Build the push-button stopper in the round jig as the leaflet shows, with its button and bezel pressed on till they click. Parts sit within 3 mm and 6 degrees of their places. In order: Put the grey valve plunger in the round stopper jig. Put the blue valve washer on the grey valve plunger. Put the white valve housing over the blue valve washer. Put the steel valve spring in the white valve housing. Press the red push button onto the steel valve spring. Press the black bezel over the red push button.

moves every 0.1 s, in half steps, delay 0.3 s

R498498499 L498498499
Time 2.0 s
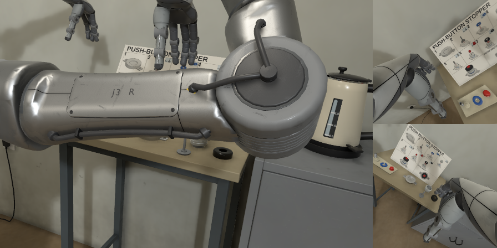C517 R492515412500600500534500594104t509490633i525612635m507613635r489613631e523514330 L416514513500600500465500406104t509510633i525388635m506387635r489387631e321479487

hold
L498494499
Re502498500 L496490499e502492501
L496484499e502486501
R495500497e502498500 L498482499e502484501
Re502498500 L498478499e502482501
Re502496500 L498474499e502476501
Re501496498 L496470499e502472501
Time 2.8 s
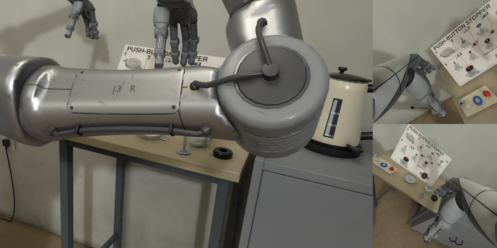C517 R492515412500600500534500594104t509490633i525612635m507613635r489613631e524513329 L416511513500600500465500406104t509510633i525388635m506387635r489387631e321476487

R498500499e501494498 L495466497e502470501
Re501494498 L497462497e502468501
Re501494498 L498460499e504464501
Re501494496 L498458499e504462501
Re499494496 L498458499e502462501
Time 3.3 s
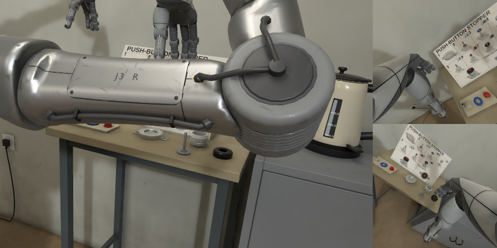C517 R492515412500600500534500594104t509490633i525612635m507613635r489613631e524512329 L416503513500600500465500406104t509510633i525388635m506387635r489387631e321468487

Re499494496 L498456499e502460501
Re497494495 L496454499e502458501
Re496494493 L496454499e502456501
Re496494493 L498454499e502456501
Re494492491 L497452497e504456501
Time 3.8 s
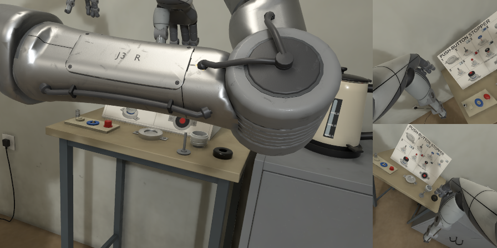C517 R492515412500600500534500594104t509490633i525612635m507613635r489613631e524511328 L416490513500600500465500406104t509510633i525388635m506387635r489387631e321457487

Re494492491 L497454497e502458501
Re492492492 L496456499e502460501
Re491492490 L496456499e502460501
Re489492490 L496458499e502460501
R498496499e489492490 L498462499e502462501
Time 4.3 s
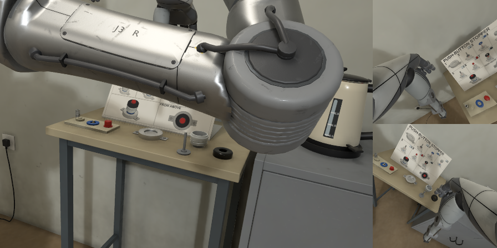C517 R492515412500600500534500594104t509490633i525612635m507613635r489613631e522510325 L416479513500600500465500406104t509510633i525388635m506387635r489387631e321445487

Re489492490 L498464499e502466501
Re492494492 L498468499e504472501
Re492494494 L496470499e502474501
Re492494494 L496472499e502478501
Re495492495 L497476497e502482501
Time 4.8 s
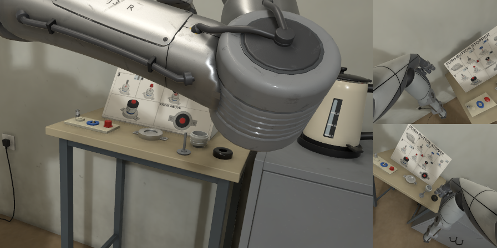C517 R492515412499600500534500594104t509490633i525612635m507613635r489613631e519508322 L416469513500600500465500406104t509510633i525388635m506387635r489387631e321435487

Re495494497 L497482497e504486501
R498496499 L498486499e504488501
L496490499
hold
hold
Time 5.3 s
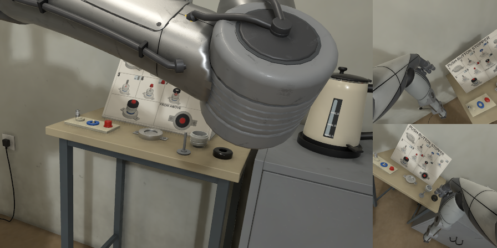C517 R492515412500600500534500594104t509490633i525612635m507613635r489613631e517506320 L416464513500600500465500406104t509510633i525388635m506387635r489387631e321430487

hold
L498498499
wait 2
Ri499500500m500493500r500499500
Ri496500500m499472494r499479500
Ri493500500m499447474r499445485
Ri493500499m500447452r500438458
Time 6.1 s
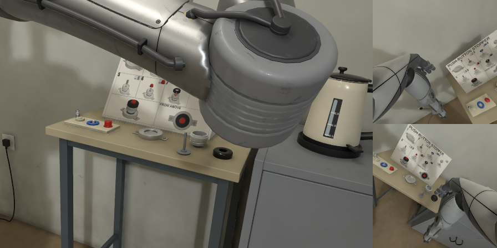C517 R492515412500600500534500594104t509490633i525612635m507611635r489613631e517506320 L416464513500600500465500406104t509510633i525388635m506387635r489387631e321429487

Rm501469459r501460444
Ri498502499m501490475r502487459
hold
Rm500500495
R498500500t501504501i499500500m500500498r500500499
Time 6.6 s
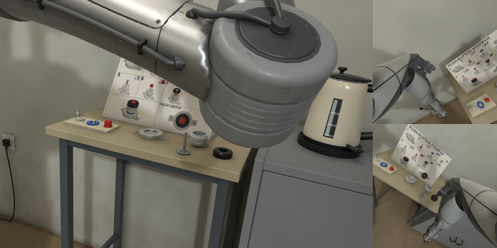C517 R492515412500600500534500594072t509490633i516608635m506548585r489544576e517506320 L416464513500600500465500406104t509510633i525388635m506387635r489387631e321429487

R502512514502498500500t501507501i500496500
R505528530502496500500t501509500i500493500
R512546548502496500500t501510500i500491500
R516558562504494499500t502510500i500491500
R518564570504494499500t502510500i500490500e501534537
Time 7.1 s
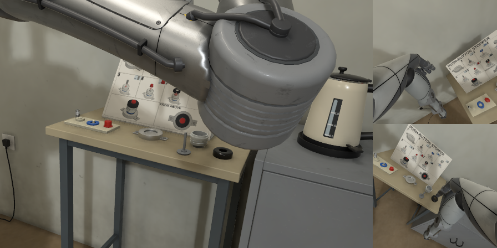C517 R493518415500600500533500594062t510497634i516604636m506547581r489543572e517508322 L416464513500600500465500406104t509510633i525388635m506387635r489387631e321429487

R518566572503494497500t502510500i500490500e499544544
R516568572505492497500t502510500i500490500e495548545
R516568572506492499500t502510500i500490500e490550544
R518568572506494499500t501509500i500490500e489550546
R519568574506494499500t501508500i500489500e495530545
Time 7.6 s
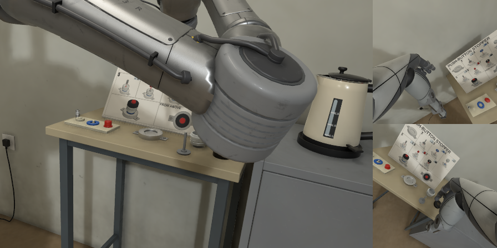C517 R499536434501600502527498596038t512513634i516588636m506547581r489543572e518516332 L416464513500600500465500406104t509510633i525388635m506387635r489387631e321429487

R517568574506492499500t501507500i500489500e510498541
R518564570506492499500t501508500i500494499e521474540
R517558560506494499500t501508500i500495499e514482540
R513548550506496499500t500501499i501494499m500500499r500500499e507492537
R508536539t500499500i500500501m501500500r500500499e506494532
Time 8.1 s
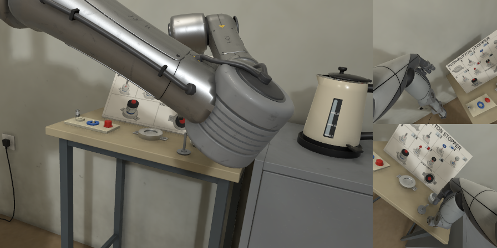C517 R504554454501600505521495598017t515526634i516572636m507547580r489543572e519519343 L416464513500600500465500406104t509510633i525388635m506387635r489387631e321429487

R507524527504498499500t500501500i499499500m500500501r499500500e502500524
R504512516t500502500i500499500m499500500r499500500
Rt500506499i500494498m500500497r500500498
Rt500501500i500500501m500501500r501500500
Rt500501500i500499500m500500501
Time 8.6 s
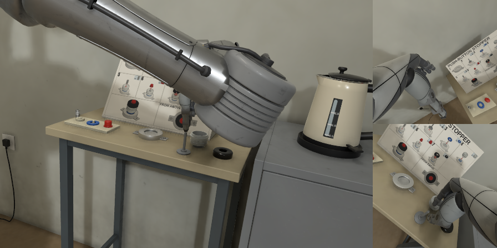C517 R507564464501600507518493598012t515530634i516569635m507547580r489543571e520518350 L416464513500600500465500406104t509510633i525388635m506387635r489387631e321429487

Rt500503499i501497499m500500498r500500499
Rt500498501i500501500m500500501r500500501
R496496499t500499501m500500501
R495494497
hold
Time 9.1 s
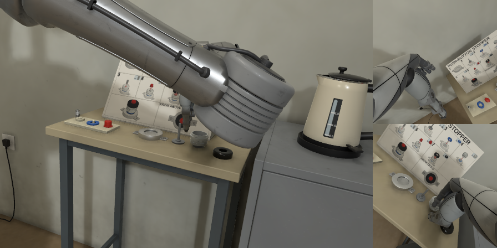C517 R507564464501600507518493598009t516532634i517567635m507547579r489543571e520518350 L416464513500600500465500406104t509510633i525388635m506387635r489387631e321429487

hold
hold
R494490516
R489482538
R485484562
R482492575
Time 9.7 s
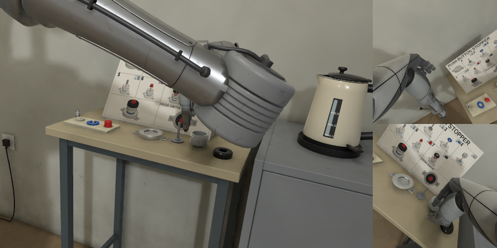C517 R507563464501600507518493598010t515532634i517569635m507547580r489543572e520518351 L416464513500600500465500406104t509510633i525388635m506387635r489387631e321429487

R480498575
R482502567e495498571
R485508547e497494552
R493512529e494504533
R495508512e492510517
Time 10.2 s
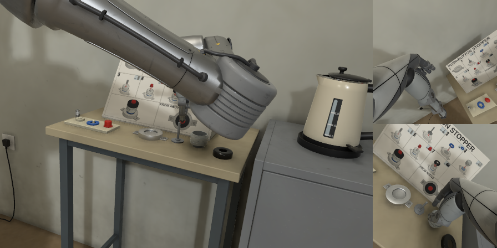C517 R503561481501600507518493598010t515532634i517569635m507547580r489543572e519520370 L416464514500600500465500406104t509510633i525388635m506387635r489387631e321429487

hold
hold
hold
R499516496
R499534494e499504496
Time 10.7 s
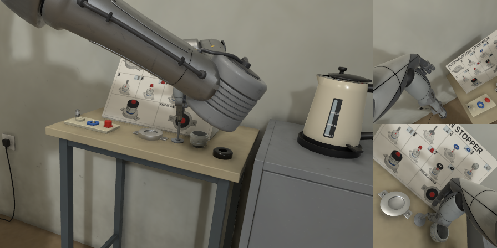C517 R502564487501600507518493598010t515532634i517569635m507547580r489543572e518521374 L416464513500600500465500406104t509510633i525388635m506387635r489387631e321429487

R499536494e502498500
R499526496e502496501
R498514499502498500500e499500504
hold
hold
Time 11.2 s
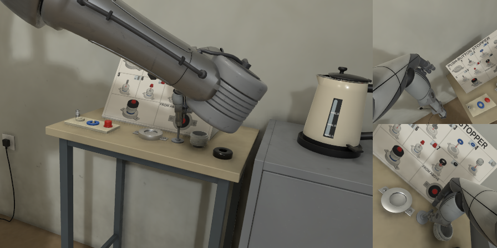C517 R502570486501600507518493598010t515532634i517569635m507547580r489543572e518521373 L416464513500600500465500406104t509510633i525388635m506387635r489387631e321429487

hold
Rt501504500i500497500
Rt501505500i500495500
Rt501505500i500495500
Rt501505500i501495500
Rt501504500i501495500
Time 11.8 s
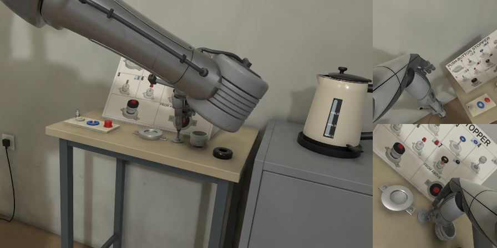C517 R502571486501600508517492598007t516534634i517567636m507547580r489543572e518520373 L416464513500600500465500406104t509510633i525388635m506387635r489387631e321429487

Rt501504500i501495500
Rt501504500i500494500
Rt500503499i500496499m500500499r500500499
Rt500505498i500495497m500500497r500500497
R498500499t501509498i502491497m500500496
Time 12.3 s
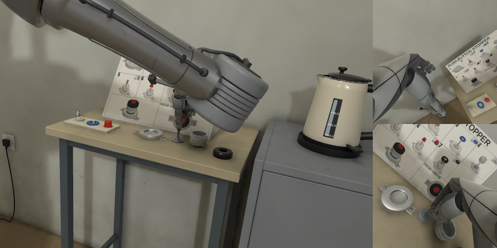C517 R502571486501600508517492598000t517540635i518561636m507547580r489543572e518520373 L416464513500600500465500406104t509510633i525388635m506387635r489387631e321429487

Rt501510498r500500497
Rt501508498i501492498m500500497r500500497
R494484500t501508498i501491497m500500497r500500497
R490462501i501490497m500500497r500501497
R468450506t501508498
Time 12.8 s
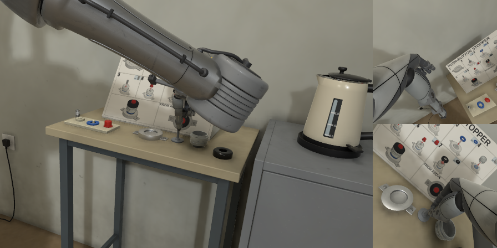C517 R502571486501600508517492598000t517541635i518560636m507547576r489543568e518521373 L416464513500600500465500406104t509510633i525388635m506387635r489387631e321429487

R437452512t501508497m500500498
R415468515
R412486518e476522552
R428502516
R449514509
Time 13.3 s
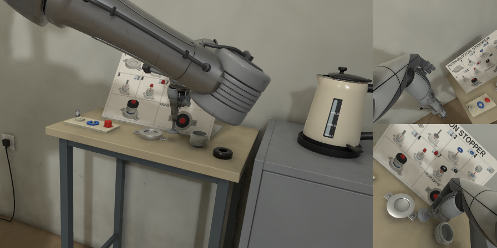C517 R493562488501600508517491598000t517540635i517559636m507547572r489544564e518518379 L416464513500600500465500406104t509510633i525388635m506387635r489387631e321429487

R470514504
Rt500508498r500501499
R496500499
R498498499t500509498
hold
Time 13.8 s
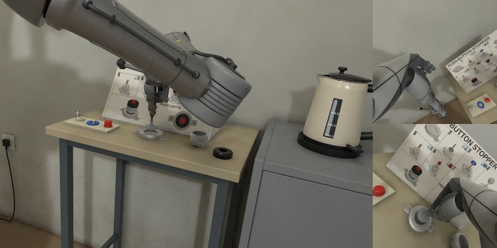C517 R479564491501600508517492598000t517540635i517559636m507547572r489545564e514523385 L416464513500600500465500406104t509510633i525388635m506387635r489387631e321429487

R499498496t500509497
R500500494t500509497
R500504494t500508497
R499510496t500508498
R498516499t500508498
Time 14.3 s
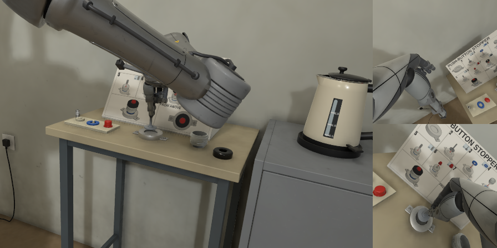C517 R479565491501600508517492598000t517540635i517559636m507547571r489545563e514523384 L416464513500600500465500406104t509510633i525388635m506387635r489387631e321429487

R498518499t500509498
R498514499t500509497
Rt500509497
R498504499t500509497
Rt500508498
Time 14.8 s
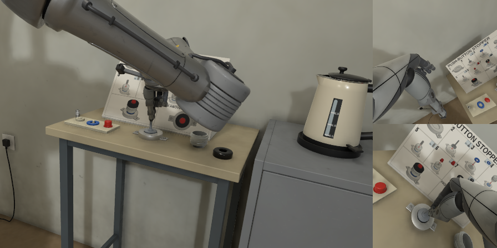C517 R479568491501600508517492598000t517540635i517559636m507547571r489545563e514524383 L416464513500600500465500406104t509510633i525388635m506387635r489387631e321429487

Rt500508498
Rt500504499i501496499
Rt500500499i500501500
Rt500499500
hold
Rt500499500i500501500
Rt500499500
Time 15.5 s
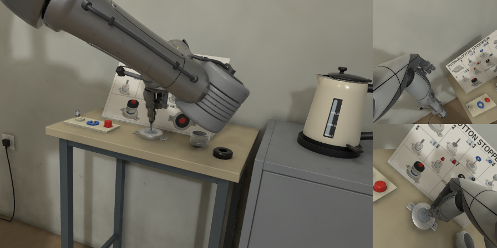C517 R479569491501600508517492598000t517539635i517561637m507547571r489545563e513525383 L416464513500600500465500406104t509510633i525388635m506387635r489387631e321429487

Rt499495499i499505499
Rt499493500i499508499m500499503r500499504
Rt499495500m500500506r500499505
Rt500499500i500504500r500499505
Rm500500505r500499504
Rm500500502
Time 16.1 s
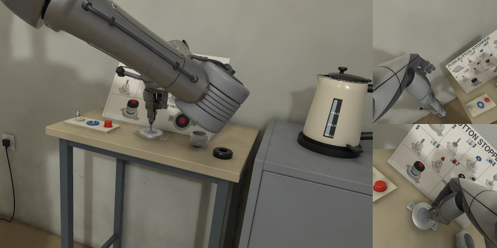C517 R479569491501600508517492598008t516533635i517568636m507547575r489544567e513525383 L416464513500600500465500406104t509510633i525388635m506387635r489387631e321429487

R498488499m500500502
R498472499r500500501
R498460499
R498456499e503488512
R498464499
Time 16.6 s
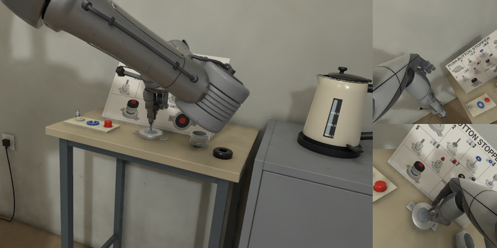C517 R479568491501600508517492598008t516533634i517569636m507547579r490543571e514524384 L416464513500600500465500406104t509510633i525388635m506387635r489387631e321429487

R498480499
hold
hold
hold
Rt500499500i499501500
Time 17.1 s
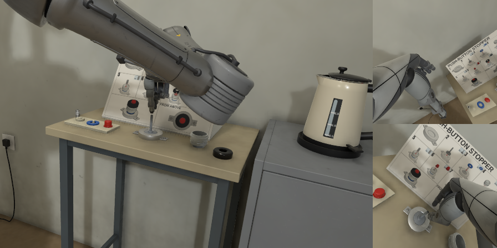C517 R479560491501600508517492598008t516533634i517569636m507547580r489543571e515521384 L416464513500600500465500406104t509510633i525388635m506387635r489387631e321429487

Rt498490502i498512502
Rt496475502i499528502
Rt494465500i499536499
Rt495468496i501529496
hold
Rt499492498
hold
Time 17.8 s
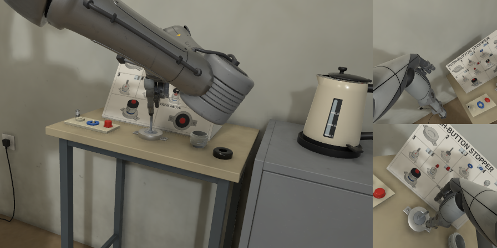C517 R479560491501600508517492598063t510498635i515607636m507547580r489543571e515521384 L416464513500600500465500406104t509510633i525388635m506387635r489387631e321429487

hold
R474504504500496498500t501507501i500498500
R449512511498490499500t502510501i500494500
R423518515496486499500t502512501i500492500
R408522519496484501500t502510500i500493499e464528553
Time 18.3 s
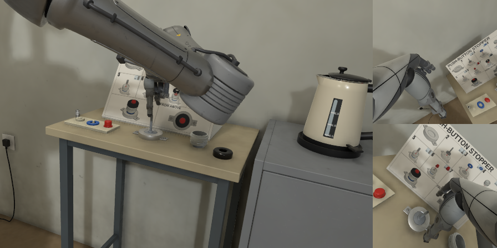C517 R476561491502600508515492599066t509494634i516606636m507547580r489543571e515522386 L416464513500600500465500406104t509510633i525388635m506387635r489387631e321429487

R396526522496480501500t502510497i500493499e455532557
R394528521496480499500t502510494i500491496e451528560
R396526520496480499500t502507494i500490493e449522560
R396526520496480501500t501504495i500495495e456508563
R408522519496482501500t501503495i500496495e466490560
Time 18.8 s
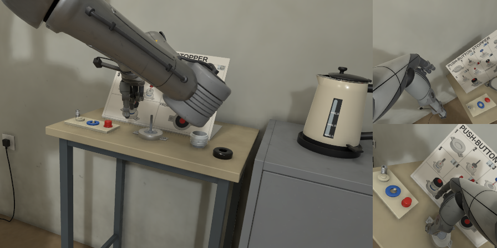C517 R454568496501600504500496600043t512511631i516593634m507547580r489543571e505528399 L416464513500600500465500406104t509510633i525388635m506387635r489387631e321429487

R421518514498486500500t500502499i500499500
R438512509498488500500t500504501i500496500m500500497r500500497
R456510507498492500500t500501499i500498498m500500501r499500500
R478504503t500501501i500498499m500500501
R494500500500498502500t499502500i500498499m500500498r500500498
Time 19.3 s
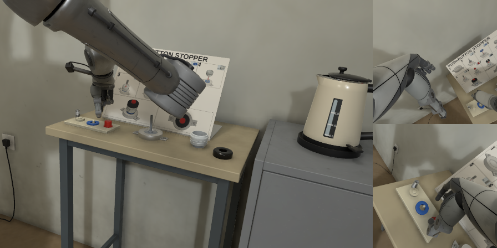C517 R431574501501600500485500599033t514517626i516586629m507547579r489544571e495528413 L416464514500600500465500406104t509510633i525388635m506387635r489387631e321429487

Rt500499500i500501500m500500501r501500501
Rt500501499i500498499m500500499r501500500
Rt500499498i500502499m500500502r500500502
Rt500501499i500499499m499500500r499500500
Rt500499499i500502499m500500501r500500501
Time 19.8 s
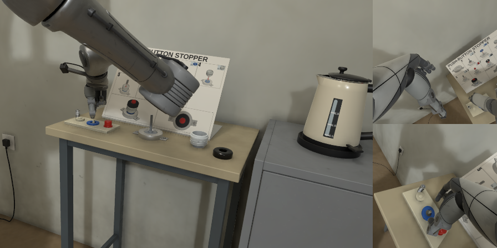C517 R428575502500600500483500599031t514518625i516583626m507547579r490543571e494529414 L416464513500600500465500406104t509510633i525388635m506387635r489387631e321429487

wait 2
R499516496e503496503
R499530496e505490505
R500532498e500496502
R500524498
hold
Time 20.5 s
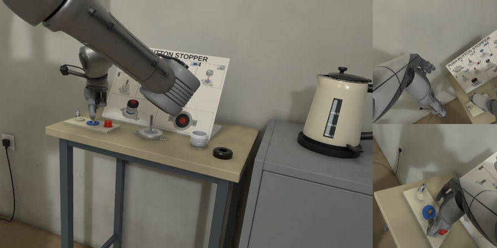C517 R428578501500600500483500599032t514517624i516585625m507547580r490543572e494528414 L416464513500600500465500406104t509510633i525388635m506387635r489387631e321429487

hold
hold
R500500498
hold
hold
hold
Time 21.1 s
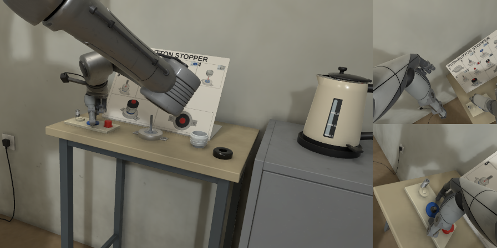C517 R428581501500600500483500599032t514517624i516585625m507547580r490543572e494528414 L416464513500600500465500406104t509510633i525388635m506387635r489387631e321429487

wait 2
Rt501503498i500496498
Rt501504498i500495498
Ri501495499
Rt500502500i500495500
Rt500502500i500495500
Ri500495500
Ri500495500
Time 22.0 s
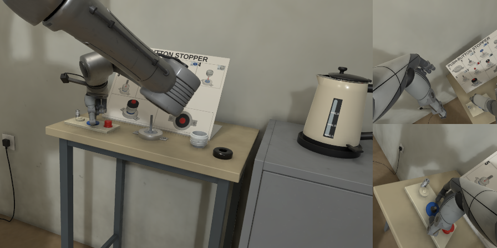C517 R428582501500600500483500599026t515521622i517579623m507547580r490543572e494528414 L416464513500600500465500406104t509510633i525388635m506387635r489387631e321429487

Rt501504500i501495500
Rt501505500i501495500
Rt500501500i500499500
Rt500504499i500496499m500500499r500500498
Rt501506498i501494497m500500496r500500497
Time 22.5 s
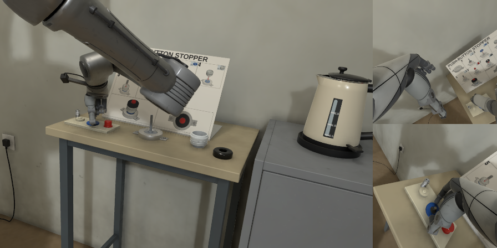C517 R428581501500600500483500599020t515523623i518572624m507547580r490543572e494528414 L416464513500600500465500406104t509510633i525388635m506387635r489387631e321429487

Rt500506499r500500497
Rt501507499i501493498m500500497r500500497
Rm500500497r500500497
R498500499m500500497r500500497
Rt501507498m500500497r500500497
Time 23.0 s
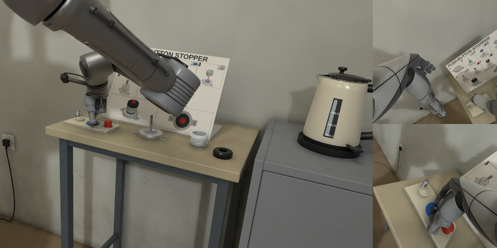C517 R428582501500600500483500599020t515523622i518572623m507547576r490543568e494528414 L416464513500600500465500406104t509510633i525388635m506387635r489387631e321429487

Rt501507498i501494498m500500497r500501497
hold
Rt501508499m500500497r500501497
hold
R500496498
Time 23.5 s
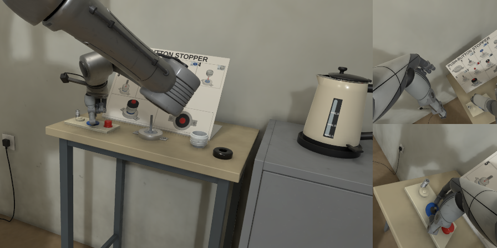C517 R428581501500600500483500599020t515523622i518572624m507547571r490544563e494528414 L416464513500600500465500406104t509510633i525388635m506387635r489387631e321429487

R500492498t501508498m500501498r499502499
R500480498
R499464496500502500500
R507442496500506500500t501505499i501495498m500501501
R523420494500508500500t500504499i500496499m500500503r500499502
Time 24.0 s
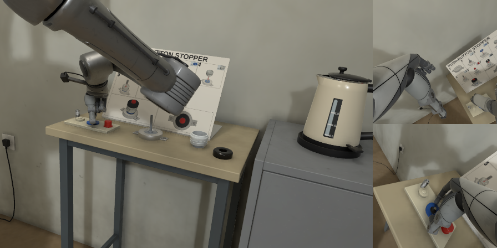C517 R428580501500600500483500599021t515523622i518572624m507548568r489546560e494528414 L416464514500600500465500406104t509510633i525388635m506387635r489387631e321429487

R549420490500512498500m500500504r501498503e533464492
R576436483500516498500i501495498m500499503
R595462478500520500500t500505499
R605482475500520500500t500505499i501494498
R610494476498520500500t500506499m500500498r500501499e543486442
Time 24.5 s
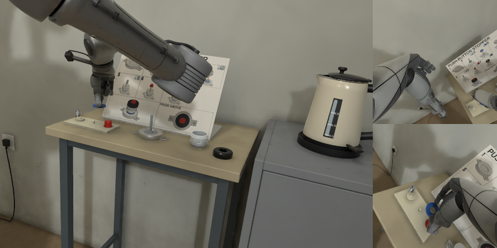C517 R438563499501600500493500600020t515523622i517572624m507548572r489545563e502519412 L415464513500600500465500406104t509510633i525388635m506387635r489387631e321429487

R608498477498520500500t500504499i500496498e537490441
R600500479500518500500t500504499m500500501r500500501
R588502480500516498500t500504499i501496499
R566508483500512498500t500504499m500500502r500499502
R547514488500510498500t500504499m500500501
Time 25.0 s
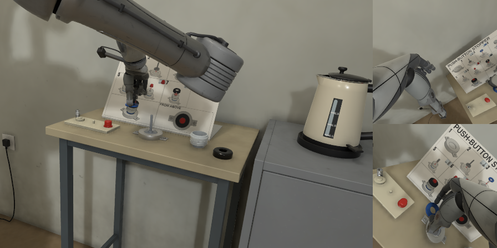C517 R467561494500600500511500599020t515523622i518572624m507547571r490545563e514514396 L416464513500600500465500406104t509510633i525388635m506387635r489387631e321429487

R525512494
R510506498
hold
hold
hold
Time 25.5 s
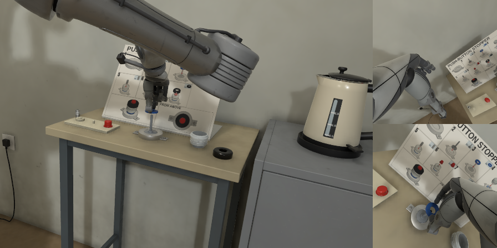C517 R479564491500600500518500598020t515523622i518572624m507547573r490545565e517513390 L416464513500600500465500406104t509510633i525388635m506387635r489387631e321429487

hold
hold
R496496499
hold
R496498499
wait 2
R500502498504500499500
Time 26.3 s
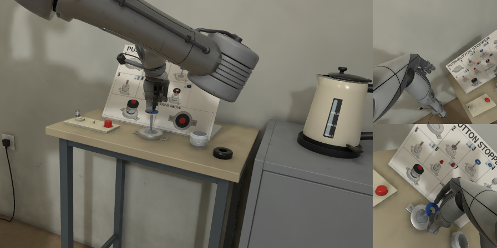C517 R478563491501600500518500598020t515523622i518572624m507547573r490545565e517513390 L416464513500600500465500406104t509510633i525388635m506387635r489387631e321429487

R500512500507500496500
R500528500
R498542499
R500554498
R498556499e484536496
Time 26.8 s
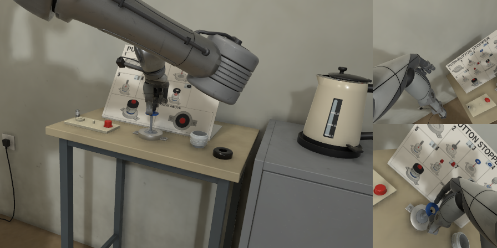C517 R479567492502600503518497598020t515523622i518572624m507547573r490545565e517514389 L416464513500600500465500406104t509510633i525388635m506387635r489387631e321429487

R498542499502500500500
R497528497
R498512499
hold
hold
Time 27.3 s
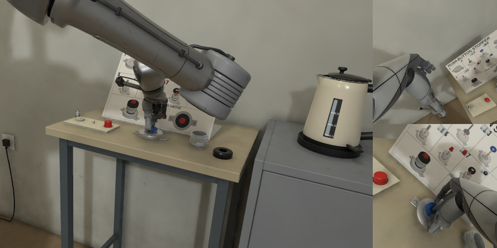C517 R479579492502600503518497598020t515523622i518572624m507547573r490545565e514521388 L416464513500600500465500406104t509510633i525388635m506387635r489387631e321429487

Rt500503500i500497499
Rt500501500i500499500
Rt500499500i500501500
hold
Rt500498500i500502500
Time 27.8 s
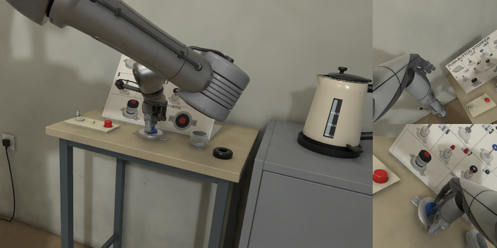C517 R479580492502600503518496598020t515523622i518572624m507547573r490545565e514521387 L416464513500600500465500406104t509510633i525388635m506387635r489387631e321429487

hold
Rt500496500i500503500
Rt499494503i499508500m500500502r500500502
Ri499509500m500500505r500499504
Rm500500505r500499505
Rt500500499m500500504
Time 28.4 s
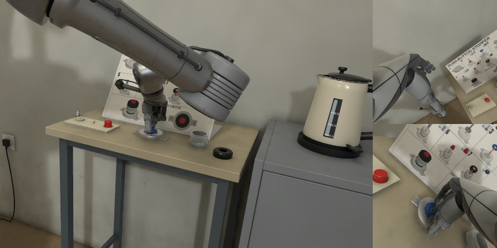C517 R479580492502600503518496598027t514519623i518577624m507547573r490544565e514521387 L416464513500600500465500406104t509510633i525388635m506387635r489387631e321429487

Rm500500503r500500502
R498494499
R498478499t500501499r500500501
R498456499
R498436499
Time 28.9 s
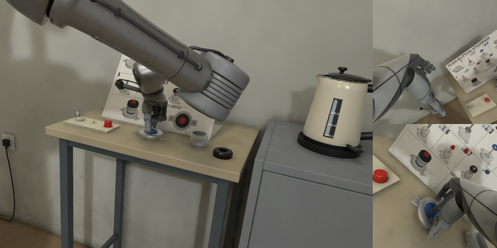C517 R479579492502600503518497598032t514517624i517584624m507547580r490544571e514521387 L416464513500600500465500406104t509510633i525388635m506387635r489387631e321429487

R498426499
R498430499
R498442499
R498466499
hold
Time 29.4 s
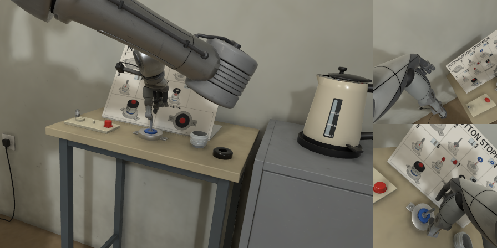C517 R479564492502600504518496598032t514518623i517584624m507547580r490543571e517513389 L416464513500600500465500406104t509510633i525388635m506387635r489387631e321429487

hold
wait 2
R498496499
Rt499498503i500504504m499500504
Rt498491509i502513510m499505524
Rt496481510i505522510m498530546
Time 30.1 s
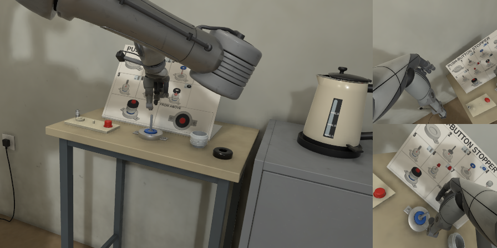C517 R479560492502600503518496598032t514518623i517584624m507547580r490543571e518511389 L416464513500600500465500406104t509510633i525388635m506387635r489387631e321429487

Rt496478506i505519506m498556546
Rt497483501i507512501m501552526
Ri505505500m503535507
Rm502515500
hold
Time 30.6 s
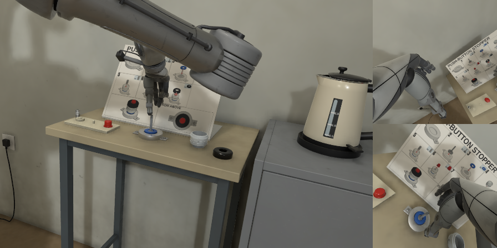C517 R479560492502600503518496598099t509492634i524611635m505603635r490543571e518511389 L416464513500600500465500406104t509510633i525388635m506387635r489387631e321429487

R501500498t500502501i500498501m500498500
R521502493500504500500t501506500i500494500m500493500e501506489
R544506485500506500500t501509500i500491500m500490500e506504476
R569512478500508500500t501509500i500490499m500490500
R588516473500512502500i500491500m500490500
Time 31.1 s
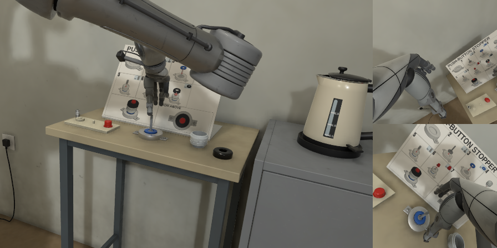C517 R481560491502600503519496598100t509492634i526608636m507608635r490543571e518511388 L416464513500600500465500406104t509510633i525388635m506387635r489387631e321429487

R596518471499514502500t501504499m500495500
R595518470499514502500t501504500i500494500m500495500
R586516474500512500500t501505500m500496500
R573514477500510500500t501505500
R555510482500508500500t500501500m501500500e502502483
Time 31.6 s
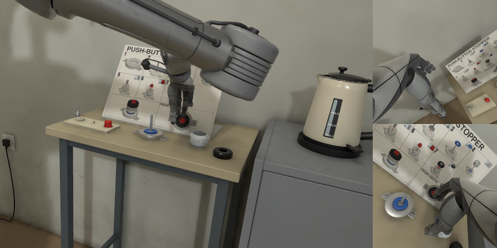C517 R506566484501600502530498595074t511504634i526594635m507595635r490543571e523508376 L416464513500600500465500406104t509510633i525388635m506387635r489387631e321429487

R540506486t500505500i500497500m500497500r500500499e499506490
R521500493t500501500i500499500m500499500r500500501
R505498497500502498500t500503500i500499500m500498500r499500500
R498498499t500501500i500501500m500501500r500500501
R496498499t500501500
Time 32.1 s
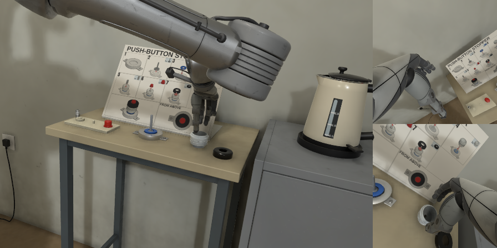C517 R518568481500600502534498594065t512509634i526591635m507591635r490543571e524507370 L416464513500600500465500406104t509510633i525388635m506387635r489387631e320429487

R496502499t500499500
R496522499
R497542497
R497544497
R498534500
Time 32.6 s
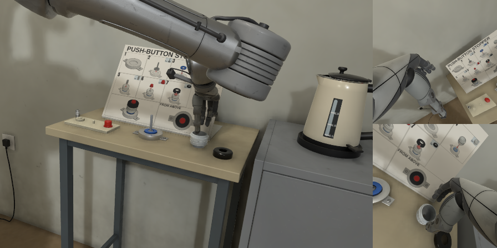C517 R518570481501600502535498594066t512510634i526592635m507592635r490543572e524508371 L416464513500600500465500406104t509510633i525388635m506387635r489387631e321429487

R496518499
R498504499
hold
hold
Rt500502500i500498500m500498500
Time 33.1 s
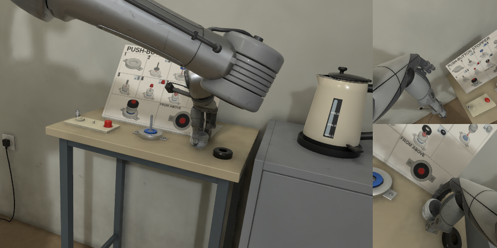C517 R518578481501600502535498594066t512509634i526592635m507592635r490543572e522512371 L416464513500600500465500406104t509510633i525388635m506387635r489387631e321429487

Rt501505500i500494500m500495500
Rt501505500m500495500
Rt501505500i500495500m500495500
Rt501504500i500495500m500495500
Rt501504500i500495500m500495500
Rt501504500i500495500m500495500
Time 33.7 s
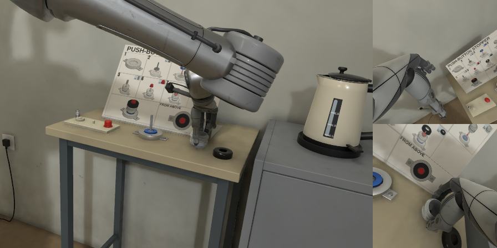C517 R518578481501600502535498594056t513514634i526586635m507587635r490543572e522512371 L416464513500600500465500406104t509510633i525388635m506387635r489387631e321429487

Rt500499500i500501500m500495500
Rt500503500i500499500m500499500r500500499
Rt501509499i499497500m500498499r500500498
Rt501516498i499493499m500495498r500500497
Rt501515498m500493498r500500497
R498494499t501514498i499491499m500492498r500500497
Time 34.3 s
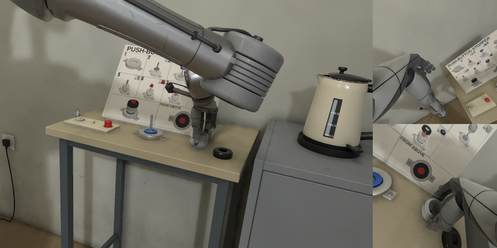C517 R518578481501600502535498594050t513516634i526582635m507582636r490543571e522512371 L416464513500600500465500406104t509510633i525388635m506387635r489387631e321429487

R498476499t501514498r500500497
R496454499t501514498r500500497
R490430501500498502500t501514498r500500497
R480414503500496502500t501515498r500501497
R459414510500492500500t500515498r500501497
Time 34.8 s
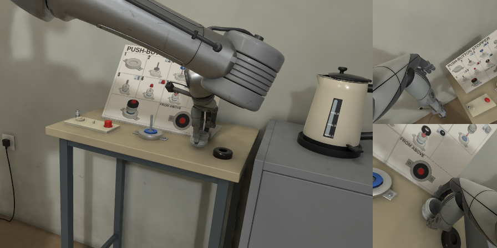C517 R518575481501600502535498594047t513518634i525581635m507581635r490544566e523509371 L416464513500600500465500406104t509510633i525388635m506387635r489387631e321429487

R436430516500490500500t500515498
R417454521500490500500t500515498r500501498e492504541
R407476524500490500500t500515498e486518549
R403490525500488500500t500515498r499501499e483522554
R407498524498488500500t500515498r499501499e481522554
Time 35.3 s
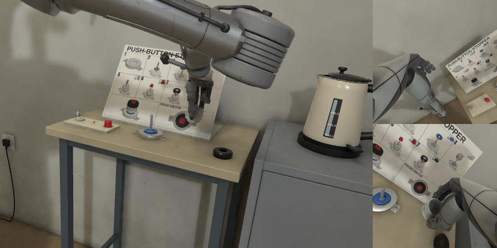C517 R508556483501600503529497596047t513518634i525581636m507581635r490545562e524503375 L416464513500600500465500406104t509510633i525388635m506387635r489387631e321429487

R417500521500490500500t500515498e478522553
R430504518500492500500t500515498
R449510511500494500500t500515498
R465512507t500515498
R482508502t500515498
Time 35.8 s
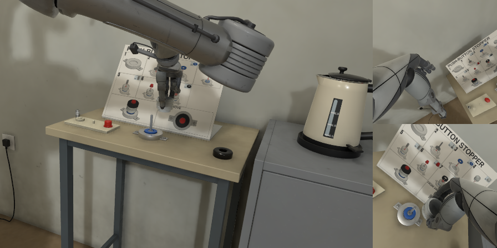C517 R484555490501600502520498598047t513518634i525581636m507581635r489546560e520508387 L416464513500600500465500406104t509510633i525388635m506387635r489387631e321429487

Rt500515498
Rt500515498
Rt500514498
R498498499t500514498
R497504497502500500500t500515498i500493499
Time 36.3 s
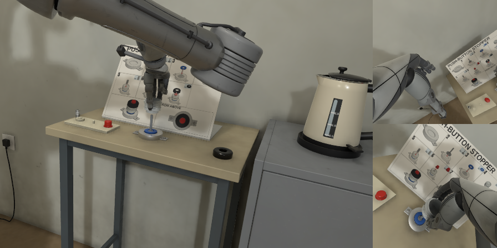C517 R478557491500600502518498598047t513518634i525581636m507581635r489546560e518510390 L416464513500600500465500406104t509510633i525388635m506387635r489387631e321429487

R497508497t500515498
R499510496t500514498
R499514496t500514498
R498516499t500514498
R498516499t500515498
R498522499t500515498
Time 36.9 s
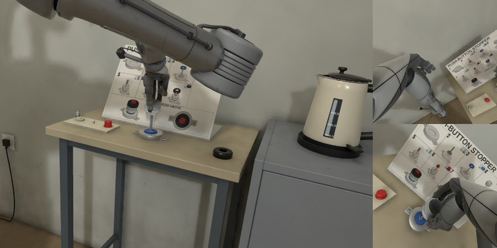C517 R478560491500600503518497598047t513518634i526581636m507581635r489546560e518511389 L416464513500600500465500406104t509510633i525388635m506387635r489387631e321429487

R498532499t500514498
R498538499t500514498
R498540499t500514498
R498530499t500514498
R498518499t500514498
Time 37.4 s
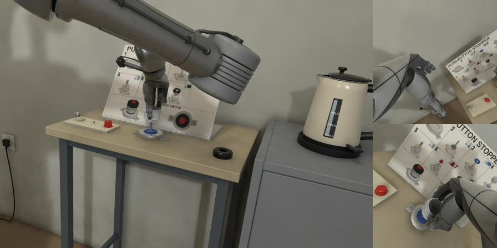C517 R479568491500600503518497598047t513518634i526581636m507581635r489546560e517515388 L416464513500600500465500406104t509510633i525388635m506387635r489387631e321429487

Rt500515498
R498500499t500515498
R498498499t500514498
Rt500514498
Rt500511499i499494499m500494499
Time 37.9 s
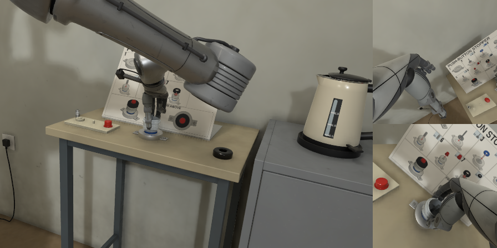C517 R479573491500600503518497598047t513518634i526581636m507581635r489546560e516517388 L416464513500600500465500406104t509510633i525388635m506387635r489387631e321429487

Rt500504500i500498500m500498500
Rt500499500i500501500m500501500
hold
Ri500501500m500501500
Rt500499500i500501500m500501500
Rt500498500i500503500m500503500
Rt499494500i500508500m500507500r500499503
Rm500507500r500499506
Ri499505500
Rt500499500r500499506
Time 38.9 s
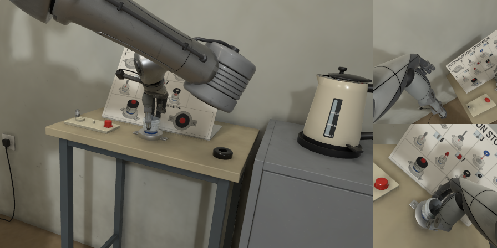C517 R478573491500600503518497598057t513514634i526586636m507587636r489546561e516517388 L416464513500600500465500406104t509510633i525388635m506387635r489387631e321429487

Rr501499505
Rr501499504
hold
hold
R498476499t501504500i500497500m500496500r500500501e499498504
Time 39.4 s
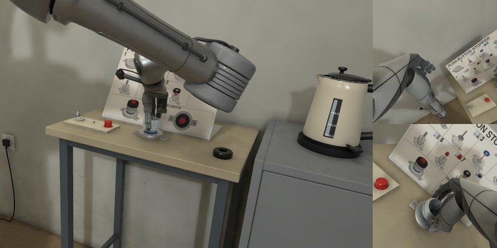C517 R478573491500600503518497598065t512510634i525591636m507591635r490544570e516517388 L416464513500600500465500406104t509510633i525388635m506387635r489387631e321429487

R496450499t501507500i500494500m500493500
R490428501t502510500i500491500m500490500
R476424504t502510500i500490500m500490500
R446452514501500498500t502510500i500489500m500489500
R414488526t502509500i500489500m500489500
R400508530502500500500t501509501i500494500m500494500e452536570
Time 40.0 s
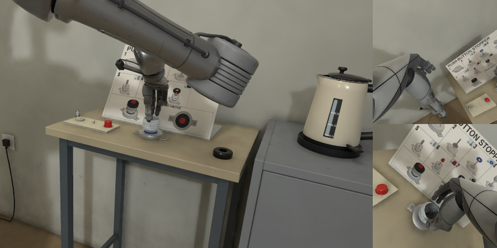C517 R476560491500600503518497598045t514520634i525582636m507580636r490544571e518512390 L416464513500600500465500406104t509510633i525388635m506387635r489387631e321429487

R396512529t500502500i500494499m500496499e447538567
R398512528t500503500i500497500m500498500e443532568
R398512528502500500500t500502499i500498499m500498499e439528569
R400512528t500506498i500498499m500497499r500500497e436526566
R400514528504500499500t500501500i500499500m499500500r500499500e433522562
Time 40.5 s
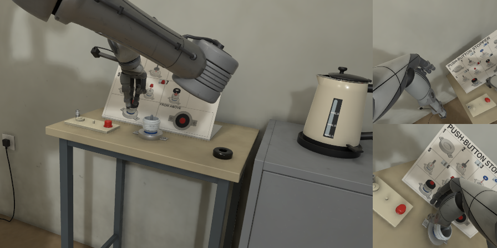C517 R452561499501600504518496598023t515530634i525569635m507570635r490544571e506519407 L416464514500600500465500406104t509510633i525388635m506387635r489387631e321429487

R400512528t500502500i500499500m500499500r500499500e430520559
R403512525t500503500i500499500m500499500r500500498e429520553
R415510522502498500500t500499500i500501500m500501500r500500501e435514545
R428508518m500501501
R446506514502500500500e461494533
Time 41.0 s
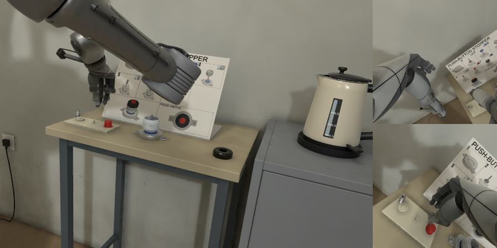C517 R428565506501600506518494598018t516534634i525568635m507568635r490543571e488524423 L416464513500600500465500406104t509510633i525388635m506387635r489387631e321429487

R461504510e477480531
R481502505e490482519
R494498500
hold
hold
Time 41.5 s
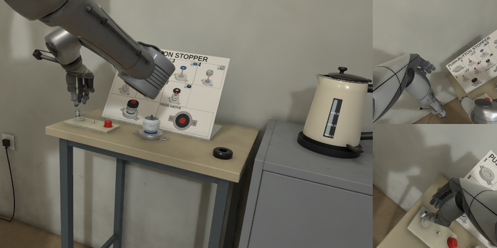C517 R412567511502600507518493598020t516532634i525569635m507569636r490543572e479522431 L415464513500600500465500406104t509510633i525388635m506387635r489387631e321429487

hold
hold
R501498498
hold
hold
hold
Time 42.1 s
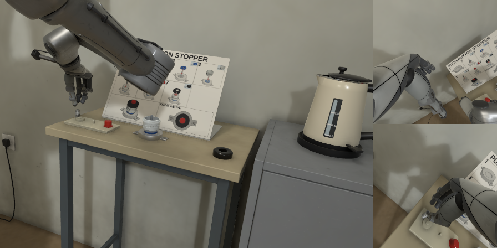C517 R412567511502600507518493598020t516532634i525569635m507569636r490543572e479522431 L415464513500600500465500406104t509510633i525388635m506387635r489387631e321429487

R501518498
R501536498
R501536498
R501528498
R500514498
R500504498
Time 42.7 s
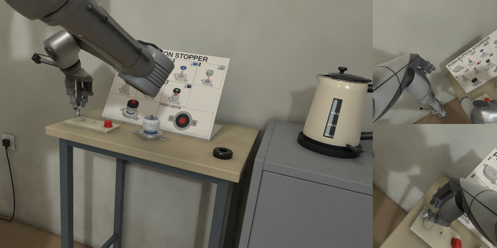C517 R412572511502600506518493598020t516532634i525569635m507569636r490543572e479524430 L415464513500600500465500406104t509510633i525388635m506387635r489387631e321429487

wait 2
Rm500498500
Rt501503501i500496501m500494500
hold
Rt501504500i500495500m500494499
Rt501505500i500494500m500494500
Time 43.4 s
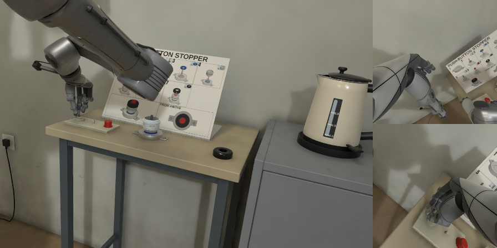C517 R412575511502600507518493598019t516532634i525569635m507567636r490543572e479525430 L415464513500600500465500406104t509510633i525388635m506387635r489387631e321429487

Rt501505500i500494500m500495500
Rt500501500i500498500m500499500
Rt501506498i499497498m500499498r500501499
Rt501508497i499497498r500500497
Rt501509498i499495499m500497499r500500497
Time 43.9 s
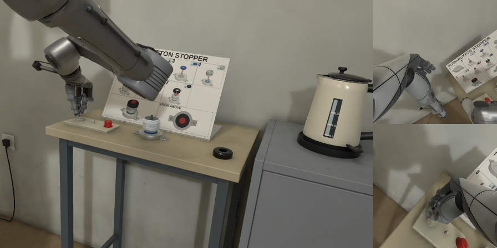C517 R413575511502600507518493598008t516536635i526562637m507559636r490543572e479525430 L415464513500600500465500406104t509510633i525388635m506387635r489387631e321429487

R499494496t501507498r500500497
R503472495t501507498i499493498r500500497e504496501
R510450489t501507498r500500497
R531440469
R558442450t501507498i499495498r500501498
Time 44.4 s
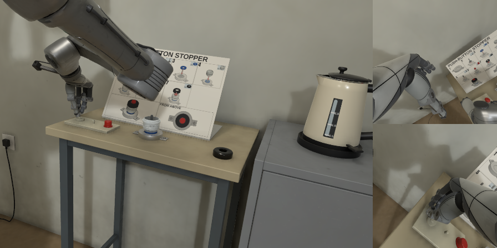C517 R413574511501600507518493598007t516537634i526563637m507559635r490543568e479525430 L415464514500600500465500406104t509510633i525388635m506387635r489387631e321429487

R576458435500500500500e575482448
R585478429e579490430
R595488437e579488422
R603490449
R608490462
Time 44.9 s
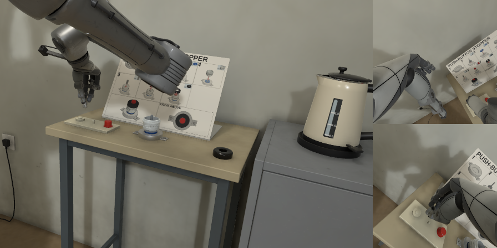C517 R426561500501600508518492598007t516537634i526562636m507559635r490544564e496519419 L415464513500600500465500406104t509510633i525388635m506387635r489387631e321429487

R611490474
R612490486
R610490495e543470435
R599492500
R583492504
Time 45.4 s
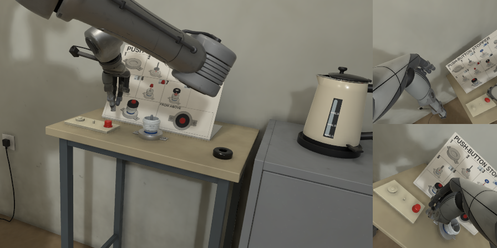C517 R454559490501600507518492598007t516537634i526562636m507559635r490544564e514511399 L416464513500600500465500406104t509510633i525388635m506387635r489387631e321429487

R563492505
R545494505
R523496502
hold
hold
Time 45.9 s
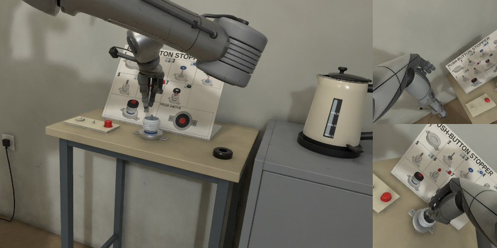C517 R477557490501600507518493598007t516537634i526562636m507559635r490544564e521505388 L416464513500600500465500406104t509510633i525388635m506387635r489387631e321429487

hold
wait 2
R496498499
R494498500
hold
hold
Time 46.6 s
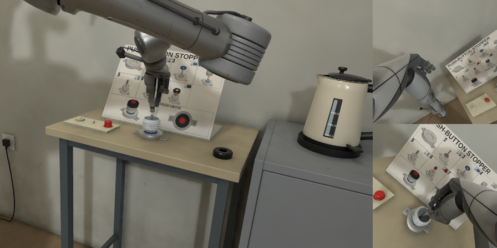C517 R479557491501600507518493598007t516537634i526562636m507559635r490544564e521504388 L416464513500600500465500406104t509510633i525388635m506387635r489387631e321429487

hold
R500500498500500502500
R503504497
R503508497499500502500
R500510498
R498510499500500502500
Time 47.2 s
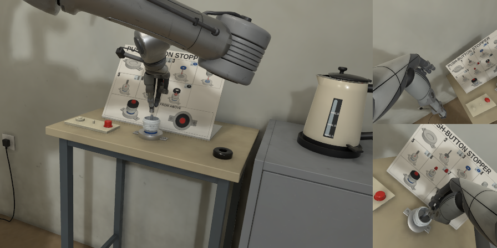C517 R479557491500600507518493598007t516537634i526562636m507559635r490544564e521505388 L416464513500600500465500406104t509510633i525388635m506387635r489387631e321429487

R498510499
R498508499
R498508499
R498510499
R498510499
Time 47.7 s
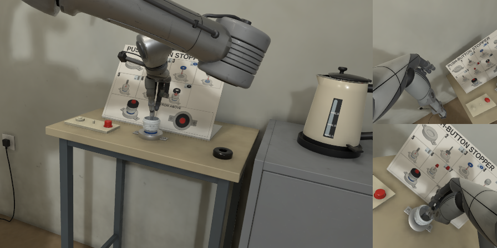C517 R479561491499600507518494598007t516537634i526562636m507559635r490544564e521506387 L416464513500600500465500406104t509510633i525388635m506387635r489387631e321429487

R498508499
R496508499t502506499r500501500
R496510499t502506499
R498510499t502506499m500499500
R498508499t502507498i499496499r500500501
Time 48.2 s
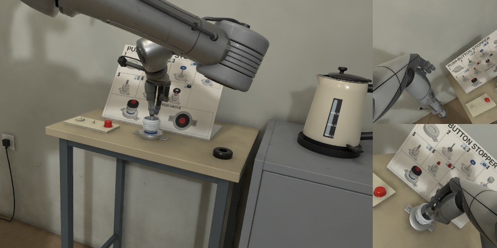C517 R479564491499600507518494598007t516537635i526562636m507559635r490545564e520508387 L416464513500600500465500406104t509510633i525388635m506387635r489387631e321429487

R498508499
R498506499
hold
hold
Rt502506499m500498499
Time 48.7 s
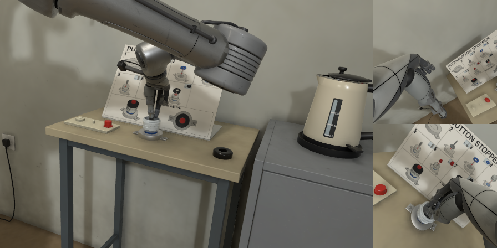C517 R479567491499600507518493598007t516537635i527562636m507559636r490545565e520509387 L416464513500600500465500406104t509510633i525388635m506387635r489387631e321429487

Rt501503499i499498499m500499499
Rt500500499i500501500m500501500
Rt500499500
Ri500501500m500501500
Rt500499500i500501500m500501500
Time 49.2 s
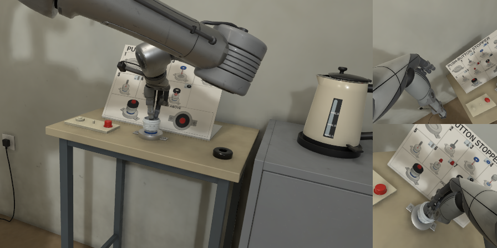C517 R479567491499600507518493598009t516536634i526563636m507559636r490545565e520509387 L416464513500600500465500406104t509510633i525388635m506387635r489387631e321429487

Rt500499500i500502500m500502500
Rt500498500i500502500m500503500
Rt500499500m500504500r500499502
Rt500501500r500499504
Rt500502500i499499500r500499504
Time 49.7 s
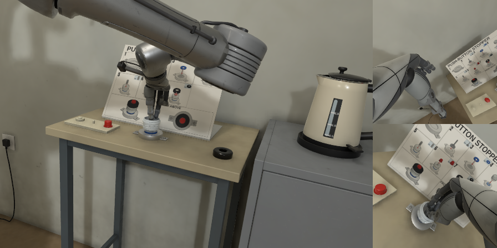C517 R479567491499600507518493598013t516534635i527565636m507562636r490545565e520509387 L416464513500600500465500406104t509510633i525388635m506387635r489387631e321429487

Rr500499503
Ri499499500r500500502
Ri500500499
Ri500500499r500500501
Rt500501500
R498486499t500498500i500503500m499503500
R498466499t499494499i500506500m499506499
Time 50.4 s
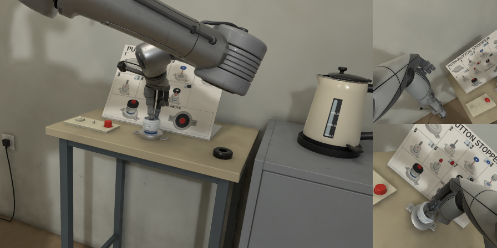C517 R479567491499600507518493598013t516536635i526565635m507565636r490544571e520509387 L416464513500600500465500406104t509510633i525388635m506387635r489387631e321429487

R480460503t499492499i500507500m500508499
R450470507500500498500t499494500i500505500m500505500
R425494513
R411516516e459540560
R405528516498500499500e454546561
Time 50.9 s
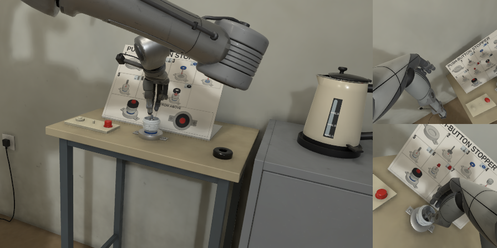C517 R475560491499600507518493598027t515529634i526572635m507573635r490543571e519507390 L416464513500600500465500406104t509510633i525388635m506387635r489387631e321429487

R407530515e451542560
R417526513500500498500e454536553
R428522510e456530546
R442516508e464522536
R456512507e470518528
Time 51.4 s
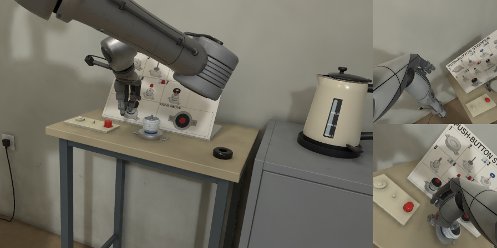C517 R452567496500600505518495598029t515528634i526573635m507573635r490543571e508517404 L416464513500600500465500406104t509510633i525388635m506387635r489387631e321429487

R472508503
hold
hold
hold
hold
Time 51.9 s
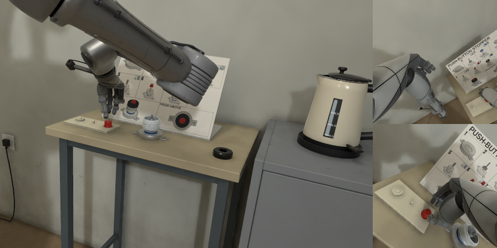C517 R442570498501600505518495598029t515528634i526573635m507573635r490543571e502521410 L416464513500600500465500406104t509510633i525388635m506387635r489387631e321429487

hold
R501498498
hold
hold
R500502498
R498518499
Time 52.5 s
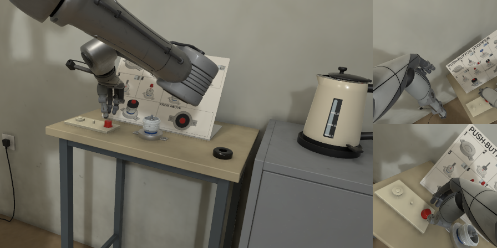C517 R442570498501600506518494598029t515528634i526573635m507573635r490543571e503521410 L416464513500600500465500406104t509510633i525388635m506387635r489387631e321429487

R498534499500500498500
R498536499
R500528498
R498514499
hold
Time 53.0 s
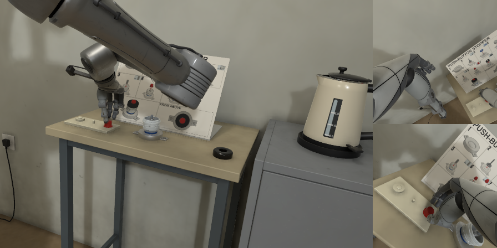C517 R442576498501600505518495598029t515528634i526573635m507573635r490543571e501523409 L416464513500600500465500406104t509510633i525388635m506387635r489387631e321429487

hold
hold
R500498498t501505500i500497500m500496500
Rt501506500i500495500m500495500
Rt501506500m500495500
Rt501505500i500495500m500495500
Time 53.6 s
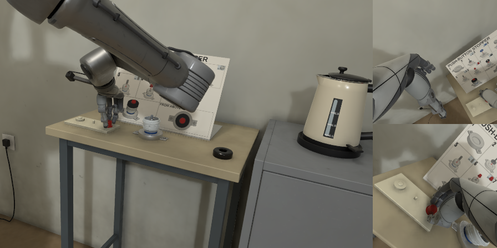C517 R442578498501600505518495598027t515529634i526572635m507572635r490543571e501524409 L416464513500600500465500406104t509510633i525388635m506387635r489387631e321429487

Rt500499500i499500500m500495500
Rt500502499i500499499m500499499
Rt501511497i499495499m500497498r500500499
Rt502519495i499492498m500494497r500500497
R500486498t502517495
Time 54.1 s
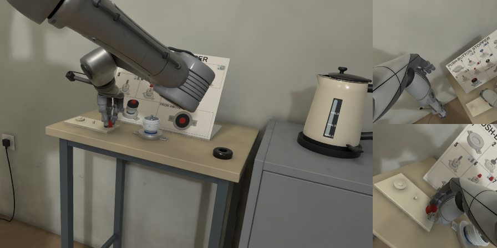C517 R442578498501600505518495598019t515532635i525568635m507566636r490543571e501524409 L416464513500600500465500406104t509510633i525388635m506387635r489387631e321429487

R500462498t501516495i499491497m500492497r500500497
R507438496t501516495i499490497r500500497e512474507
R521418495t501516495r500500497e523462500
R543418489t502518494i498490497m499491497r500500497e534454487
R570434484498500500500t502520493i498489496m499490496r500501497e545452468
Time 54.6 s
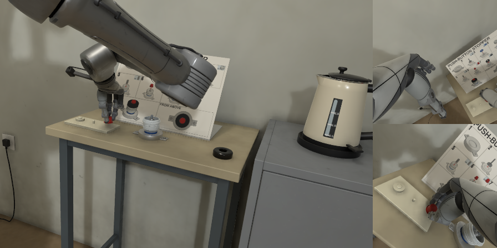C517 R443571497502600506518494598016t516535634i526568635m507566635r490544567e503521410 L416464513500600500465500406104t509510633i525388635m506387635r489387631e321429487

R592460481t502522492i497488496r500501497e551460448
R602482478t502522492e548468436
R596496480t502522492i498488496r499501498
R586502482t502522492
R564508486t502522492r500501499
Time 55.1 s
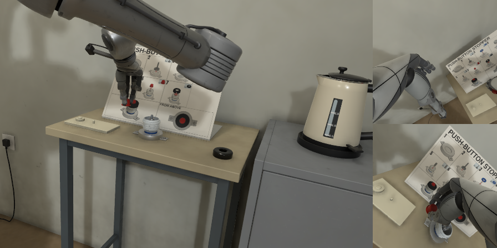C517 R462557494501600505518495598015t516535634i525568635m506566635r490545562e515510399 L416464513500600500465500406104t509510633i525388635m506387635r489387631e321429487

R545514491t502522492r500501499
R523514494t502522492
Rt502522492
R500500498t502522492
Rt502522492
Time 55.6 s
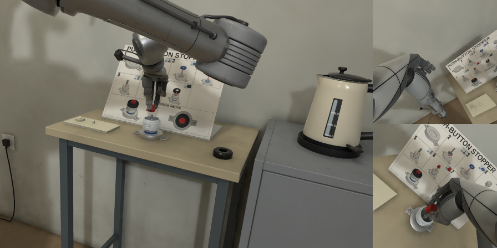C517 R479560491501600505518495598015t516535634i526567635m506566635r489546560e520506389 L416464513500600500465500406104t509510633i525388635m506387635r489387631e321429487

Rt502522492
Rt502522492
Rt502522492
R494496500t502522492
Rt502522492
Rt502521493
R498498499t502521493
Rt502522493
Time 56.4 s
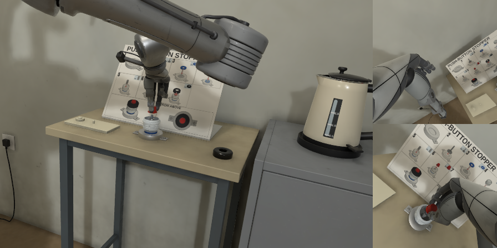C517 R479560491501600505518495598015t516535634i526567635m506566635r489546560e520506389 L416464513500600500465500406104t509510633i525388635m506387635r489387631e321429487

Rt502522492
R500502498500500502500t502522492
R501506498t502522492
R501510496t502522492
R497510497t502521492
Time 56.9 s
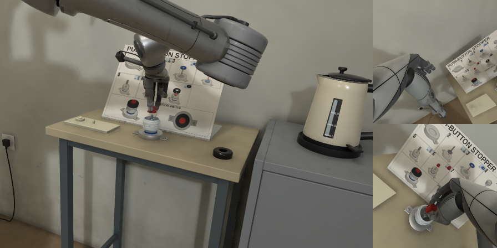C517 R479560491501600505518495598015t516535634i526567635m506566635r489546560e520507389 L416464513500600500465500406104t509510633i525388635m506387635r489387631e321429487

R496508499t502521492
R498508499t502521492
R498510499t502521493i497487496
R498508499502500500500t502521493
Rt502521493
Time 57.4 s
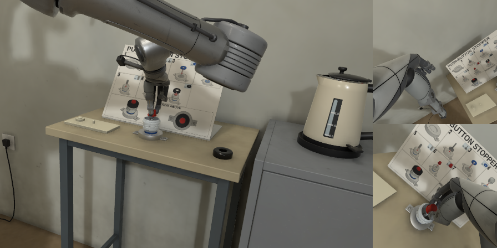C517 R479564490500600505518495598015t516535634i526567635m506566635r489546560e520508388 L416464513500600500465500406104t509510633i525388635m506387635r489387631e321429487

Rt502522492
R498498499t502522492
Rt502522492
R498500499t502522492
R498504499t502522492
R498508499t502522492
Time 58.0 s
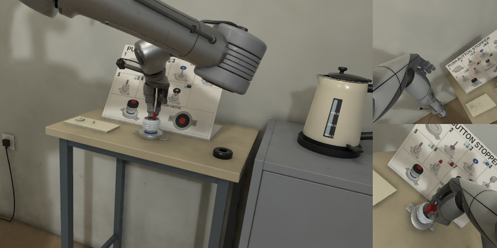C517 R479565490500600506518494598015t516535634i525567636m506566635r489546560e520509388 L416464513500600500465500406104t509510633i525388635m506387635r489387631e321429487

R498512499t502522493
R498516499t502522493
Rt501521492
R500510498t502522492
R500502498498500500500t501522493
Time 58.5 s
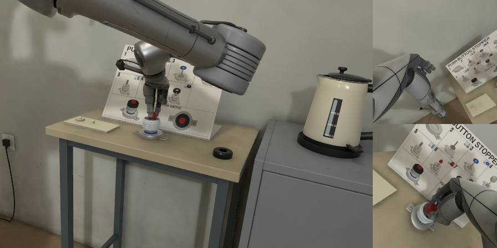C517 R479566491500600506518494598015t516535634i525567635m506565635r489546560e519509388 L416464513500600500465500406104t509510633i525388635m506387635r489387631e321429487

R499494496t501522493
Rt501522493
R498496499t501522492
Rt501522492
Rt501522492
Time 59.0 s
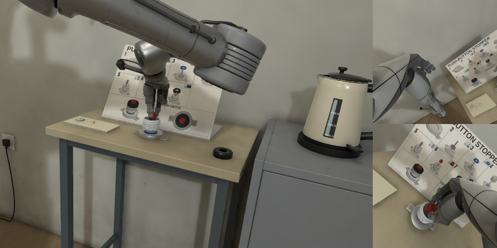C517 R479565491500600505518495598015t516535634i525567635m506565635r489546560e520509388 L416464514500600500465500406104t509510633i525388635m506387635r489387631e321429487

Rt501516495i499491497m500494497
Rt500505499i500497499m500498499
Rt500499500i500501500m500501500
hold
Rt500499500i499501500
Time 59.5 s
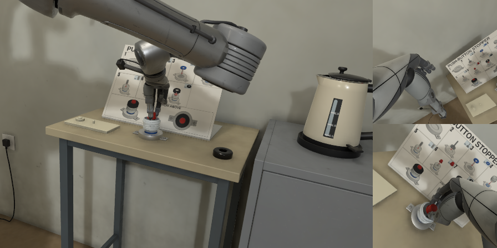C517 R479565490500600505518495598016t516534634i526567635m506566635r489546560e519509388 L416464513500600500465500406104t509510633i525388635m506387635r489387631e321429487

Rm500501500
Rt500497500i500503500m500503500
Rt499496500i500505500m500505500
Ri500503500r500499501
Rt500499500r500498505
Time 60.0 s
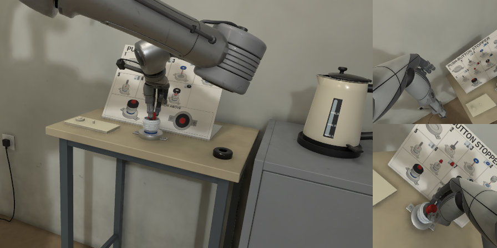C517 R479565490500600505518495598021t515532635i525570636m506568635r489546560e519509388 L416464513500600500465500406104t509510633i525388635m506387635r489387631e321429487

Ri500499500r500499506
Rr500499506
Rr500499506
hold
Rr500500503
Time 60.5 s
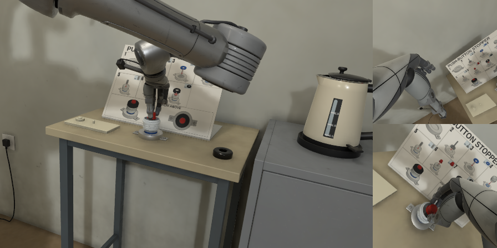C517 R479565490500600505518495598027t515529635i525572636m506572635r489544566e519509388 L416464513500600500465500406104t509510633i525388635m506387635r489387631e321429487

R498492499t500499500i500501500m501502500
R498474499t499495500i500505500m501505500
R505456495t499492500i500508500m500508500
R527458485500502500500t498490499i500510500m500510500e512480482
R553476474498506500500t498490499i500511500m500510500
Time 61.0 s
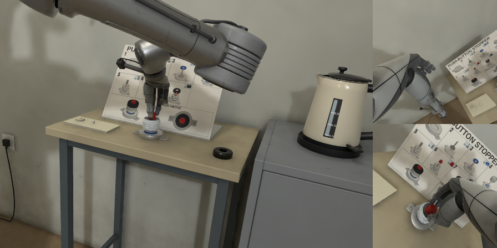C517 R479563491500600505518495598031t515527635i525574636m507574635r489544571e520508388 L416464513500600500465500406104t509510633i525388635m506387635r489387631e321429487

R576502464498508500500t498490500i500511500m500510500
R587518459498508500500t499492500m500508500
R590528456498508500500m500504500
R590528456500508500500
R588528457500508498500
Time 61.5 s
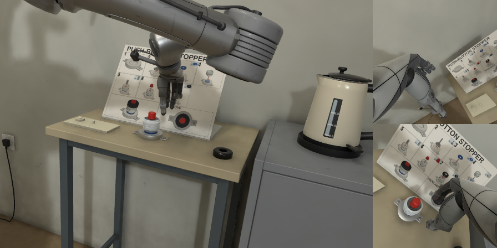C517 R494560484500600504523496597062t512512634i525590636m507590635r489544571e524502377 L416464513500600500465500406104t509510633i525388635m506387635r489387631e321429487

R589526459500508498500
R587526459498508500500
R583526460498508500500
R574522465500506498500
R562518470500506498500
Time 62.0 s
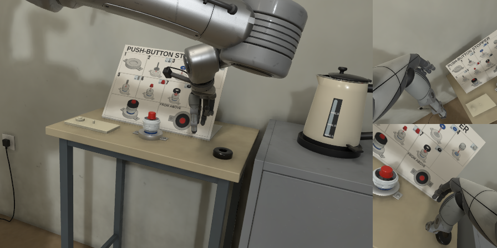C517 R521568472500600503530497595065t512510634i525591636m507591635r489544571e527497363 L416464513500600500465500406104t509510633i525388635m506387635r489387631e320429487

R545514476
R533508483500504500500
R516502490
hold
hold
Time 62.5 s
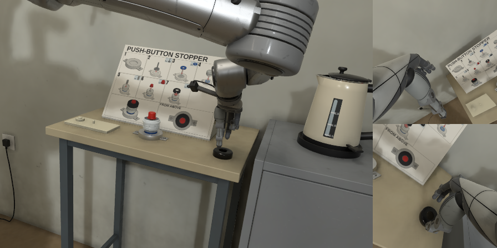C517 R535573466500600502534498594065t512510634i525591636m507591635r489544571e527496358 L416464513500600500465500406104t509510633i525388635m506387635r489387631e320429487

R496500499
R496518499e495524505
R498534499
R498536499
R496528499
R498514499
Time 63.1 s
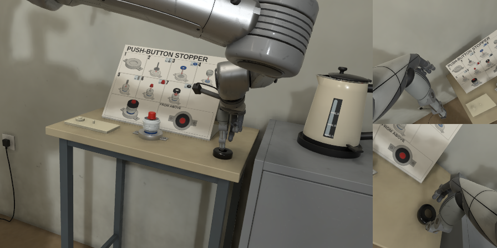C517 R535576465500600502535498594065t512510634i525591636m507591635r489544571e527499358 L416464513500600500465500406104t509510633i525388635m506387635r489387631e320429487

hold
hold
hold
Rt500503500i500499500m500498500
Rt501506500i500496500m500495500
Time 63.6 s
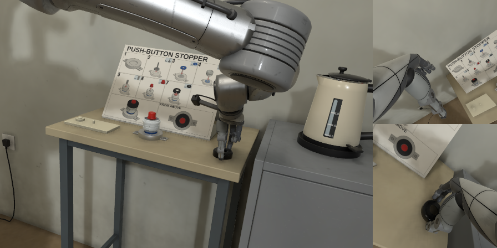C517 R536581465501600502535498594065t512510634i525591636m507591635r489544571e526501358 L416464513500600500465500406104t509510633i525388635m506387635r489387631e320429487

Rm500495500
Rt501505500i500496500m500495500
Rt501504500i500495500m500495500
Rt500499500i500495500m500500499
Rt500504500i500498500m500498500
Rt501515498i500495499m500494499r500500498
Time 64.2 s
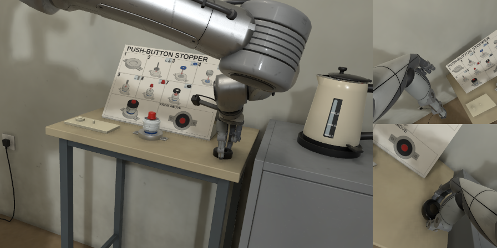C517 R536581465501600502535498594055t513515634i526586636m507585636r489544571e526501358 L416464513500600500465500406104t509510633i525388635m506387635r489387631e320429487

Rt502525496i499490499m500489498r500500497
Rt502527495i499488498m499487497r500500497
R496494499t502527495i499486498m499485497r500500497
R496476499t502526495r500500497
R498452499t502527495r500500497
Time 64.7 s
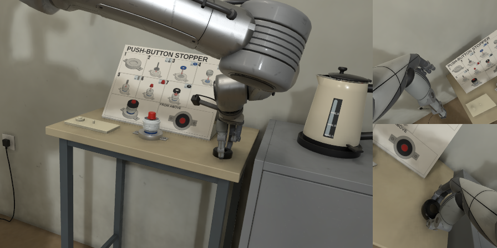C517 R536581465501600502535498594052t513517634i526585636m507585635r489544568e526501358 L416464513500600500465500406104t509510633i525388635m506387635r489387631e320429487

R494428500500498500500t502527494r500501497
R484412504500496500500t502527494r500501497
R465412515500496500500t502527494r500501497
R442424525500494500500t502527494i498486498m500486496r500501497
R424450534500492500500t502527495
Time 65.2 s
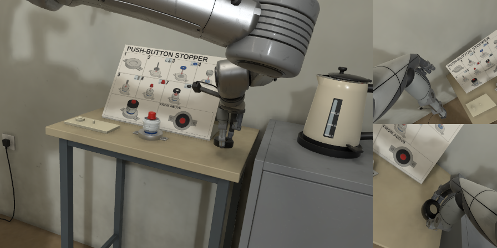C517 R534568466501600503533497594051t513517634i526585636m506584636r489545563e528494357 L416464513500600500465500406104t509510633i525388635m506387635r489387631e320429487

R411472539500492500500t502527495r500501499
R405490541498492500500t502527494
R403496541498492500500t502527494
R404496543500492500500t502528494m500487496
R404496543500494500500t502527494
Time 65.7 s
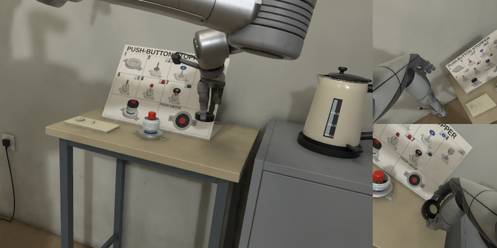C517 R515556475501600503527497596051t513517634i526584636m507584635r489546560e528493365 L416464513500600500465500406104t509510633i525388635m506387635r489387631e321429487

R403498541500494500500t502527494
R408498538500492500500t502527495
R420500535500492500500t502527495
R433504529500494500500t502527495e478530551
R452510521502496500500t502528494
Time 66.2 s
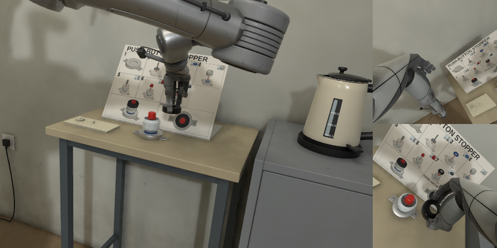C517 R490556486501600502521498598051t513517634i526584636m507584635r489546560e524500382 L416464513500600500465500406104t509510633i525388635m506387635r489387631e321429487

R468514510t502528494
R483508504t502528494
Rt502528494
R498498499t502528494
Rt502528494
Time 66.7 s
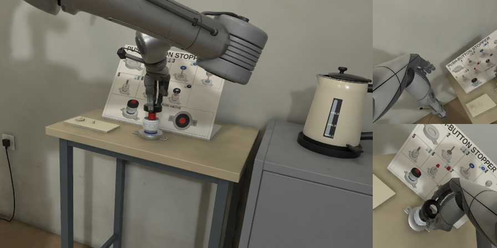C517 R478559491500600503518497598051t513516634i526584636m507584635r489546560e520505390 L416464513500600500465500406104t509510633i525388635m506387635r489387631e321429487

Rt502528494
R499500496t502528494
R500504494t502528494
R499506496t502528494
R498508499t502528494
R498510499t502528494
R498510499t502528494
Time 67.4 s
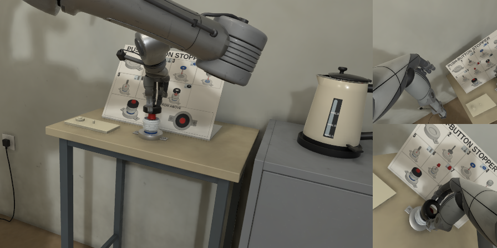C517 R479560491500600503518497598051t513516634i526584636m507584635r489546560e520506390 L416464513500600500465500406104t509510633i525388635m506387635r489387631e321429487

R498508499t502528494
R498508499t502528494
R500510498t502528494
R498510499t502528494
R498510499t502528494
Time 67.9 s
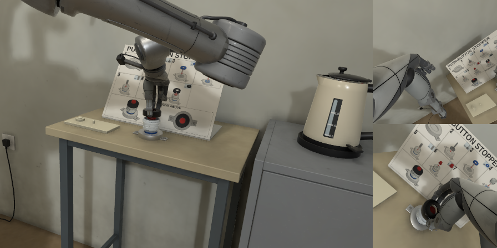C517 R479563491500600503518497598051t513516634i526584636m507584635r489546560e519507390 L416464513500600500465500406104t509510633i525388635m506387635r489387631e321429487

R498510499t502528494
R497508497t502528494
R497504497t502528494
Rt502528494
Rt502528494
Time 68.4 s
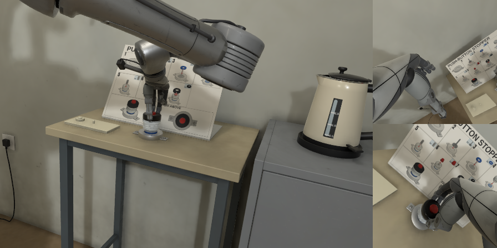C517 R479567491500600503518497598051t513516634i526584636m507584635r489546560e519509389 L416464513500600500465500406104t509510633i525388635m506387635r489387631e321429487

Rt502528494
Rt502528494
R498504499t502528494
R498508499t502528494
R498512499t501527495
R498518499t501527494
Rt501527494
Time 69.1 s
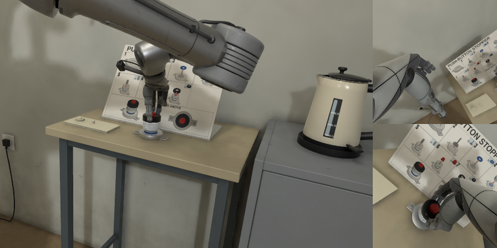C517 R479567491500600503518497598051t513516634i526584636m507584635r489546560e519509389 L416464513500600500465500406104t509510633i525388635m506387635r489387631e321429487

Rt501527494
R500506498t501527495
R500496498t501527495
R498496499t501527495
R498496499t501528494i498487498
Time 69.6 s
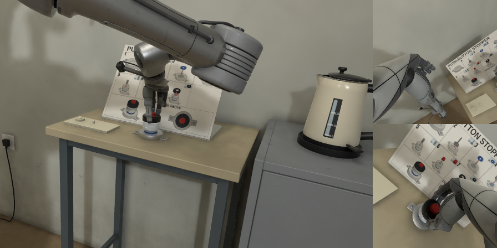C517 R479568491500600503518497598051t513516634i526584635m507584635r489546560e519509390 L416464513500600500465500406104t509510633i525388635m506387635r489387631e321429487

Rt501528494
Rt501528494
Rt501523496i499490499m500490498
R498498499t500509499i500496499m500496499
Rt500499500i500501500m500500499
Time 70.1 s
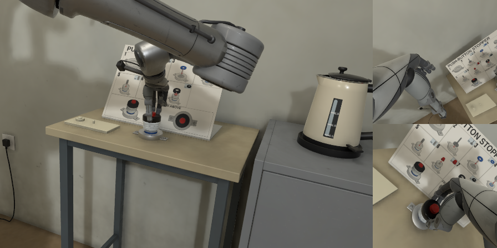C517 R479567491500600503518497598052t513516634i525584635m507584635r489546560e519509390 L416464513500600500465500406104t509510633i525388635m506387635r489387631e321429487

Rm500501500
hold
Rt500499500i500501500m500501500
Rt500498500i500503500m500502500
Rt499496500i500505500m500504500
Ri500503500m500503500r500499501
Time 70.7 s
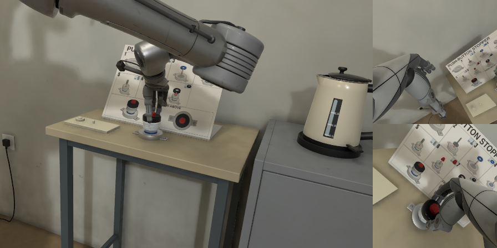C517 R479567491500600503518497598057t513513634i526586636m507586635r489546560e519509390 L416464513500600500465500406104t509510633i525388635m506387635r489387631e321429487

Rt500499500r500498505
R498496499t500501500r500497507
R498478499r500498507
R500458498r500500505
R506438490r500500503
R518424481r500500502
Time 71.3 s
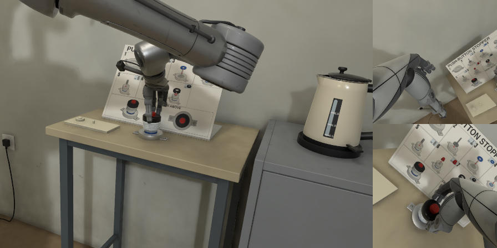C517 R479567491500600503518497598063t512511634i526590636m507590635r489543566e519508390 L416464513500600500465500406104t509510633i525388635m506387635r489387631e321429487

R537430466e522460464
R556444451
R558458446
R556462451
R544468462
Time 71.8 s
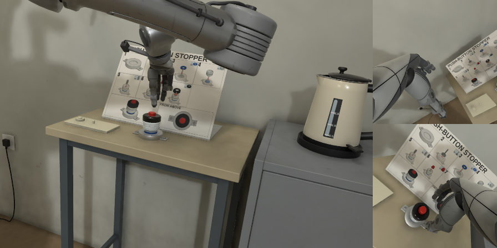C517 R485551486501600503518497598062t512512634i526590636m507590635r489543571e525497381 L416464513500600500465500406104t509510633i525388635m506387635r489387631e321429487

R534474471
R518484483
hold
hold
R498498499
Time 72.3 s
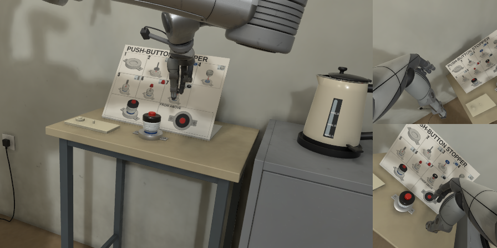C517 R498542475501600503518497598062t512512634i526590636m507590635r489543571e528488369 L416464513500600500465500406104t509510633i525388635m506387635r489387631e320429487

hold
hold
hold
hold
hold
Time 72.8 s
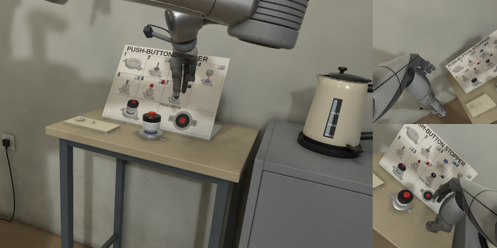C517 R498542475500600503518497598062t512512634i526590636m507590635r489543571e528488369 L416464513500600500465500406104t509510633i525388635m506387635r489387631e321429487

hold
hold
hold
hold
hold
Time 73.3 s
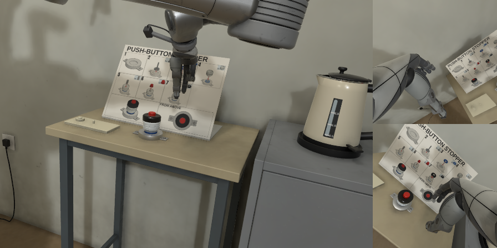C517 R498542475500600503518497598062t512512634i526590636m507590635r489543571e528488369 L416464513500600500465500406104t509510633i525388635m506387635r489387631e321429487

done
